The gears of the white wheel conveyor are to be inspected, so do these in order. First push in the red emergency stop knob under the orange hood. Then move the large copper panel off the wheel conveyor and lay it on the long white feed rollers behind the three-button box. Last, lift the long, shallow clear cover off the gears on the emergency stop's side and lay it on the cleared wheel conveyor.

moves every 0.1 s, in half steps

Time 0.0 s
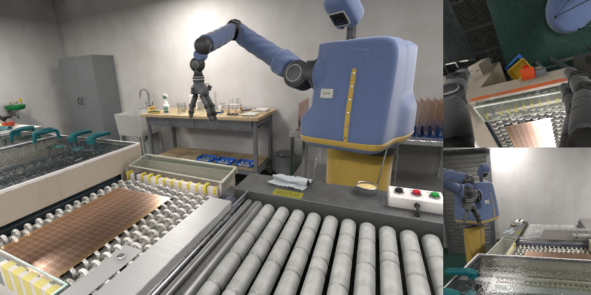C516 R469558613501600500569499428152t500408677i515590678m485590678e523440703

R504496500t500501500i500499500m500499500
R502498496498500500500t500509500i500491500m500491500
R499498490494500501500t500512500i500488500m500488500
R494500480490498503500t500511499i500489499m500489499
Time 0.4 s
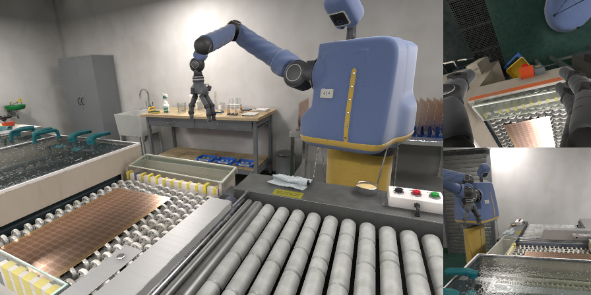C516 R468558612501600498570498428142t500417677i515581679m485581679e523441704

R491500471482496504500t500508499i500490499m500490499
R488506459476494504500t500506500i500489500m500489500
R486510451470494507500t500506500i500488500m500488500
R483516447465492509500t500506500i500488500m500488500
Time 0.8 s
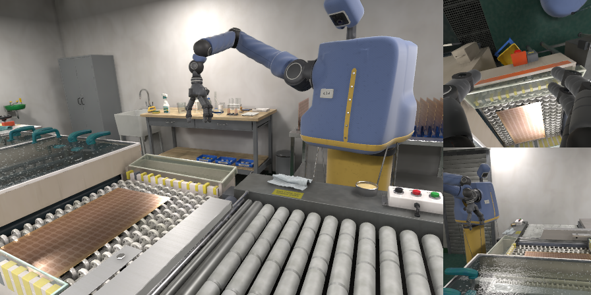C516 R465560602498598480573488433116t500427677i515566678m485566678e523451711

R485518447463492509500t500507500i500488500m500488500
R488524451463492509500t500508500i500488500m500488500
R490530453463490511500t500509500i500488500m500488500e525544536
R492538458465490511500t500509500i500488500m500488500
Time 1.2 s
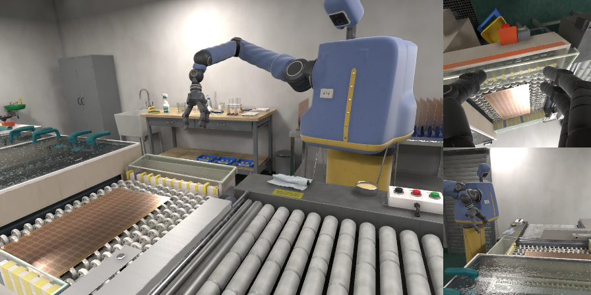C516 R461566591494589455578476443092t500437677i515551678m485551678e526464719

R495544462465490513500t500509500i500488500m500488500
R497558468465486515500t500510500i500488500m500488500
R498576476467484517500t500510500i500488500m500488500
R508590497477484516500t500510500i500488500m500488500
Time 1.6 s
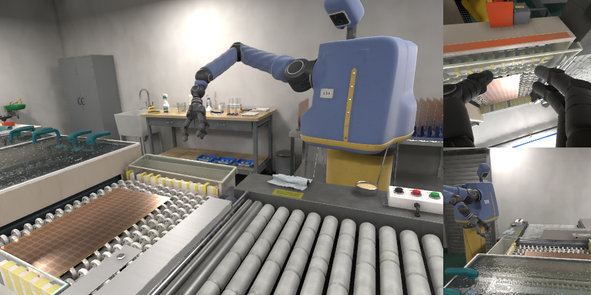C516 R460580584492576435586472457065t500449677i515537678m485537678e528471723

R520596522487484517500t500512500i500488500m500488500
R534594545497486516500t500512500i500488500m500488500
R543586561501490516500t500512500i500488500m500488500
R548580566505492516500t500512500i500488500m500488500
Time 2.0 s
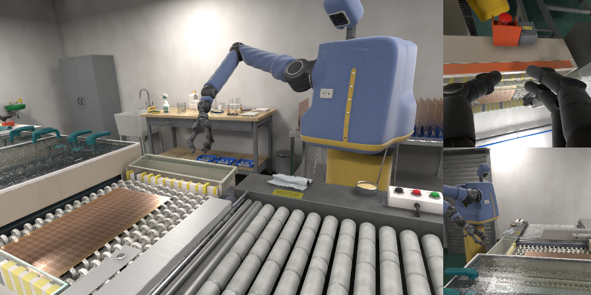C516 R467599594490573433592481466036t500463677i515522678m485522678e529471724

R546580570507494515500t500513500i500489500m500489500
R537586561507494515500t500513500i500494500m500494500
R524592548507494513500t500513500i500496500m500496500
R509596529507494511500i500499500m500499500
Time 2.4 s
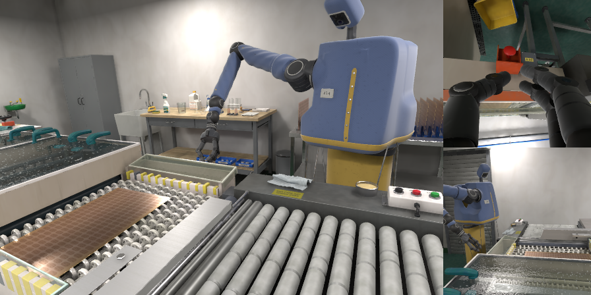C516 R473618606486575436595493470012t500479677i515514678m485514678e529471724

R495594512507494511500t500506498i500493498m500493498
R486592499507494511500t500504500i500499500m500499500
R481588494507496509500t500507498i500495498m500495498
R479580486505496508500t500513495i500491496m500491496
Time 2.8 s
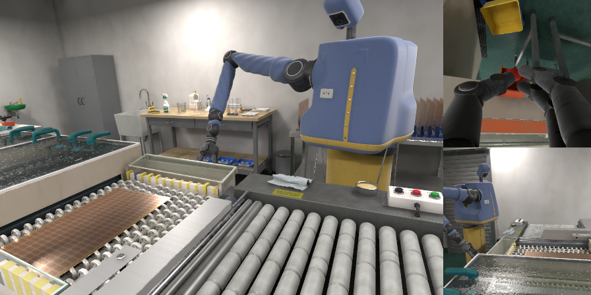C516 R469638606483577438597501474001t500487675i515510677m485510677e518483720

R478572482501498506500t500501500i500499500m500499500
R482560475496500504500t500496502i500505502m500505502
R485542471492500505500
R487522469492500505500
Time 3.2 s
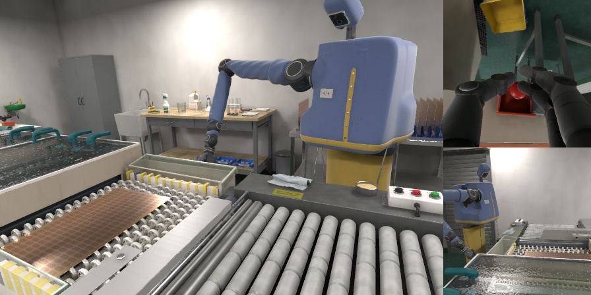C516 R465650600482574435597502475003t500486676i515512678m485512678e510496716

R488506473
R490498473498502502500
R490496477
R492496481
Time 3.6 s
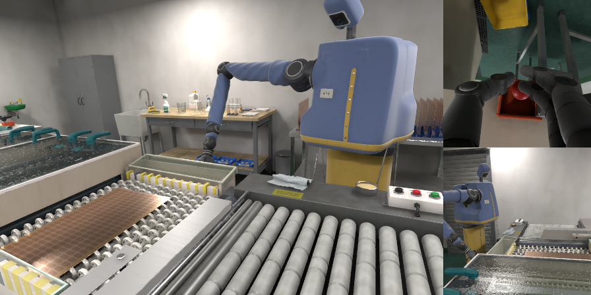C516 R462651595480573434597503475005t500486676i515513678m485513678e507500715

R492496483500500500500
R497496488
hold
hold
R502496500t500499500i500502500m500501500
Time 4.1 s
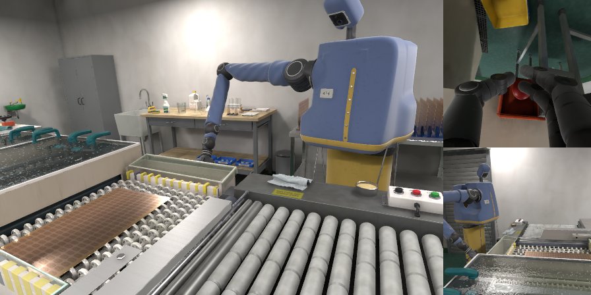C516 R462651594481573434597503475005t500486676i515513678m485513678e506501714

R506496505t500490500i500510500m500511500
R511496517t500482500i500518500m500521500
R521494534t500476500i500524500m500527500
R528488546t500474500i500527500m500526500e524472518
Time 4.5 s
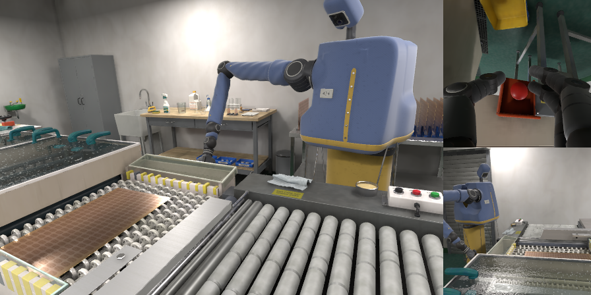C516 R463650597481573434597503475039t500469676i515529678m485531678e508499715

R528468550503504494500t500474500i500527500m500525500e532454521
R526450546509508487500t500473500i500527500m500525500e536442519
R519436535514512479500t500476500i500527500m500526500e540440521
R512428519518514474500t500475500i500524500m500523500e533450513
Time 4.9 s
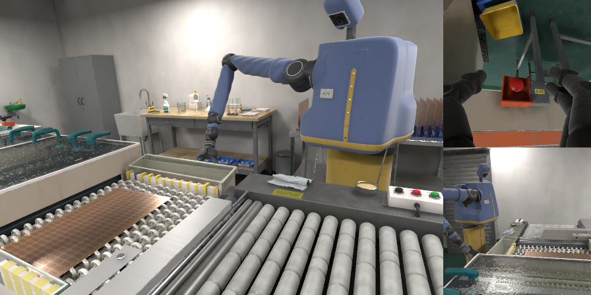C516 R468642607483578439595497469104t500436677i515563679m485563679e515488719

R505424510520518470500t500473500i500527500m500526500e525458508
R505426508520518470500t500480500i500516500m500516500e518468504
R504426506518520470500t500491500i500511499m500511499
R503422506518522470500t500496499m500504499
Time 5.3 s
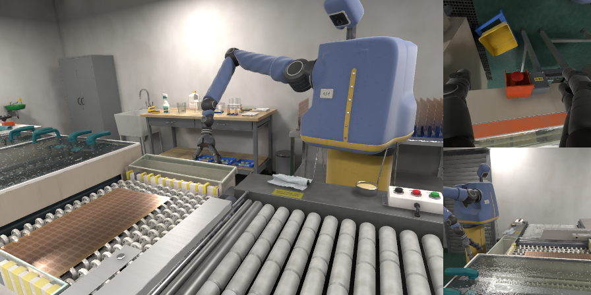C516 R469627609493587452588483455152t500409677i515588679m485588679e521479721

R502418502514524471500t500498499
R500416498510526471500t500499500
R495414486504528474500m500501500
R487410471500530476500
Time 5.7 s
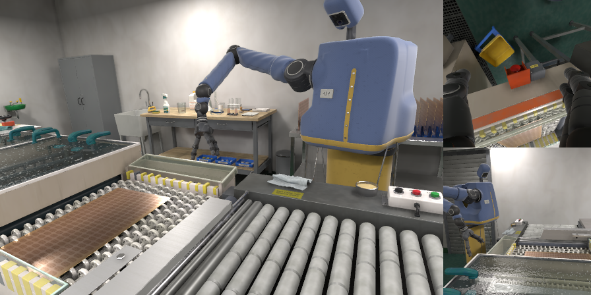C516 R469610609502591458573470438152t500408677i515591678m485590678e523475722

R480410456498532476500e492520503
R473414442496532476500
R466418431494532478500
R463424423494534480500
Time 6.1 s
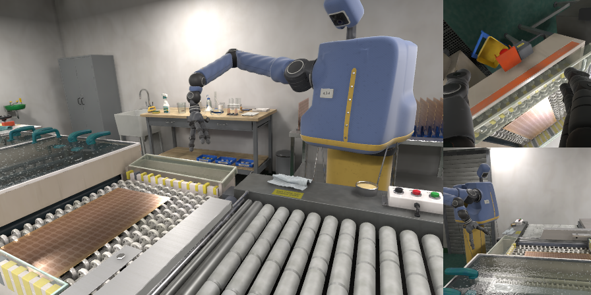C516 R463593598507589455551458424152t500408677i515591678m485591678e520481721

R459432417496534482500
R454442414497534484500
R450460410499534484500
R446476408499534488500
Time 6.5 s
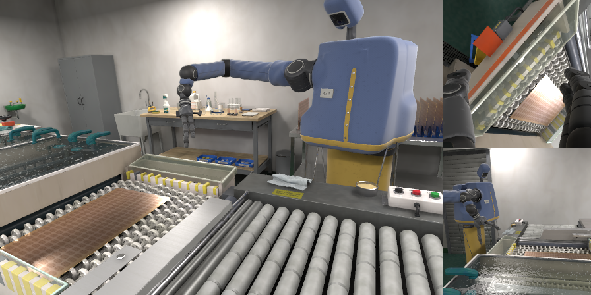C516 R451581578506587452521452415152t500408677i515591678m485591678e507495714

R446490410501532492500
R449496416505530494500
R449498422508526495500
R449500422508524497500
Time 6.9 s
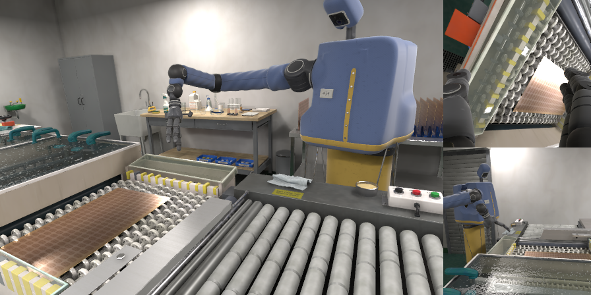C516 R441580562501589454502454411152t500408677i515591678m485591678e490518697

R452500426508522499500
R461502439508518499500
R468502451506514501500e462524433
R472502458506512501500e470494448
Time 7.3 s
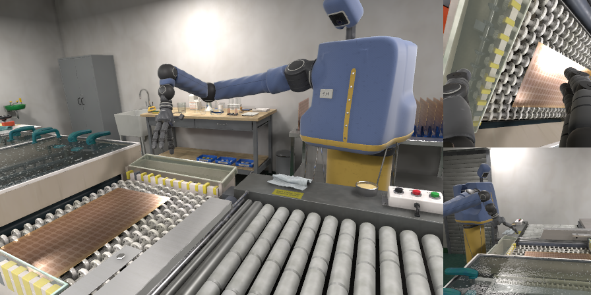C516 R431581549497591458489458410152t500408677i515591678m485591678e479530679

R470498458506514501500e472484452
R466500453506514499500e469482444
R463502447506514499500e469484438
R461504443506516499500e468480434
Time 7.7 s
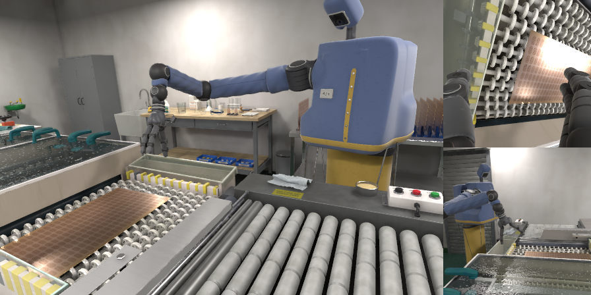C516 R424582539495593463480462409152t500408677i515591678m485591678e472526666

R454506434506518499500e467478424
R445510422506522499500e464482405
R445520420504522500500e468480408
R452534430502520502500e478470432
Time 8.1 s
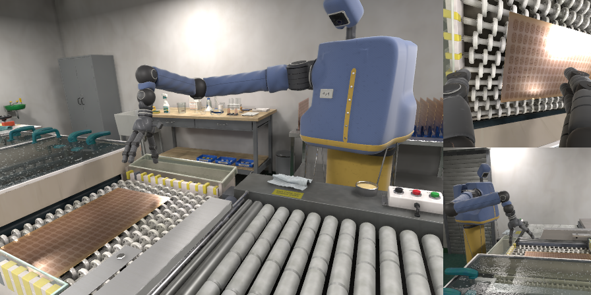C516 R410587522491594468465467412152t500408677i515591678m485591678e465521648

R463546447498518504500e486478455
R473556462497514506500e494500474
R484564475497510506500
R489562483497508506500
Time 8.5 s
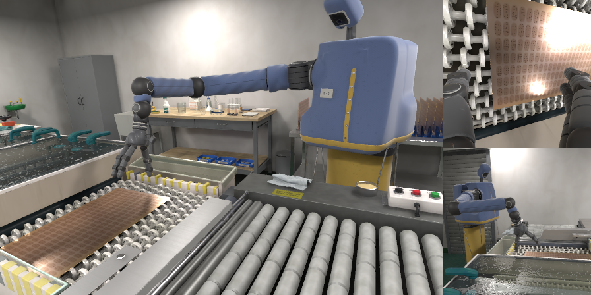C516 R405597515486594469458466416152t500408677i515591678m485591678e462520640

R495548488494506504500
R499530494
R502512498
hold
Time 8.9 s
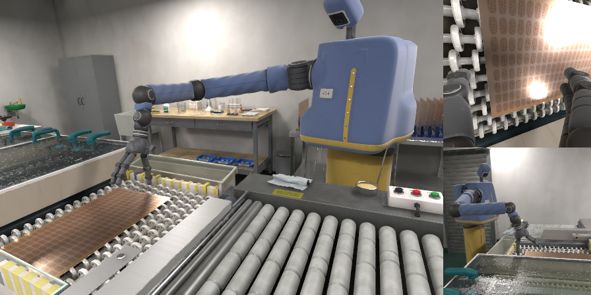C516 R403605513483593467457463418152t500408677i515591678m485591678e463523640

R504498500500500502500
hold
hold
R497498492
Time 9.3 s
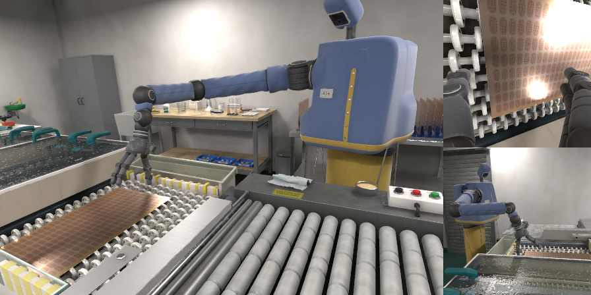C516 R403605512483593467457463418152t500408677i515591678m485591678e463524640

R492500479
R485504463
R478508450
R478512450
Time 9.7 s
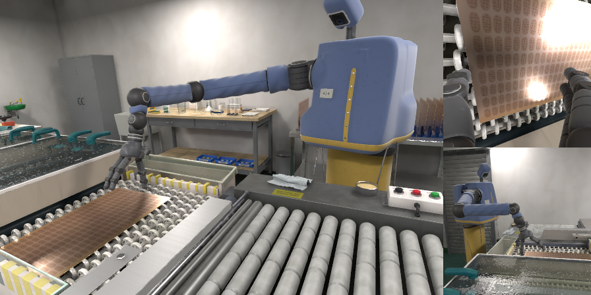C516 R399607504483593467457463418152t500408677i515591678m485591678e461525632

R482512457e494506450
R488514475e497506470
R495516488e498510480
R503514492
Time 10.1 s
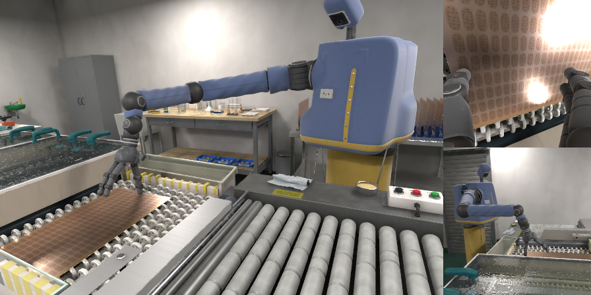C516 R396610499483593468457464418152t500407677i515591678m485591678e460525625

R507512485t500501500
R506512477t500501500
R506510471
R506508471t500505502
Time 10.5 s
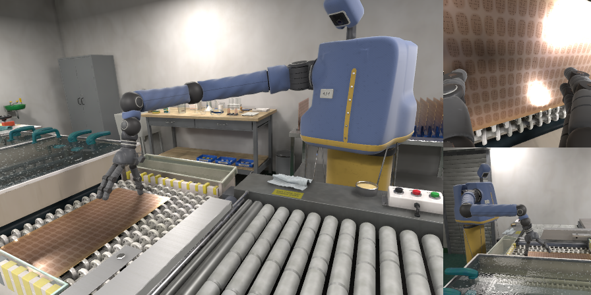C516 R397611496484594470457466416152t500402674i515591678m485591678e460525619

R502506476t500508503
R501498486t500510504
R501490492t500511504
R511480507t500510504
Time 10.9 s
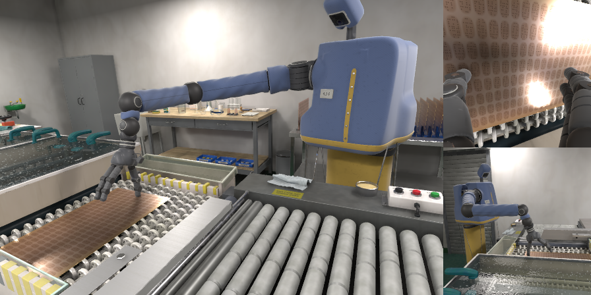C516 R396610493484594469457465417152t500410677i515591678m485591678e460525616

R524472522
R535476531t500498500
R540492527500500500500t500495498
R538510519504500498500
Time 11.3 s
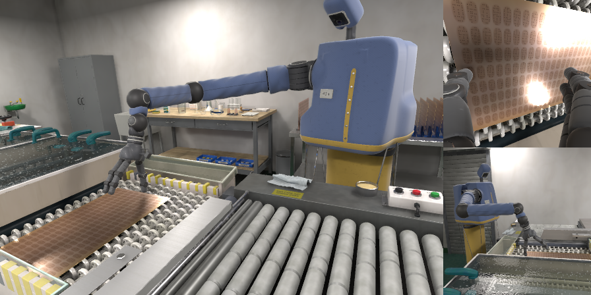C516 R403607499483593468457464418152t500410677i515591678m485591678e460525626

R531518511504500496500
R518526504t500499500e500504498
R508530497e499510490
R501524494
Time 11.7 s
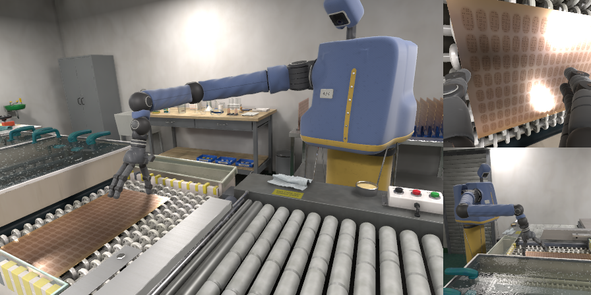C516 R406611499484594470456466417152t500408676i515591678m485591678e460526626

R501526494496500502500
R499526492492500505500
R497526490488500505500
R495526488
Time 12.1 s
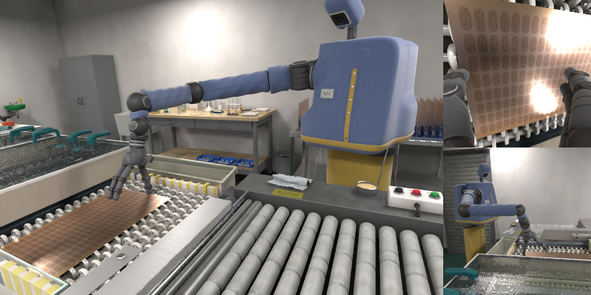C516 R405612498486595472456469416152t500405675i515591678m485591678e460526622

R497524490
R499522490t500505502
R499520492t500507503
Rt500509504
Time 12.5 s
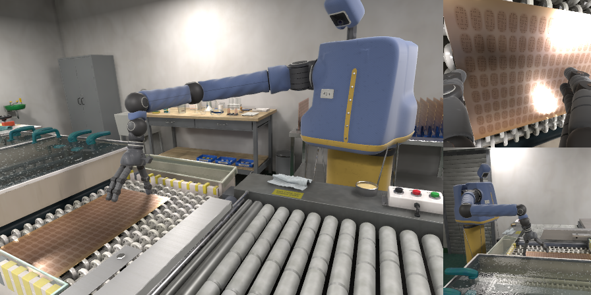C516 R405612497486595473456470416152t500402673i515591678m485591678e460526620

Rt500510505
Rt500512506
Rt500513506
Rt500514506
R499516490t500515506
R496514482t500516507
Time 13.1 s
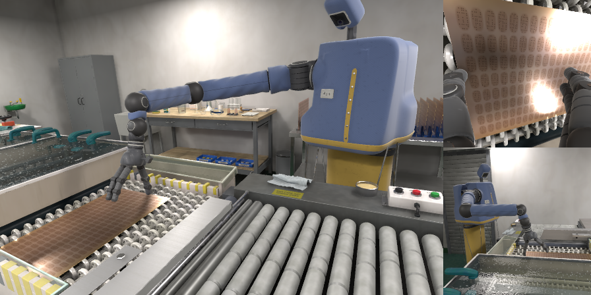C516 R404612497486595473456469416152t500404675i515591678m485591678e460526620

R494512472485500509500t500516507
R493510466t500515506
R493512464t500515506
R493512466t500517506
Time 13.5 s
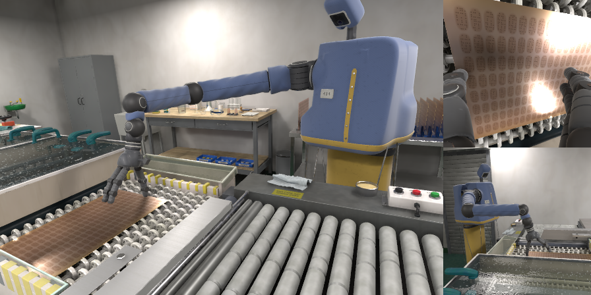C516 R403612492485595472456469416152t500403675i515591678m485591678e460526615

R496512474
Rt500521508
Rt500524509
R499510488t500526510
Rt500528510
R501500490t500530510
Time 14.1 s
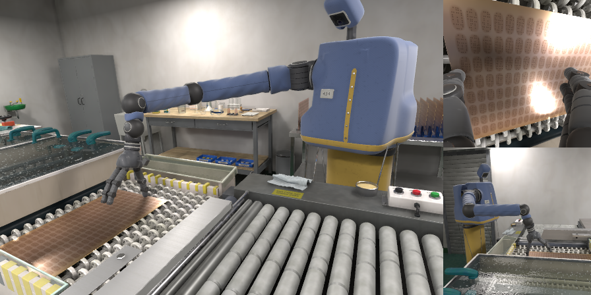C516 R403612491485595472456469416152t500400673i515591678m485591678e460526613

R504486496t500531511
R506474503t500532511
R509464513t500532510
R514470521492500505500t500531509
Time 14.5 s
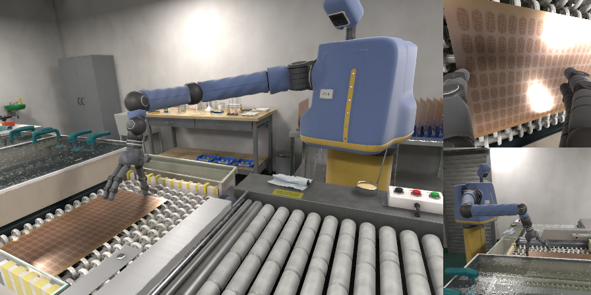C516 R404609494484594470456466417152t500408677i515591678m485591678e460526620

R514486525496500502500
R512504523498500500500
R508512521500500498500t500510503e501500516
R505524516t500483496
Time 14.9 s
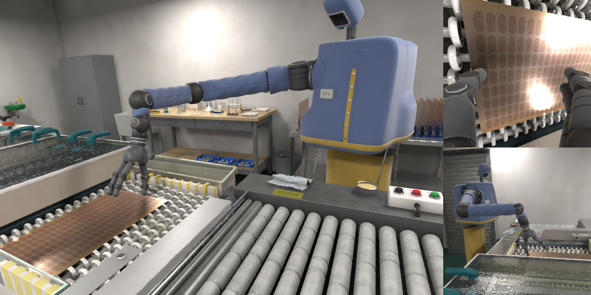C516 R406609498484594469456465417135t500433684i515591678m485591678e460526626

R502528502t500477493
R502530498t500477492
R502534500498500502500t500475491
R500534496494500504500t500474491
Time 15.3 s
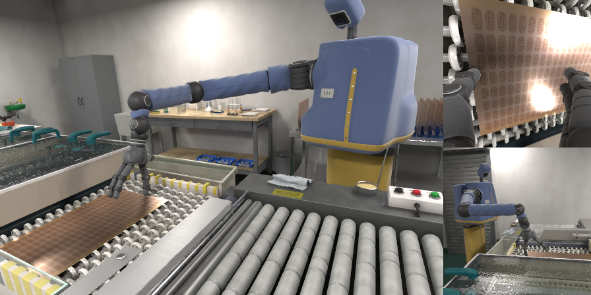C516 R405611498485594471456467416145t500423681i515590678m485591678e460525623

R497534494490500505500t500475491
R498534496488500505500t500478490
R500532496t500485492
R500524496t500495496
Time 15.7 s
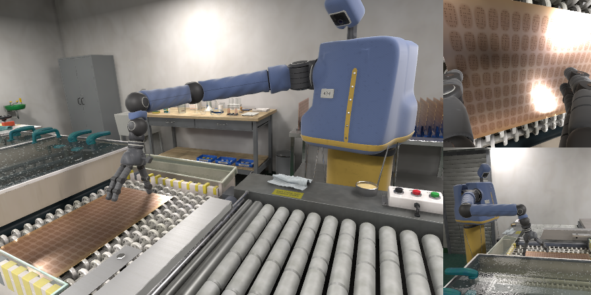C516 R404612497486595473456469416152t500395670i515590678m485591678e460526620

Rt500502501
R502516500t500508504
Rt500512507
Rt500515508
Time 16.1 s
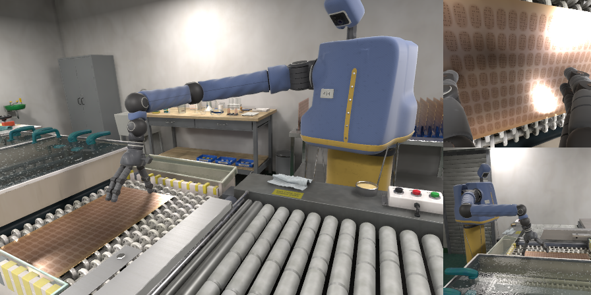C516 R404612497486595473455469416152t500392668i515590678m485591678e460526620

Rt500518510
Rt500520511
Rt500522511
Rt500524511
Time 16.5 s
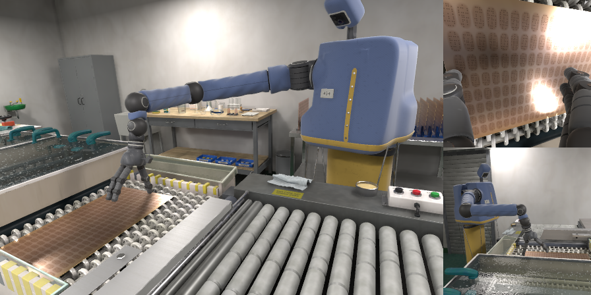C516 R405612498486595473455470416152t500396671i515590678m485591678e460526620

R501510494t500525511
R501498494t500527511
R502484496t500526509
R502472498t500520506
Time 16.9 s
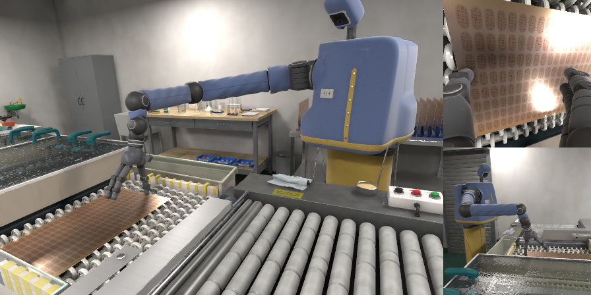C516 R404610497485595472456468416150t500418680i515590678m485591678e460525621

R504464502t500506502
R506462503t500488496
R506474501t500484495
R504488500t500487495
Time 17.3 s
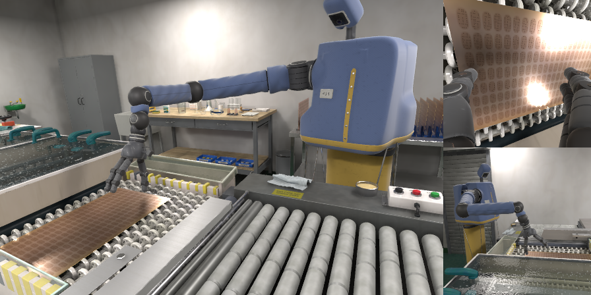C516 R405605497483593467457463418152t500415679i515590678m485591678e460524626

Rt500493497
Rt500497499
hold
hold
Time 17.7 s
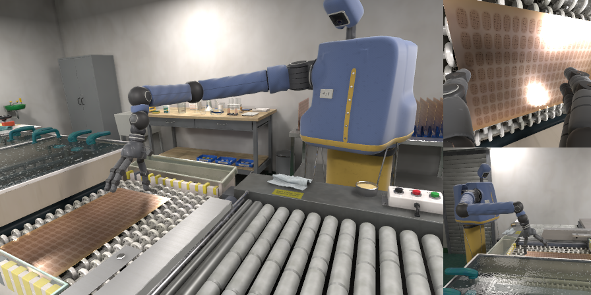C516 R404605497483593467457463418152t500408677i515590678m485591678e460524626

R506494499
R506492499
R506492499
hold
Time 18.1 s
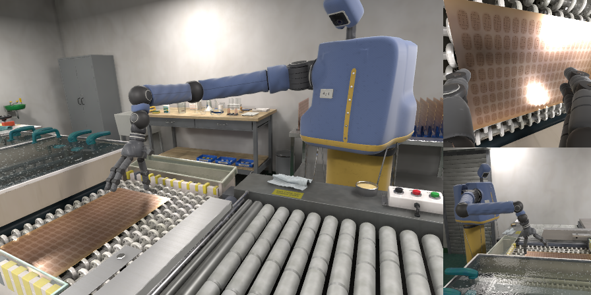C516 R405604497483593467457463418152t500408677i515590678m485591678e460524626

hold
R509504513
R516512527
R519518533
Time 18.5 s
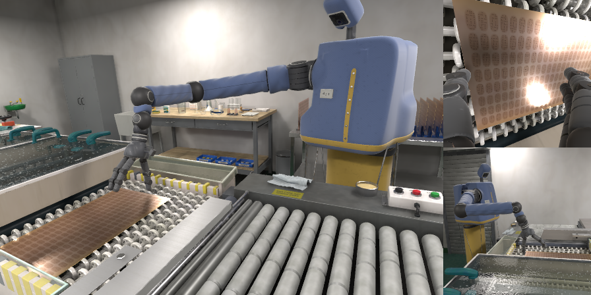C516 R406606501483593467457463418152t500408677i515590678m485591678e461525630

R518520527
R511520513
R504518500
R497512484e499504484
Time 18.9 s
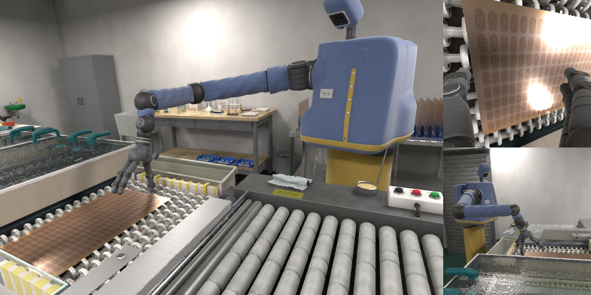C516 R408611502483593467457463418152t500408677i515590678m485591678e462527633

R492506477e496500472
R490498475
R490498475
R492498479t500504501
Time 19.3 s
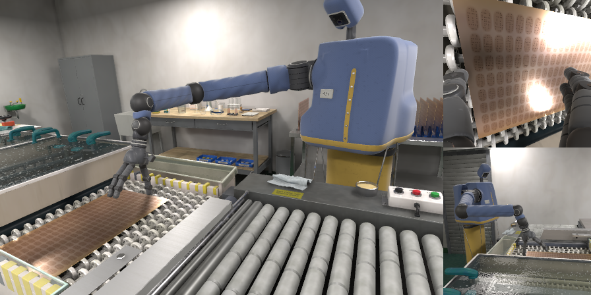C516 R405611498483593468457463418152t500405675i515590678m485591678e461526627

R495498484t500505502
Rt500505502
hold
Rt500507503
Rt500508503
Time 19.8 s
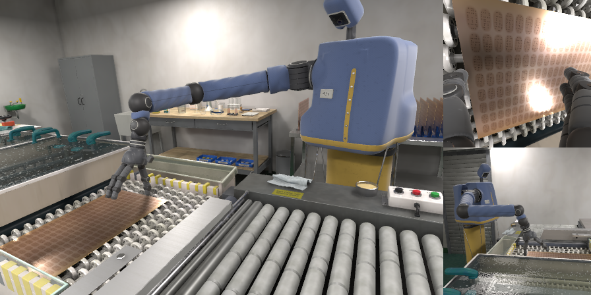C516 R405611497483593468456464418152t500404675i515590678m485591678e460527625

R504498500t500509504
R507500507500500502500t500509504
R509504517502500500500t500509504
R509510513
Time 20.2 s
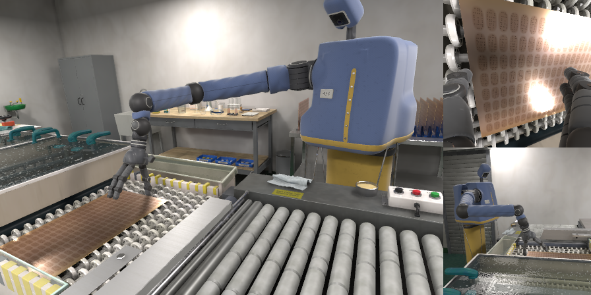C516 R405612499484594469456465417152t500411678i515590678m485591678e461526626

R504516506502500500500
R502514498500500500500
R501508494496500502500t500501500
R499502492494500503500t500501500
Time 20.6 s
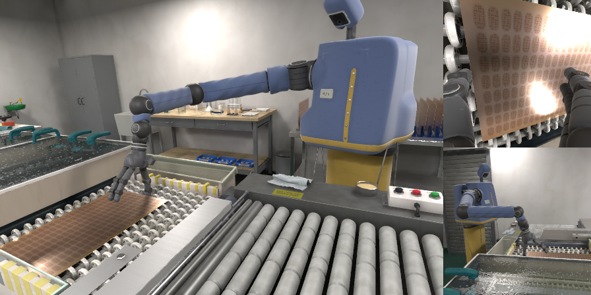C516 R405615499484594469456465417152t500410677i515590678m485591678e461528626

R497502490494500504500t500501500
R497502490
R497502490t500503502
R497500492
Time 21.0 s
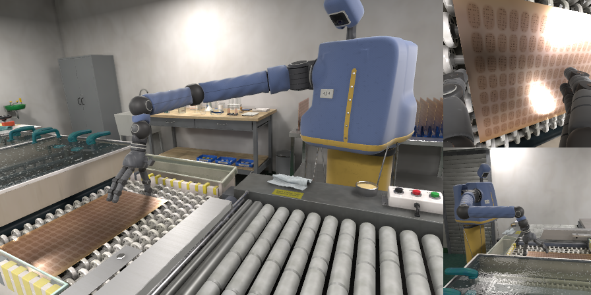C516 R405615497483594469456465418152t500404675i515590678m485591678e461528625

R499498492496498502500t500507503
Rt500509504
Rt500510504
Rt500511505
Rt500512505
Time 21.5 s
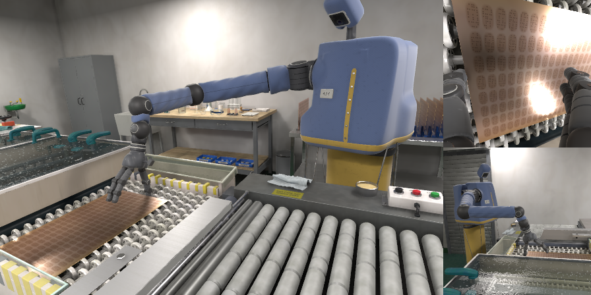C516 R405615497484594469456465418152t500404675i515590678m485591678e461528624

R500498498t500512505
R500494496494498504500t500513505
R500486496t500514506
R500478498492498505500
R502470498489498507500t500515506
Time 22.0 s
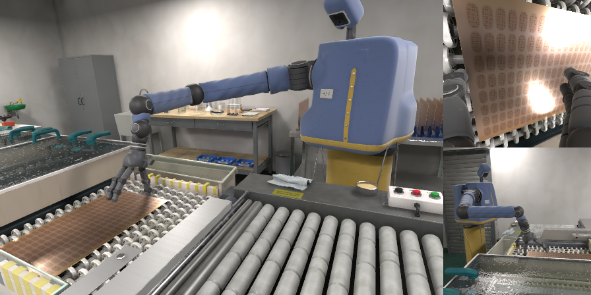C516 R405613497483593467456463418152t500405675i515590678m485591678e461528626

R504462500485498509500t500516506
R504456504479498512500
R507452507473498514500t500517506
R509450509469500517500t500517506
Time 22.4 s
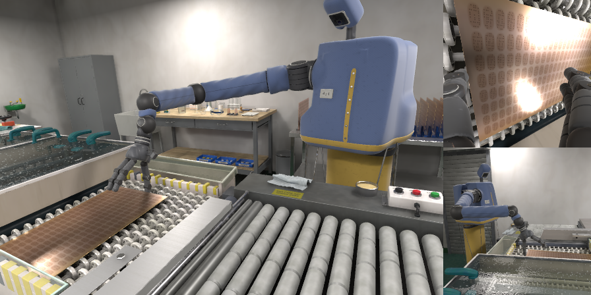C516 R405606499477587456459450423152t500406676i515590678m485591678e463528639

R509452509471500516500e524502588
R508460505473498514500t500516505e522500574
R508464503475498512500t500515505
R508466503475500512500
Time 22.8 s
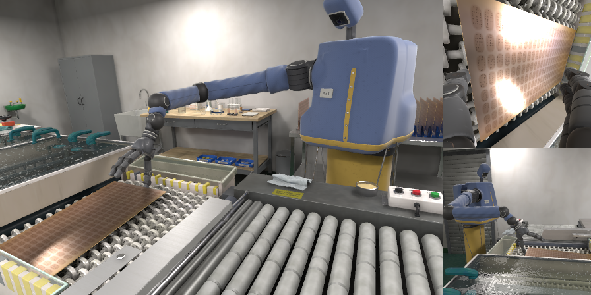C516 R406600501470577444464436432152t500409677i515590678m485591678e467528655

R508462503473500512500
R508464505473500512500t500511504
R506474505481500510500
Rt500507503
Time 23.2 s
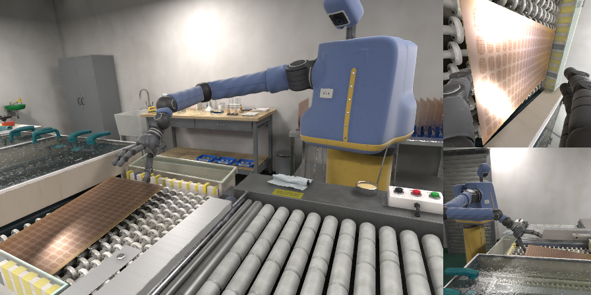C516 R407593503464565433470424443152t500415679i515590678m485591678e472529665

Rt500504502
R503494494t500503501
Rt500504501
R504492496t500504501
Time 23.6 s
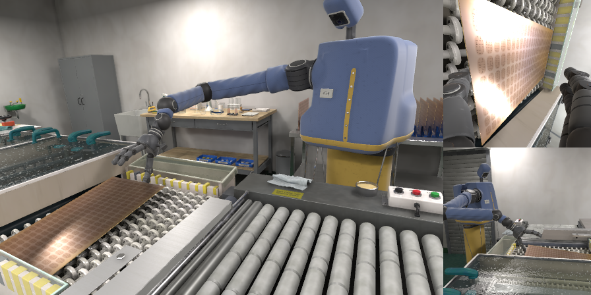C516 R407593503464564432470423444152t500412678i515590678m485591678e472529666

R504490498t500501500i500496500m500496500
R504482502490500505500t500498499i500488500m500488500
R506472505481500510500t500497499i500488500m500488500
R509462511471500515500i500489500m500489500
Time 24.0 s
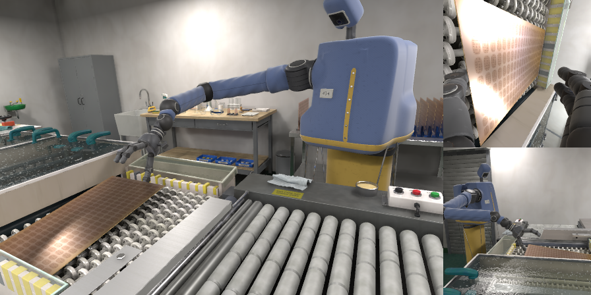C516 R408590503461556427474417451149t500407676i515578678m485578678e474529670

R511456513467500517500i500489500m500489500
R509456511469500517500i500489500m500489500
R506460503471498516500i500489500m500489500
R501466494473498514500i500489500m500489500
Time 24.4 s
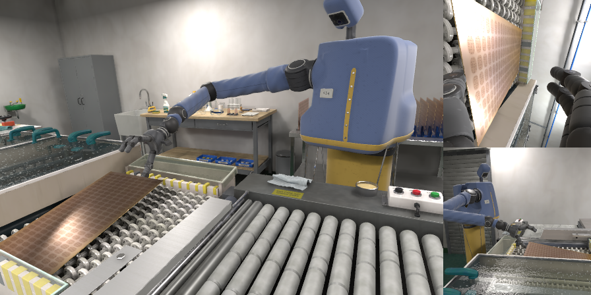C516 R409583505457538418483407467140t500403674i515566678m485567678e479529679

R497470486477500512500i500489500m500489500
R492474479481500510500i500489500m500489500
R490478473485500507500i500489500m500489500
R487486467487500507500i500489500m500488500
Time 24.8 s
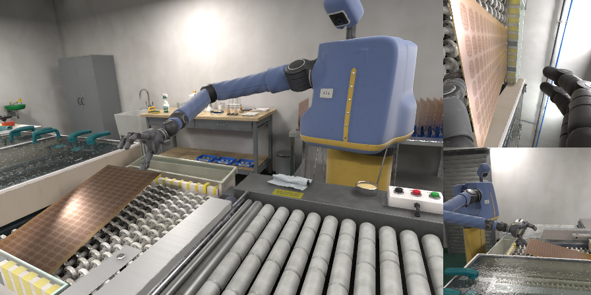C516 R407577502455524414488403479126t500404675i515553678m485553678e479532679

R485490463490500505500i500488500m500488500
R482494459492500505500i500488500m500488500e483520461
R480498458i500488500m500488500
R482506457496500502500i500487500m500488500
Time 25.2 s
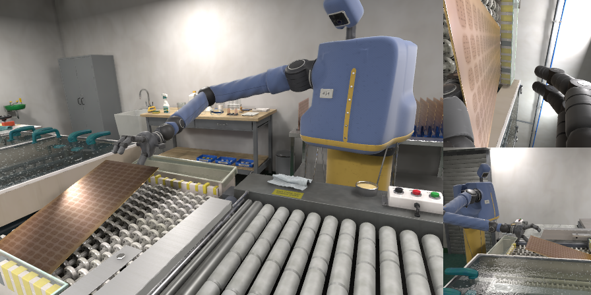C516 R402577494454519413491402484108t500406676i515537679m485537678e476536672

R482510459i500487500m500487500
R485512461i500487500m500487500
R485512465i500487500m500487500
R489506471i500487499m500487499
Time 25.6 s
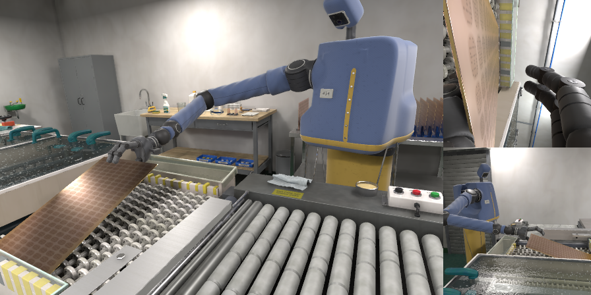C516 R399580487454517413492402485091t500408676i515521679m485522679e474540665

R492498477t500504502i500499499m500499499
Rt500506502i500501498m500501498
R501494492t500508502i500499499m500499499
Rt500508501i500496499
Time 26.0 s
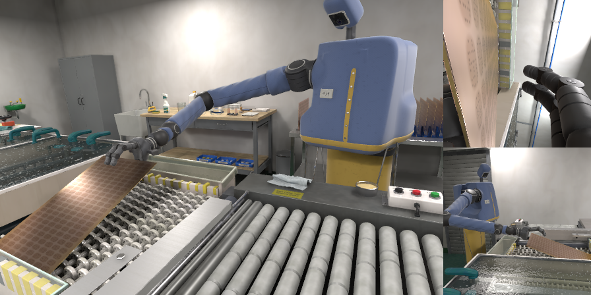C516 R398580484454517413492401485083t500414679i515519677m485520677e473541662

Rt500509500i500492499m500493499
R502494498t500510500i500491499m500491499
Rt500511500i500490499m500490499
Rt500511500i500490499m500489499
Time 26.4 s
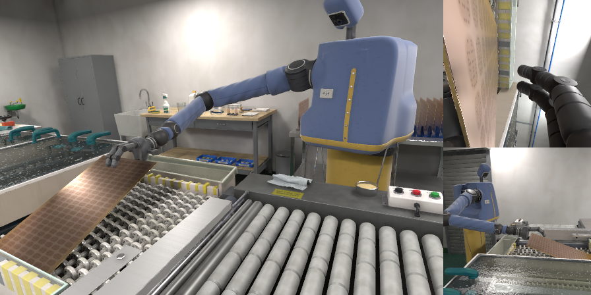C516 R398579484454517413492401485057t500429679i515508676m485509676e473541662

Rt500511499i500490499m500489499
Rt500511499i500490499m500489499
R502494498t500510498i500490498m500490498
Rt500510499i500492498m500492498
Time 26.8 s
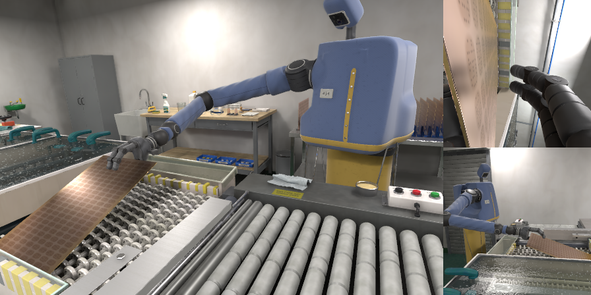C516 R398579484454517413492401485034t500441678i515498675m485498675e473541662

Rt500510499
Rt500510499i500497499m500497499
Rt500510499i500498499m500498499
R504492500t500511499i500498499m500498499
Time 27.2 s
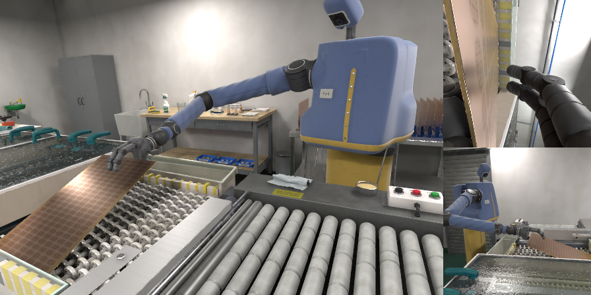C516 R398579484454517413492402485022t500448677i515492673m485492673e473541662

Rt500511499i500498499m500498499
Rt500511499i500498499m500498499
Rt500511499i500498499m500498499
Rt500511498i500498499m500498499
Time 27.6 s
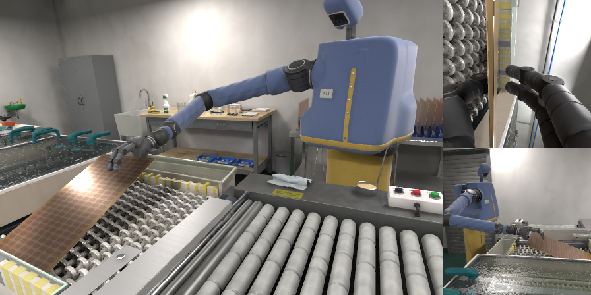C516 R398579484454517413492402485014t500454677i515490672m485490672e473541662

Rt500511498i500498499m500498499
Rt500511498i500498499m500498499
Rt500510498i500498499m500498499
Rt500510498i500498499m500498499
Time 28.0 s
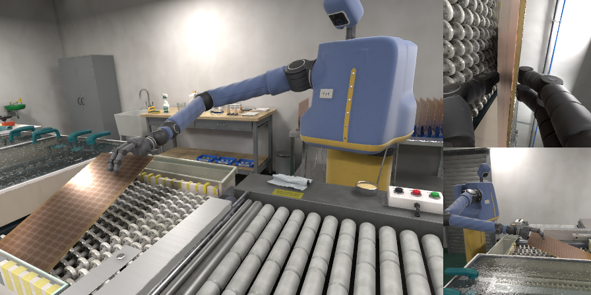C516 R398579484454518413492402485006t500460675i515488671m485488671e473541662

Rt500510498i500498499m500498499
Rt500510498i500498499m500498499
Rt500510498i500498499m500498499
Rt500510498m500498499
Rt500510497i500497498m500498498
Rt500511497
Ri500496497m500497498
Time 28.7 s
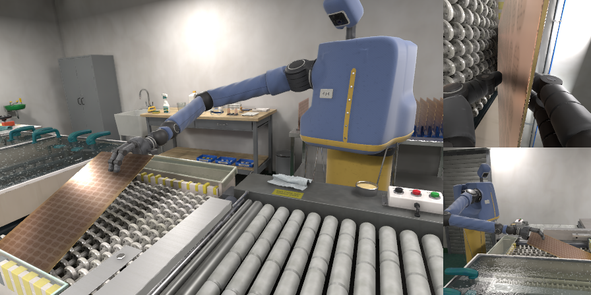C516 R398579484454518413492402485000t500465675i515487670m485486670e472541662

hold
R504490502498500502500
R504482502
R504472506496500502500
R509462507492500505500
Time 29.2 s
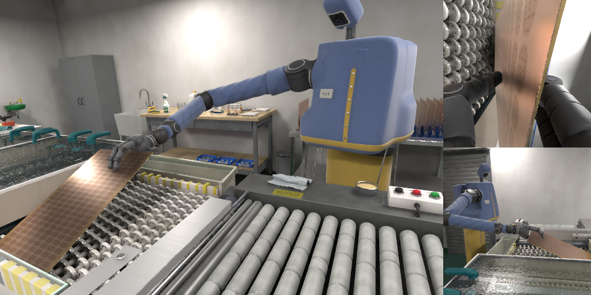C516 R398576485454515413493401487000t500465675i515488670m485486670e473541663

R513452511490500505500
R519442512490500505500e503488514
R527430514489500507500i500495497e506482522
R537422513489500507500m500497498
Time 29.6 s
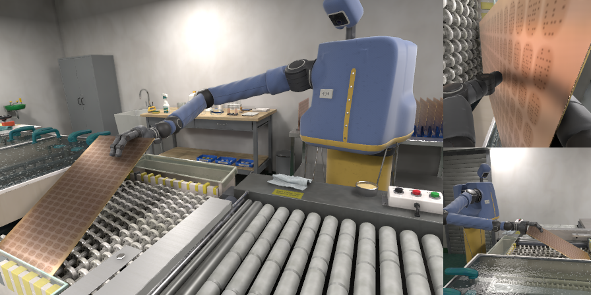C516 R401564487453507412496400494002t500463675i515488671m485488671e474538667

R545418510487500507500m500495497
R549420506487500507500t500513497m500497498
R539440505489500507500m500500499
R524460502491498507500i500493495m500501500
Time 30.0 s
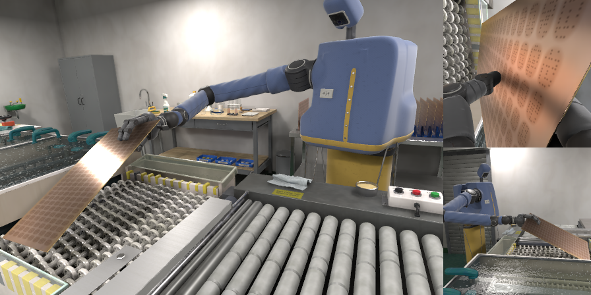C516 R409550489453502412498400499003t500462675i515489671m485485669e476535672

R512480499
R506490499
Ri500494496
R504492500495500506500m500498499
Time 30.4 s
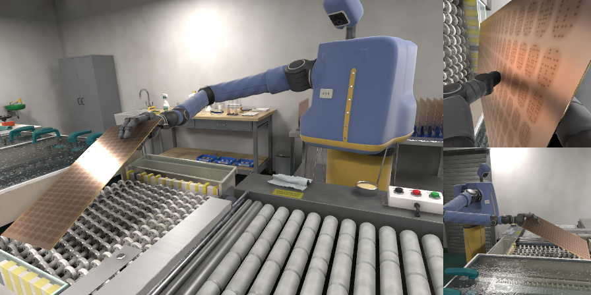C516 R410550489454501411499400499003t500462675i515489671m485486669e476534672

R504492500493500507500
hold
hold
R508486495
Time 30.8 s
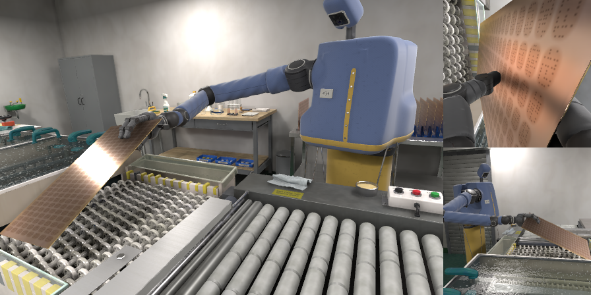C516 R410549489454500411500400501003t500462675i515489671m485485669e476535672

R513478493
R523462488
R533450483496498504500
R544434476498496504500e494482495
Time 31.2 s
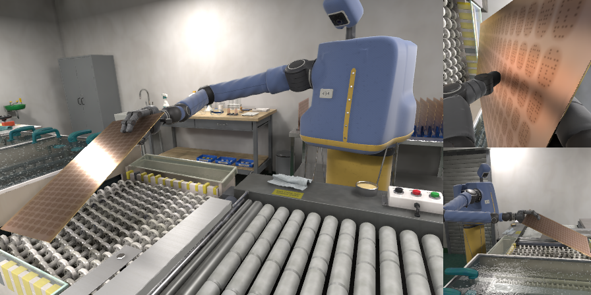C516 R414544487454500411500400500003t500461675i515489671m485485669e475534672

R554426469500496502500e489474487
R565416462500496502500e489482483
R573416458500496502500e486486473
R580420455500496502500m500499500e485490467
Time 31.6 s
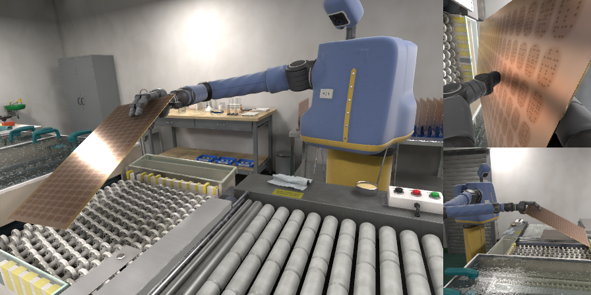C516 R428526478456503410499400497003t500461675i515489671m485485669e473528668

R586430453500496502500i500493496e483492463
R592446448500496500500e480496456
R598462446498496500500e481506443
R602474443498496502500e481512443
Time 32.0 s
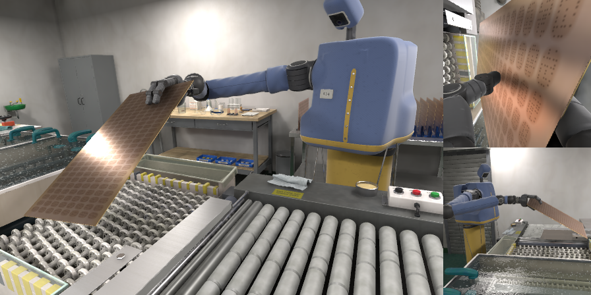C516 R444518469458507409497400494003t500461675i515488671m485485670e468526658

R602484443496496504500m500500499e483516439
R604490443496496502500e484518431
R604490443494496503500e486522429
R606490445494496504500e488524425
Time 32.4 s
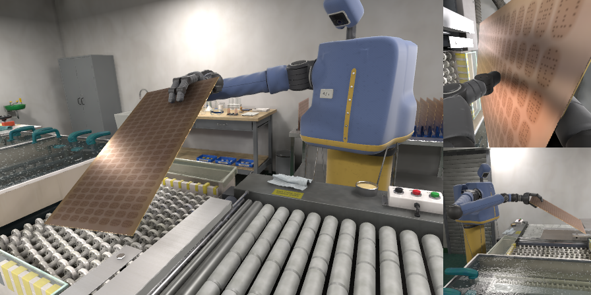C516 R468516456460507408497400494003t500461675i515488671m485485669e464528642

R606492445494496504500e489526419
R606492445i500493495e491526412
R604490443e494524408
R608492445e498524404
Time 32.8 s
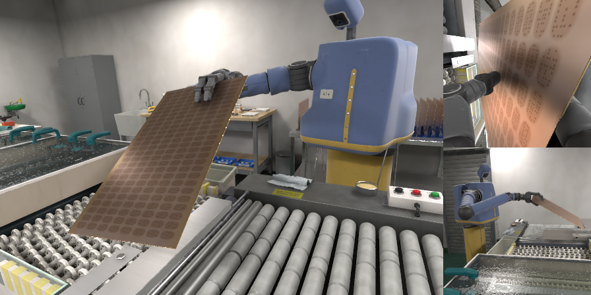C516 R489515444461506408497400494003t500461675i515488671m485486669e461530623

R610494446e501524400
R608498451e505528397
R608492453e509524393
R611494454e515524390
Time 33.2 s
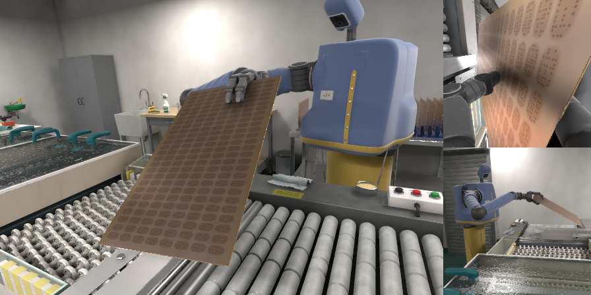C516 R511516434461506408498400494003t500461675i515488671m485486669e461533599

R613494454e523522388
R613494454e529520389
R612494452e535514389
R610494450496500502500e556564377
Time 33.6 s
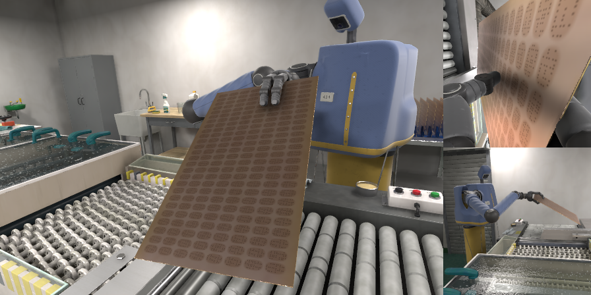C516 R533518424461506408498400494003t500461675i515488671m485486669e467543572

R610492446e573594367
R611490440e572558373
R611482436494502504500m500498499e543472390
R609488437e503388417
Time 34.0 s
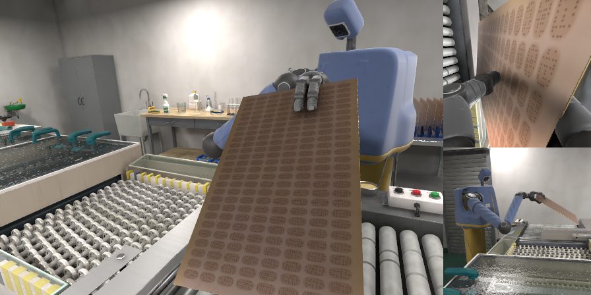C516 R552520410460509409496400493003t500461675i515488671m485485669e490577541

R597504438e483360437
R579524439494500504500m500499500e487382447
R567540440e498402454
R563550442498500502500e506422455
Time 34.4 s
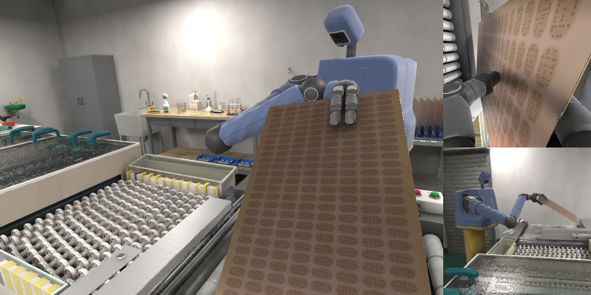C516 R567528397460508409496400493003t500461675i515488671m485485669e494568524

R560556447498502504500m500499499e511426459
R558564451498502502500e515440463
R554566455500502502500e519460464
R551566462e520464470
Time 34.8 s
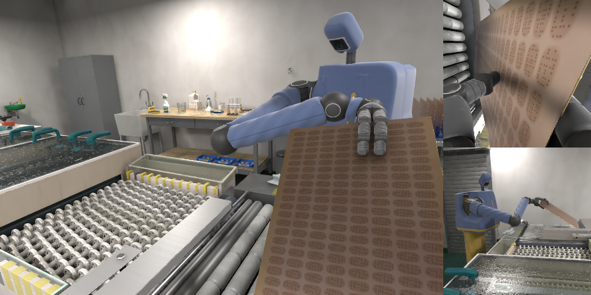C516 R577541388458510410495401491003t500461675i515488671m485485669e500565514

R544562470500500502500e518476476
R537554481500500502500e515488483
R531548491500500502500e511498489
R528544502500500502500e510510495
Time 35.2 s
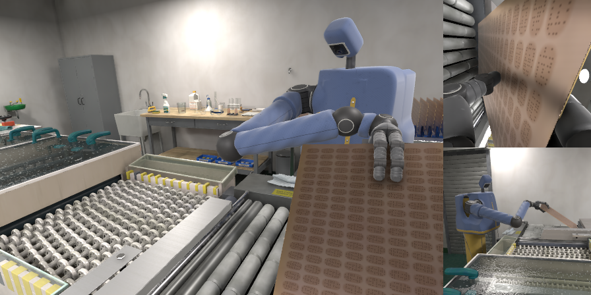C516 R585555383457513411494401488002t500462675i515487670m485486670e506571508

R525546506502500502500m500498499e508522501
R521544510504498500500m500495497e507532507
R517544513504498498500e507532509
R515544515504500498500i500495497e511536511
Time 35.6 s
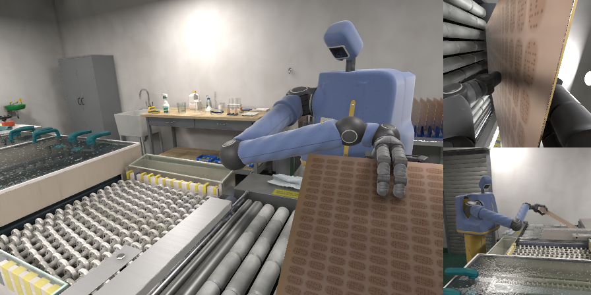C516 R588565386458517411493401485001t500463675i515487670m485486670e508580508

R517544517506500497500e517550511
R518544521508500497500e521560514
R518540523508500497500e520554518
R516536525508500497500e518552521
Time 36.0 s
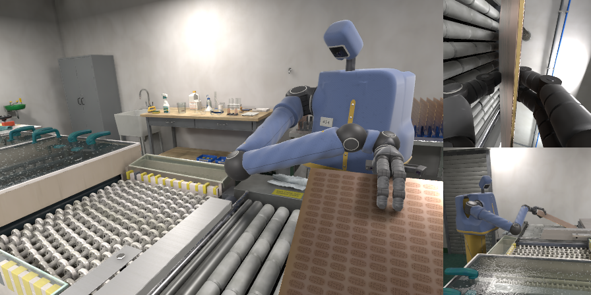C516 R591575390458523412491403479000t500464675i515486669m485485669e513591509

R516532527508500495500i500497498e520550522
R512522521e512528521
R500496500496500504500
R500496500498500502500
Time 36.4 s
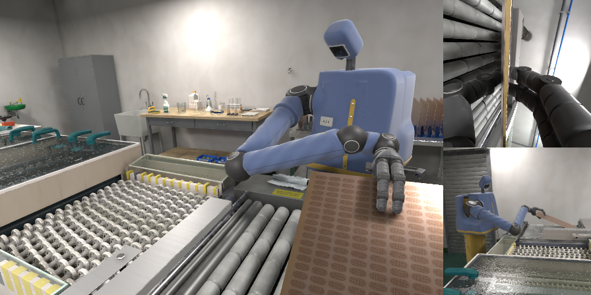C516 R592576391458522412492402479000t500464675i515486669m485485669e513593510

hold
hold
hold
Ri500498499
R502498500
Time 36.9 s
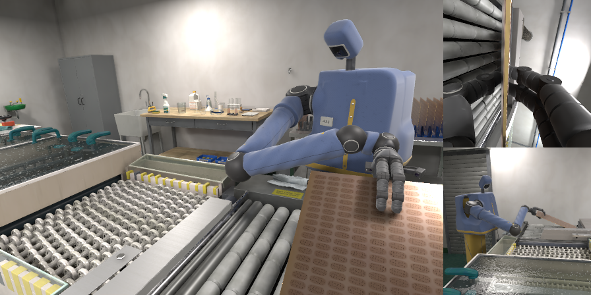C516 R592576391459523412491403478000t500464675i515486669m485485669e513593510

Re500498504
Re498486504
Re490466505
Re484450505
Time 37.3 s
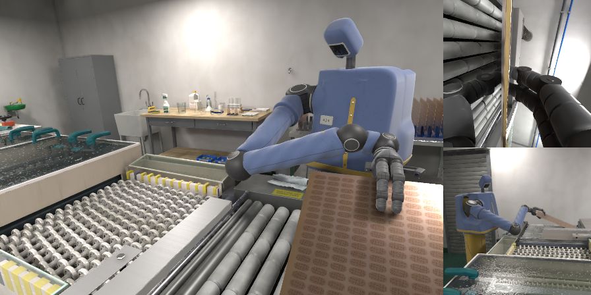C516 R592576391459523412491403478000t500464675i515486669m485485669e513591510

Re485450507
Re484452505
Rm500496497e488456505
R504498500e488456505
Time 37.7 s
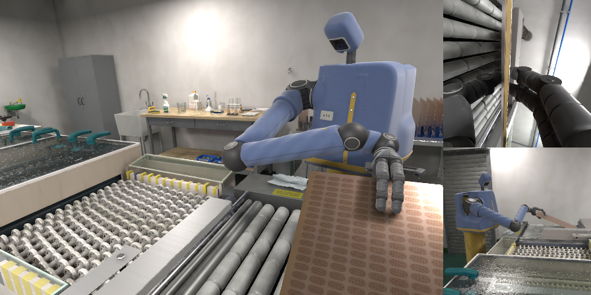C516 R592576391458523412491403479000t500464675i515486669m485485669e510581510

Re490460505
Re492464505
Ri500499499e492464505
Re492464505
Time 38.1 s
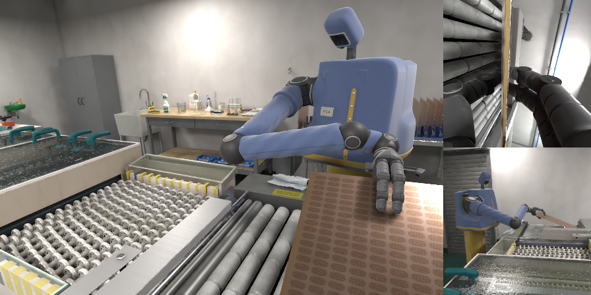C516 R592576391458523412491403478000t500464675i515486669m485485669e509574510

Re494466503
Re494464503
R504496500502500498500e492464505
Re492452503
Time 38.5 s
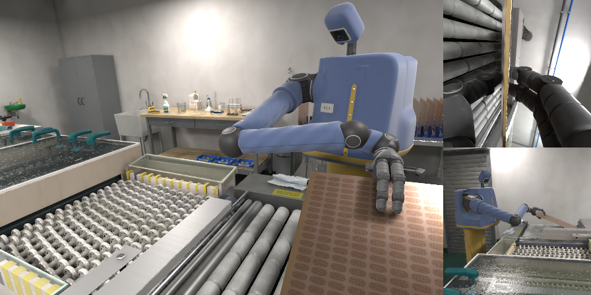C516 R592576391458524412491403478000t500464675i515486669m485485669e508567510

R502496502e492436499
Ri500499500e492426495
Re496430494
R504496500e497432494
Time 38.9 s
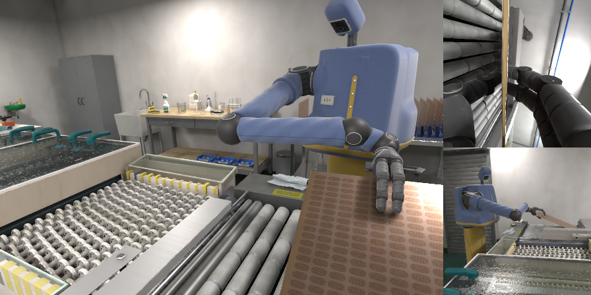C516 R592576391459524412491403478000t500464675i515486670m485485669e507552509

Re497436494
Ri500498499e500452496
Re500468498
R504496502e500480500
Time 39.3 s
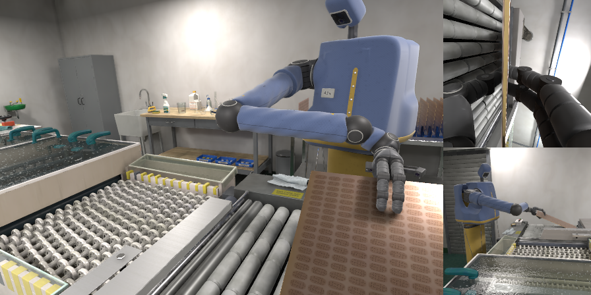C516 R592576391459524412491403478000t500464675i515486670m485485669e507541508

Re498486500
Ri500499499
hold
hold
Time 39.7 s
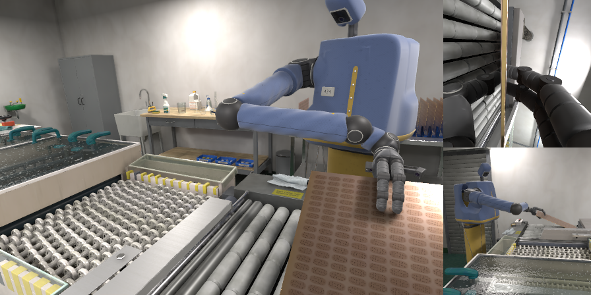C516 R592576391459524412491403478000t500464675i515486670m485485669e507539507

hold
R506502503502498500500t500505499i500499500m500498499
R509508507504496498500t500499500i500501500m500501500
R515514511506492497500t500498500i500502500m500502500
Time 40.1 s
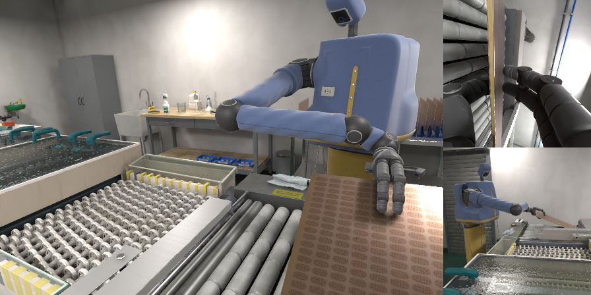C516 R592578392460526412490403476001t500463675i515487670m485485669e507541508

R519516512506486497500t500498499i500503500m500503500
R521520514508482497500t500499500i500504501m500505501
R523520516510480497500t500495500i500518504m500519505
R528526520512478495500t500484501i500539507m500538508e477478516
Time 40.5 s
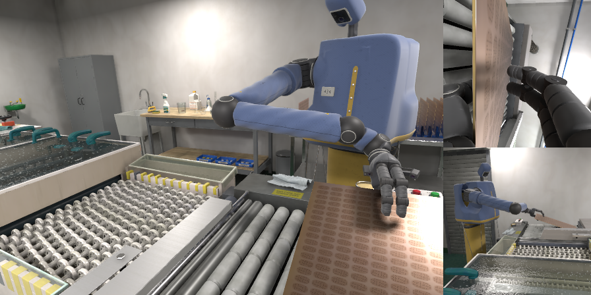C516 R597583395473532409492405469020t500455676i515498672m485498672e504537510

R528524520514476495500t500472500i500546507m500543508e475466514
R528526520514474497500t500464498i500545505m500541505e473466518
R528526520514472497500t500460494i500541501m500539502e474470524
R524526518516474497500t500463492i500536500m500539500e472480522
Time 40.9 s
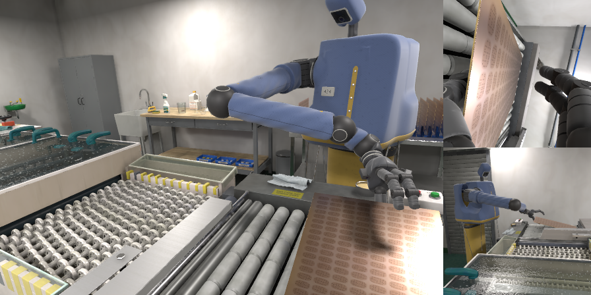C516 R602589399487539409496408462106t500417674i515547679m485543679e499528512

R522522518518474496500t500481496i500533499m500533499e476484524
R519522516518478498500t500498501i500524500m500530499
R515522517518482498500t500508506i500520500m500523499
R513524517518486500500t500512507i500513499
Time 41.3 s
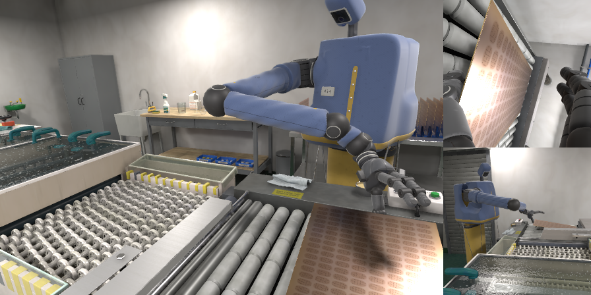C516 R607595404503550413501413450152t500401673i515587679m485588678e496527516

R509520515516490501500t500511506e496500504
R507520513514494501500t500510505e500500500
R505520514514496501500t500508503e504500498
R503520516512498501500
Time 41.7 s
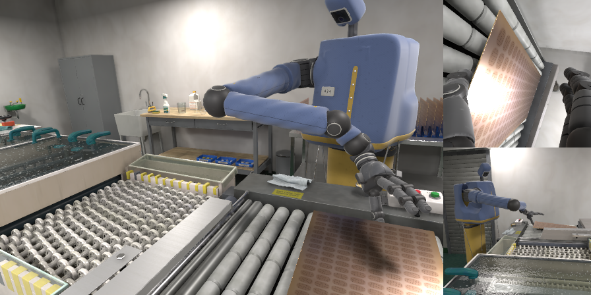C516 R608599407506557418504418443152t500410678i515590678m485590678e496527516

R503516516510500501500
R503512516508500501500t500502501
R505508514
R505506514t500501501
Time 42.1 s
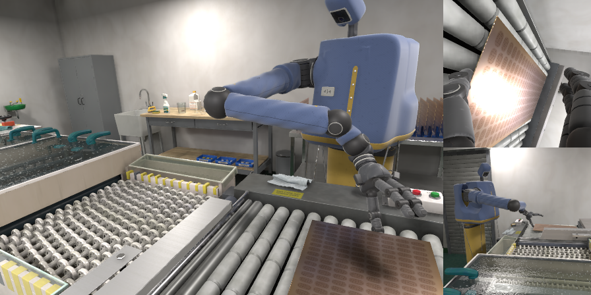C516 R608603410506561421504421439152t500414679i515590678m485590678e496529516

R508504517
R514502525t500499500e500504502
R521496532t500499500e502500498
R520484528t500499499e504494496
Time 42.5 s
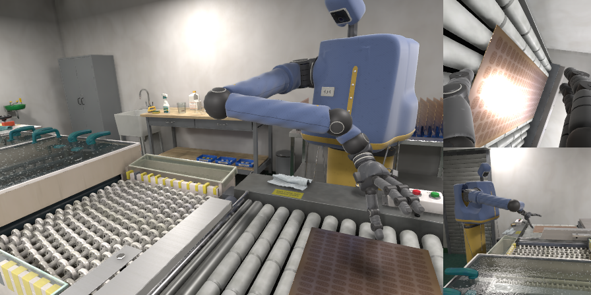C516 R610603416506561421504421439152t500412679i515590678m485590678e497529515

R516472521t500497498e503484494
R511454513t500497498e501470490
R509440509t500497499e503458488
R506430503e505450488
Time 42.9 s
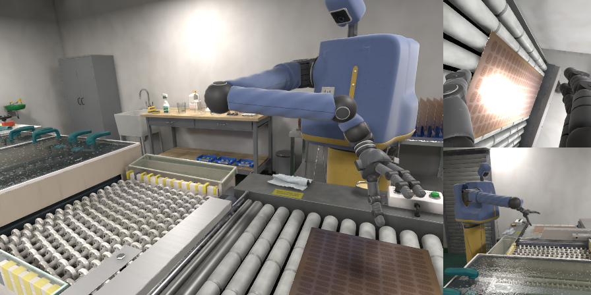C516 R612595419506561421504421439152t500409677i515590678m485590678e498523513

R504430500e503446488
R502442500
R504458500
R504476500
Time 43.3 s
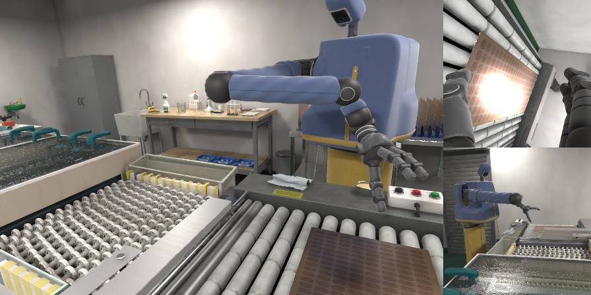C516 R612582419506561421504421439152t500408677i515590678m485590678e499514511

hold
hold
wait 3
R504500500
hold
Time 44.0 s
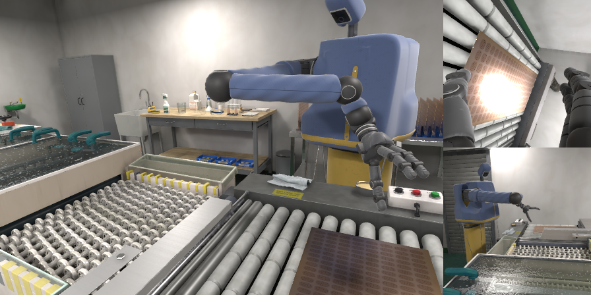C516 R612582418506561421504421439152t500408677i515590678m485590678e499513510

hold
hold
R493500507502500502500
R479502512504498506500
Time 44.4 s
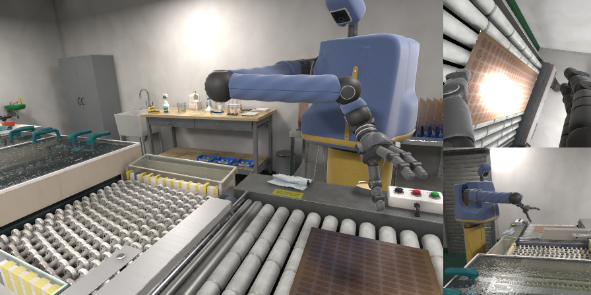C516 R610582419505562422505421438152t500408677i515590678m485590678e499513511

R456504520507496511500e468480531
R434504528511494517500e461466539
R415502537514494519500e452460554
R407504544516496519500e451462558
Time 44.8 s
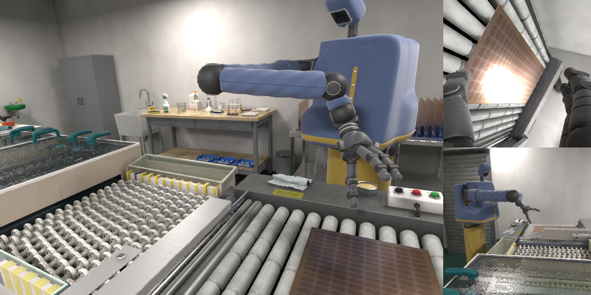C516 R598584425501567426515427434152t500408677i515590678m485590678e492506519

R404498546518498519500e455458560
R404496546520498520500e461454558
R406498548520498518500e461458562
R406494548517500517500e463460561
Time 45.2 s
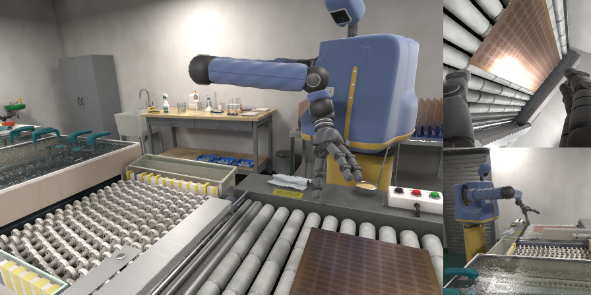C516 R574584436493576436526439425152t500408677i515590678m485590678e483497531

R404490550517504515500e463462565
R404490550517506513500e467462565
R408488552517506513500
R408486554517506511500
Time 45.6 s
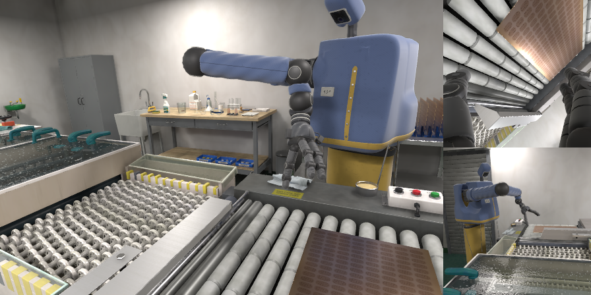C516 R555582446485581444529449419152t500408677i515590678m485590678e476489545

R412486554517506509500e476448570
R412486554517508509500e484428568
R414482553517510507500e490422567
R412484556516512505500e494422571
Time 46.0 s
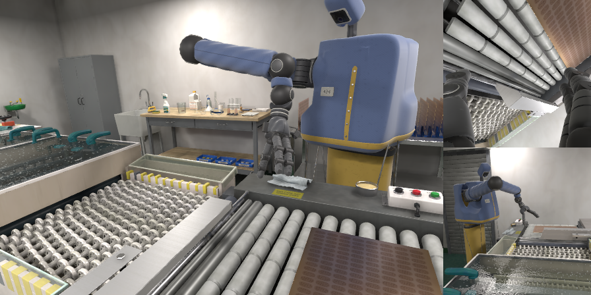C516 R533580459477587456526462411152t500408677i515590678m485590678e472476559

R413482558514512505500e502412570
R413484562514512505500e498432572
R413484564514514503500e489464577
R415486565514516499500e485484580
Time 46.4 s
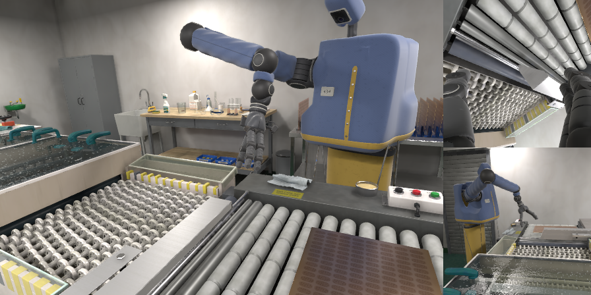C516 R514577473471590467518471406152t500408677i515590678m485590678e472462574

R417486567514516499500e496464575
R420486571512518499500e500462574
R424484573512520497500e495482579
R426488577512520495500e489502583
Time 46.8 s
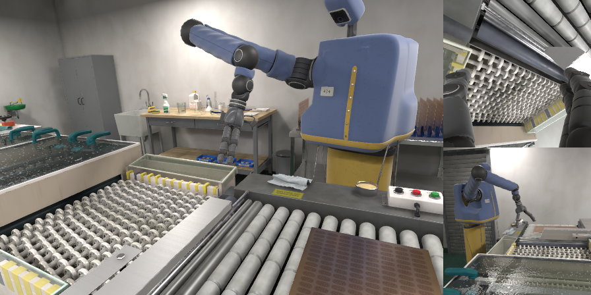C516 R498575486470592477506478403152t500408677i515590678m485590678e471455591

R424490579512520495500e487510583
R422492579512520495500e489514581
R426494579509522493500e491516583
R429496580509524491500e493520583
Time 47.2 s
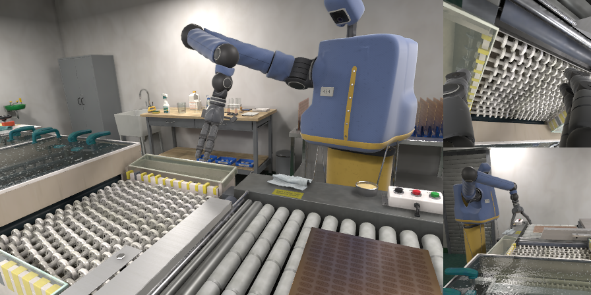C516 R479574505473596489489485402152t500408677i515590678m485590678e469457609

R435498586507524491500e501506584
R439500589507524489500e509492582
R444502593507524487500e507502586
R444504595507524487500e503524588
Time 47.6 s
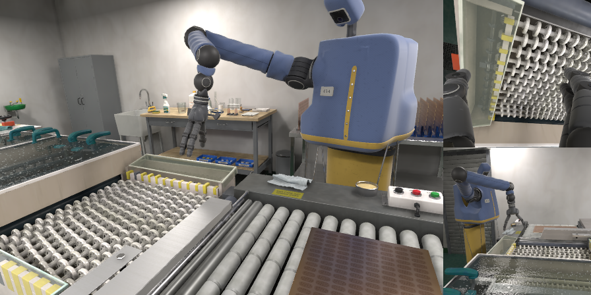C516 R466574525480598497471491405152t500408677i515590678m485590678e470457627

R448508595505524486500e502540590
R456512594505524486500e503540586
R467510581503522488500e506534572
R478510566503518490500e507528556
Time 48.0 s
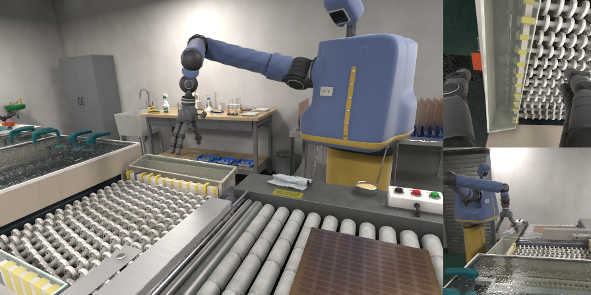C516 R457577543491600502455497411152t500408677i515590678m485590678e471465645

R488506545503512492500
R494502527502508496500
R499500512502504498500
hold
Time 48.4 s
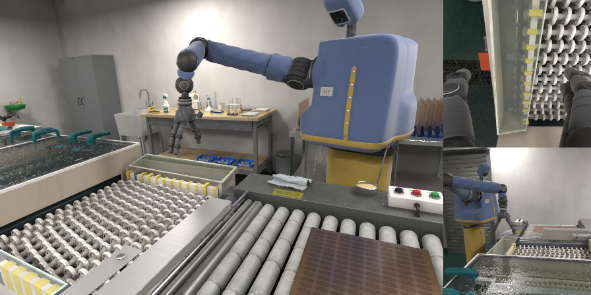C516 R455578549494600503450500413152t500408677i515590678m485590678e472468651

hold
hold
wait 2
R502496498
hold
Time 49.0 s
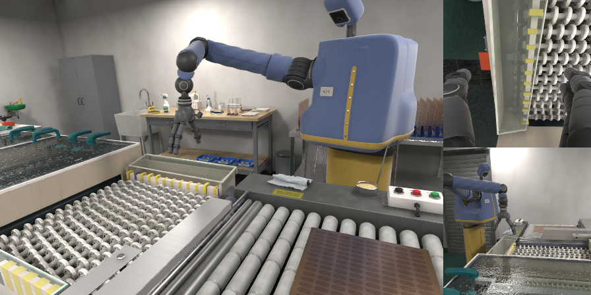C516 R455578549494600503450500413152t500408677i515590678m485590678e472468651

hold
R504496500
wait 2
R498504502502500500500
R490512505504500498500
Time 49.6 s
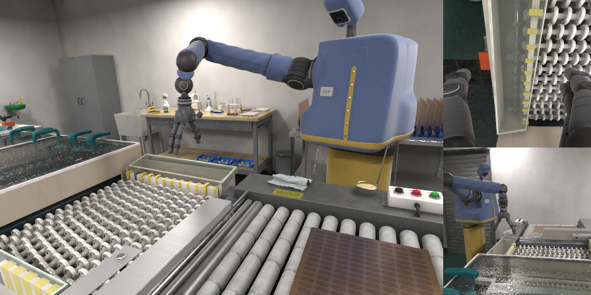C516 R455579549495600504450501413152t500408677i515590678m485590678e471468650

R479528510510500495500
R469544513515500493500
R461560515517500491500
R459568518517500491500e481516439
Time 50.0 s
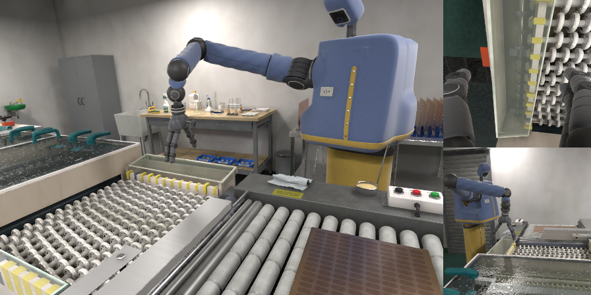C516 R449586551499599512451510414152t500408677i515590678m485590678e468470642

R468568521513500493500e484518453
R480562520508500497500
R491554517
R497544512
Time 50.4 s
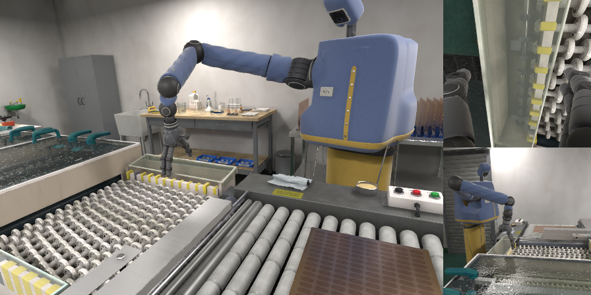C516 R443602555504598520451519415152t500408677i515590678m485590678e466474635

R503530508500500502500
R504518504
hold
hold
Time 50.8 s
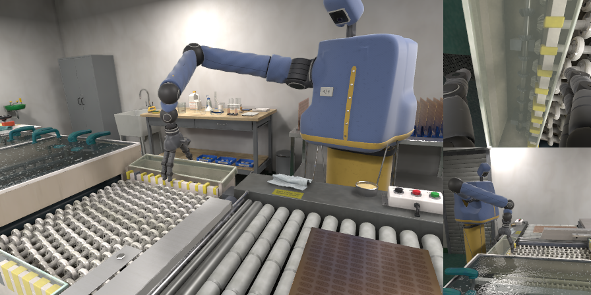C516 R443607557504598520451519415152t500408677i515590678m485590678e465477635

R504496500
hold
hold
hold
Rt500508500i500492500m500492500
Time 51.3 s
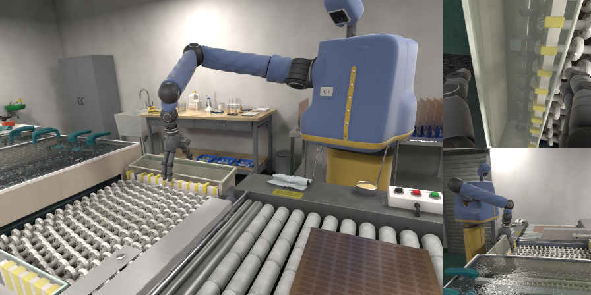C516 R443607557504598520451519415152t500408677i515590678m485590678e465477635

R504498500t500512500i500487500m500488500
Rt500511500i500488500m500489500
R502500500t500509500i500489500m500489500
Rt500507500i500489500m500489500
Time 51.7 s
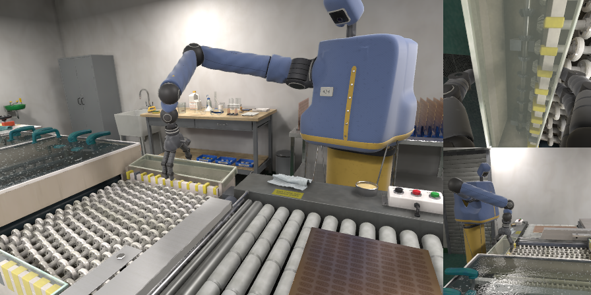C516 R443608557504598520451519415132t500422677i515576678m485576678e465477635

Rt500506500i500489500m500489500
R504498500t500495500i500496500m500496500
Rt500503502i500497501m500497501
R504498502t500517503i500490502m500490502
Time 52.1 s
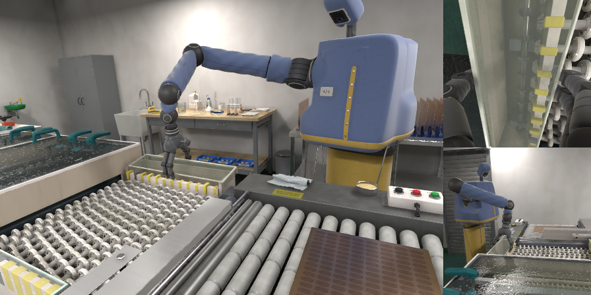C516 R443608557504598520451519415124t500422678i515568678m485569678e465477635

Rt500529502i500480501m500480501
Rt500527502i500480501m500479501
Rt500530500i500474500m500473500
R504492500m500474500
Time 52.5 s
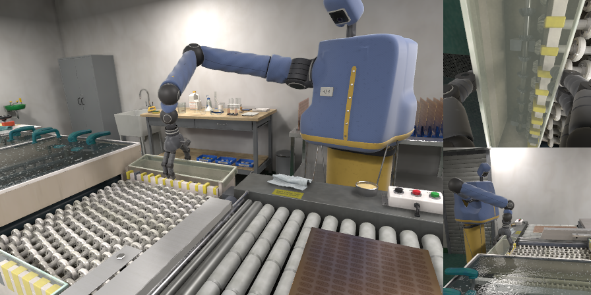C516 R443608557504598520451520415117t500426678i515566678m485567678e465477634

R504484500i500476500
R504470500m500476500e504486506
R504456500
R504444498
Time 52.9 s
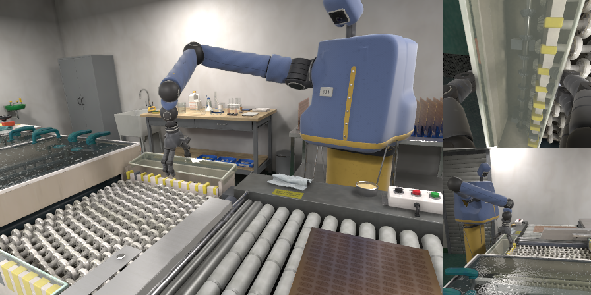C516 R443604557504598520451519415116t500426677i515564678m485565678e466475636

R504440498
R502444500
R502448500
R502460500
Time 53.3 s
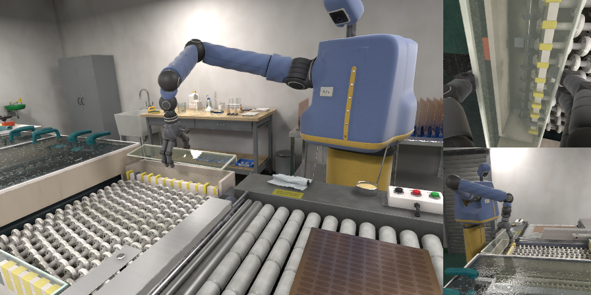C516 R443593557503598519451519415116t500426677i515564678m485565678e467471639

R504472500
R504484500
hold
hold
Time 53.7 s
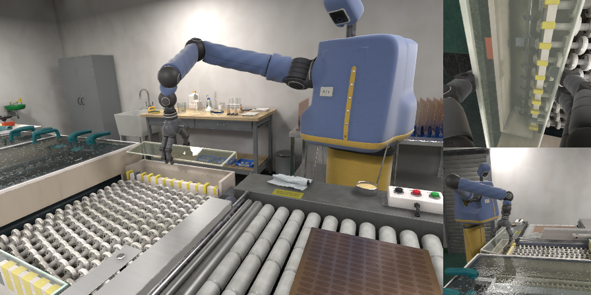C516 R443591557504598520451519415116t500426677i515564678m485565678e468470639

hold
hold
R501490492498498500500e499496492
R498486480496496502500e499494490
R495480462492492505500e499494488
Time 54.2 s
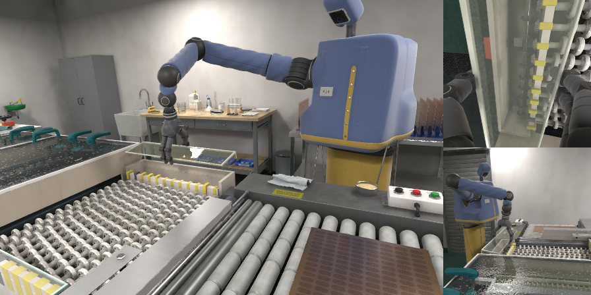C516 R442590556503598519452518414116t500426677i515564678m485565678e468469638

R491478445489488507500e497500488
R482474425485482507500e496498482
R475474414483478508500e496496474
R466478407485476507500e494494458
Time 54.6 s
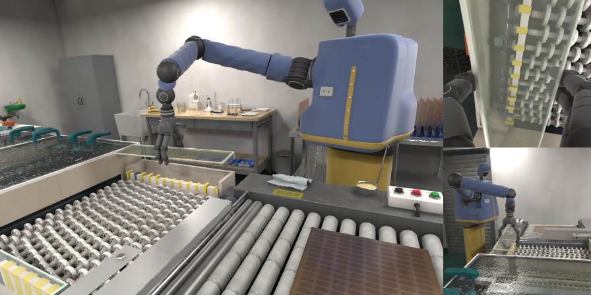C516 R439587543497599510461508408116t500426677i515564678m485565678e467468634

R458482405486474505500e493494442
R448490408492470503500e492496424
R440496413496470502500e493498412
R437502415498468502500e494502404
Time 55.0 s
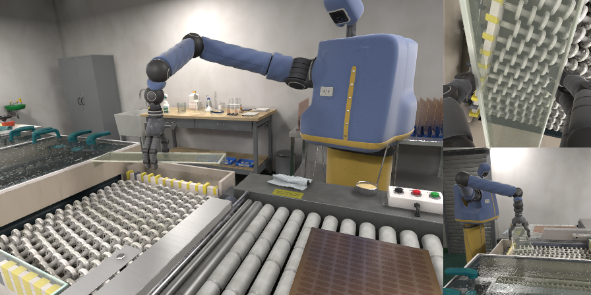C516 R427586521494600502482500402116t500426677i515564678m485565678e466466618

R437504415498468502500
R435508417498466502500e490536405
R435512419500468502500
R435518423500470502500
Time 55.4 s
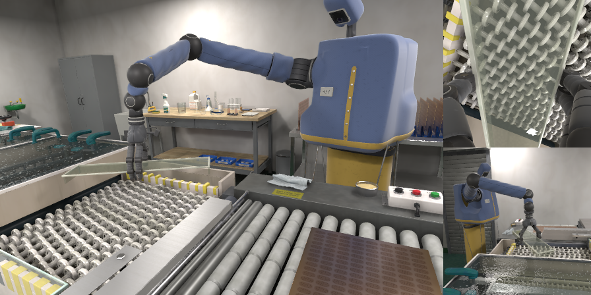C516 R413589503495600500506500400116t500426677i515564678m485565678e465470598

R439520421498470504500
R448528426498476504500e502560402
R456534433500482504500
R463546447500486502500
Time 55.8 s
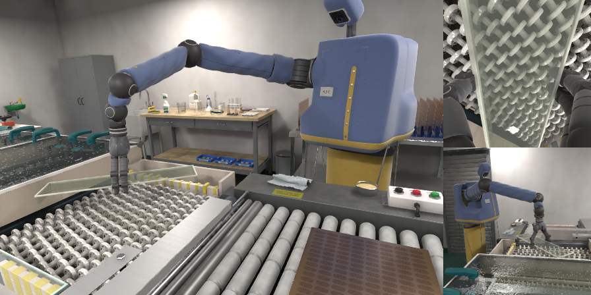C516 R401596487494600499524500403116t500426677i515564678m485565678e466479577

R472550454498490502500
R482556471498494502500
R493554485e501570464
R498544496
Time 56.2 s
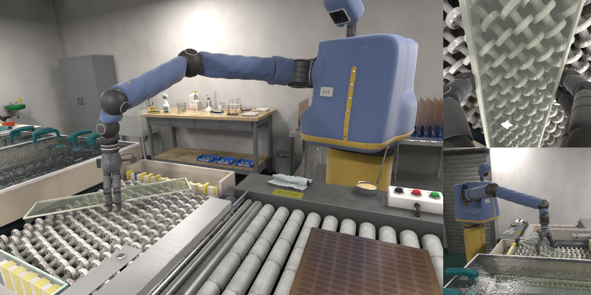C516 R396609479495600498530499404116t500426677i515564678m485565678e467491566

R502534502500500502500
R502522504
R504516502
R504508500
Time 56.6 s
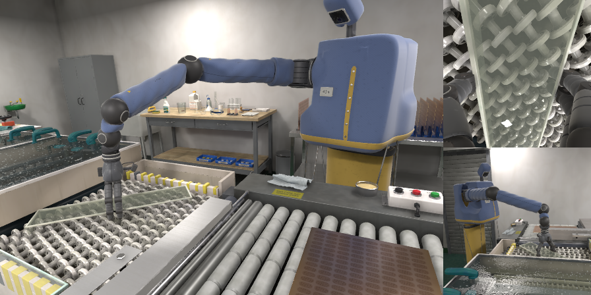C516 R396616480494600498530499405116t500426677i515564678m485565678e466496566

R504502500500500502500
hold
hold
hold
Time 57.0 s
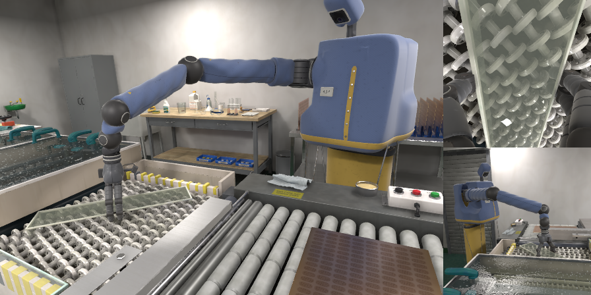C516 R396617479494600498530500405116t500426677i515564678m485565678e466496565

R504492500
hold
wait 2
R504496502t500527502i500482501m500481501
R504498502t500511502i500492501m500492501
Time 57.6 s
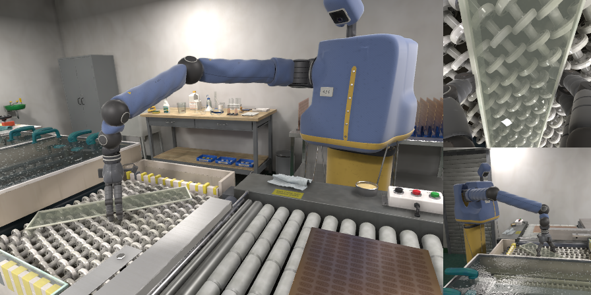C516 R396617479494600498530500405116t500426677i515564678m485565678e466496566

Rt500499500i500500501m500500501
R502498502t500498500i500501500m500501500
R502498502t500498500i500502500m500502500
Rt500498500i500503500m500503500
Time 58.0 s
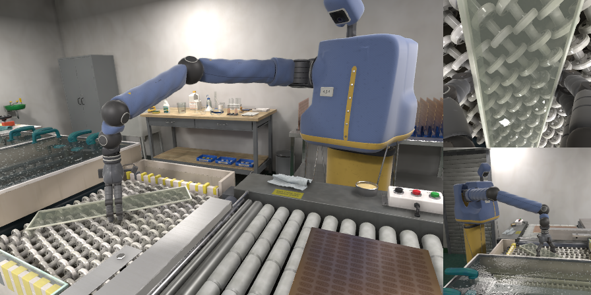C516 R396617480493600498530500405122t500422676i515566678m485568678e466497565

Rt500493500i500513500m500512500
Rt500485499i500524499m500520499
Rt500491501i500521499m500518500
Rt500497501i500511499
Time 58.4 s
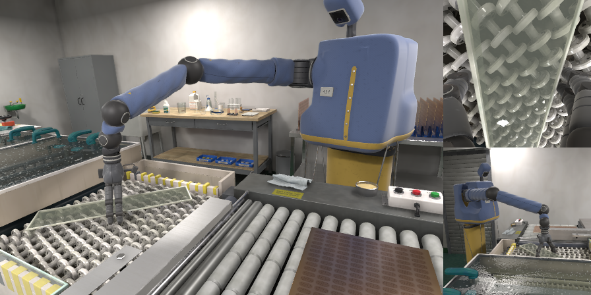C516 R396617480494600498530500405152t500409676i515589678m485587678e466497566

Rt500499500m500504500
hold
hold
hold
R504494502
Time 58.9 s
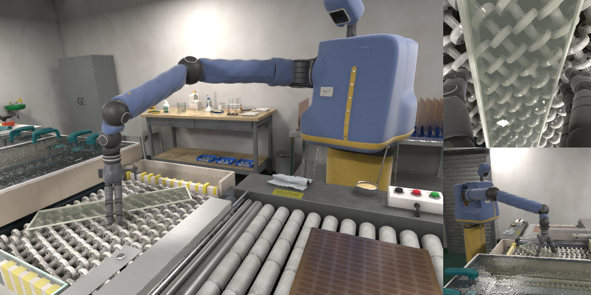C516 R396617480494600498530500405152t500408676i515591677m485591678e466497566

R504484502
R504472500
R504448500
R504426502
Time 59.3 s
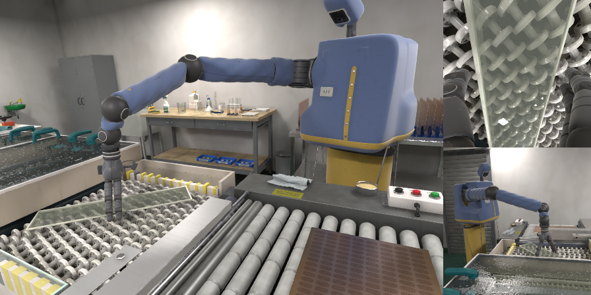C516 R396614480494600498530500405152t500408676i515591677m485591678e466494567

R509406509
R514398519e503448516
R519406531e501450530
R523422538e499456538
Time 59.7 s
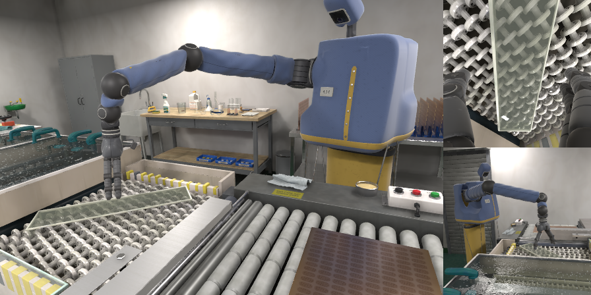C516 R398592483493600497530500405152t500408676i515591677m485591678e466481574

R521446534e499474530
R516466523
R511484509
hold
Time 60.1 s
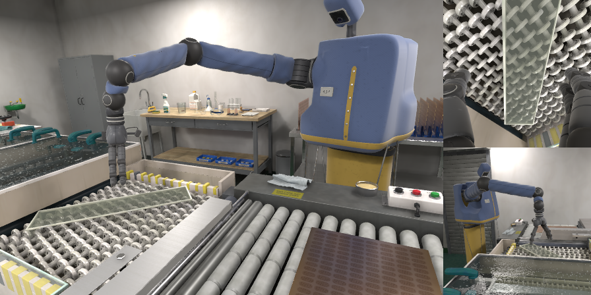C516 R400585488493600497530500405152t500408676i515591677m485591678e465476582

R504496500
hold
hold
R504496502
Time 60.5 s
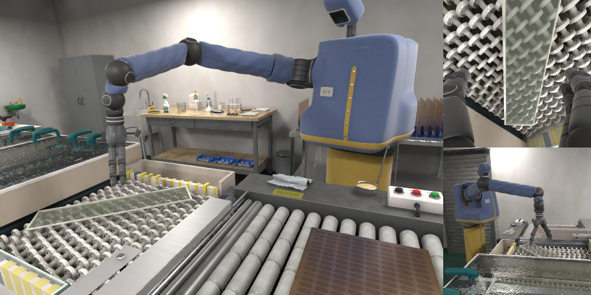C516 R400585488494600498530500405152t500408676i515591677m485591678e466476581

R504496502
R504496502
R504496502
hold
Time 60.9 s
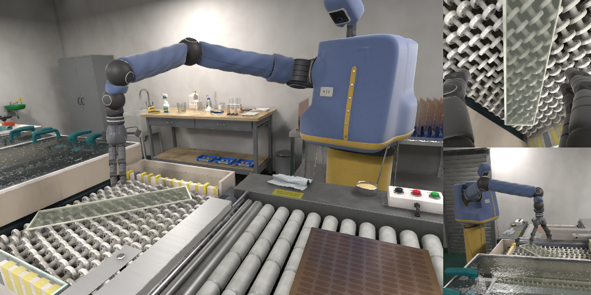C516 R401585489494600498530500405152t500408676i515591677m485591678e466476582

hold
hold
hold
hold
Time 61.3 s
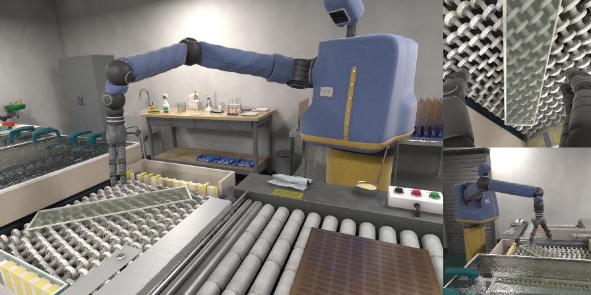C516 R401585489494600498530500405152t500408676i515591677m485591678e466476582

done
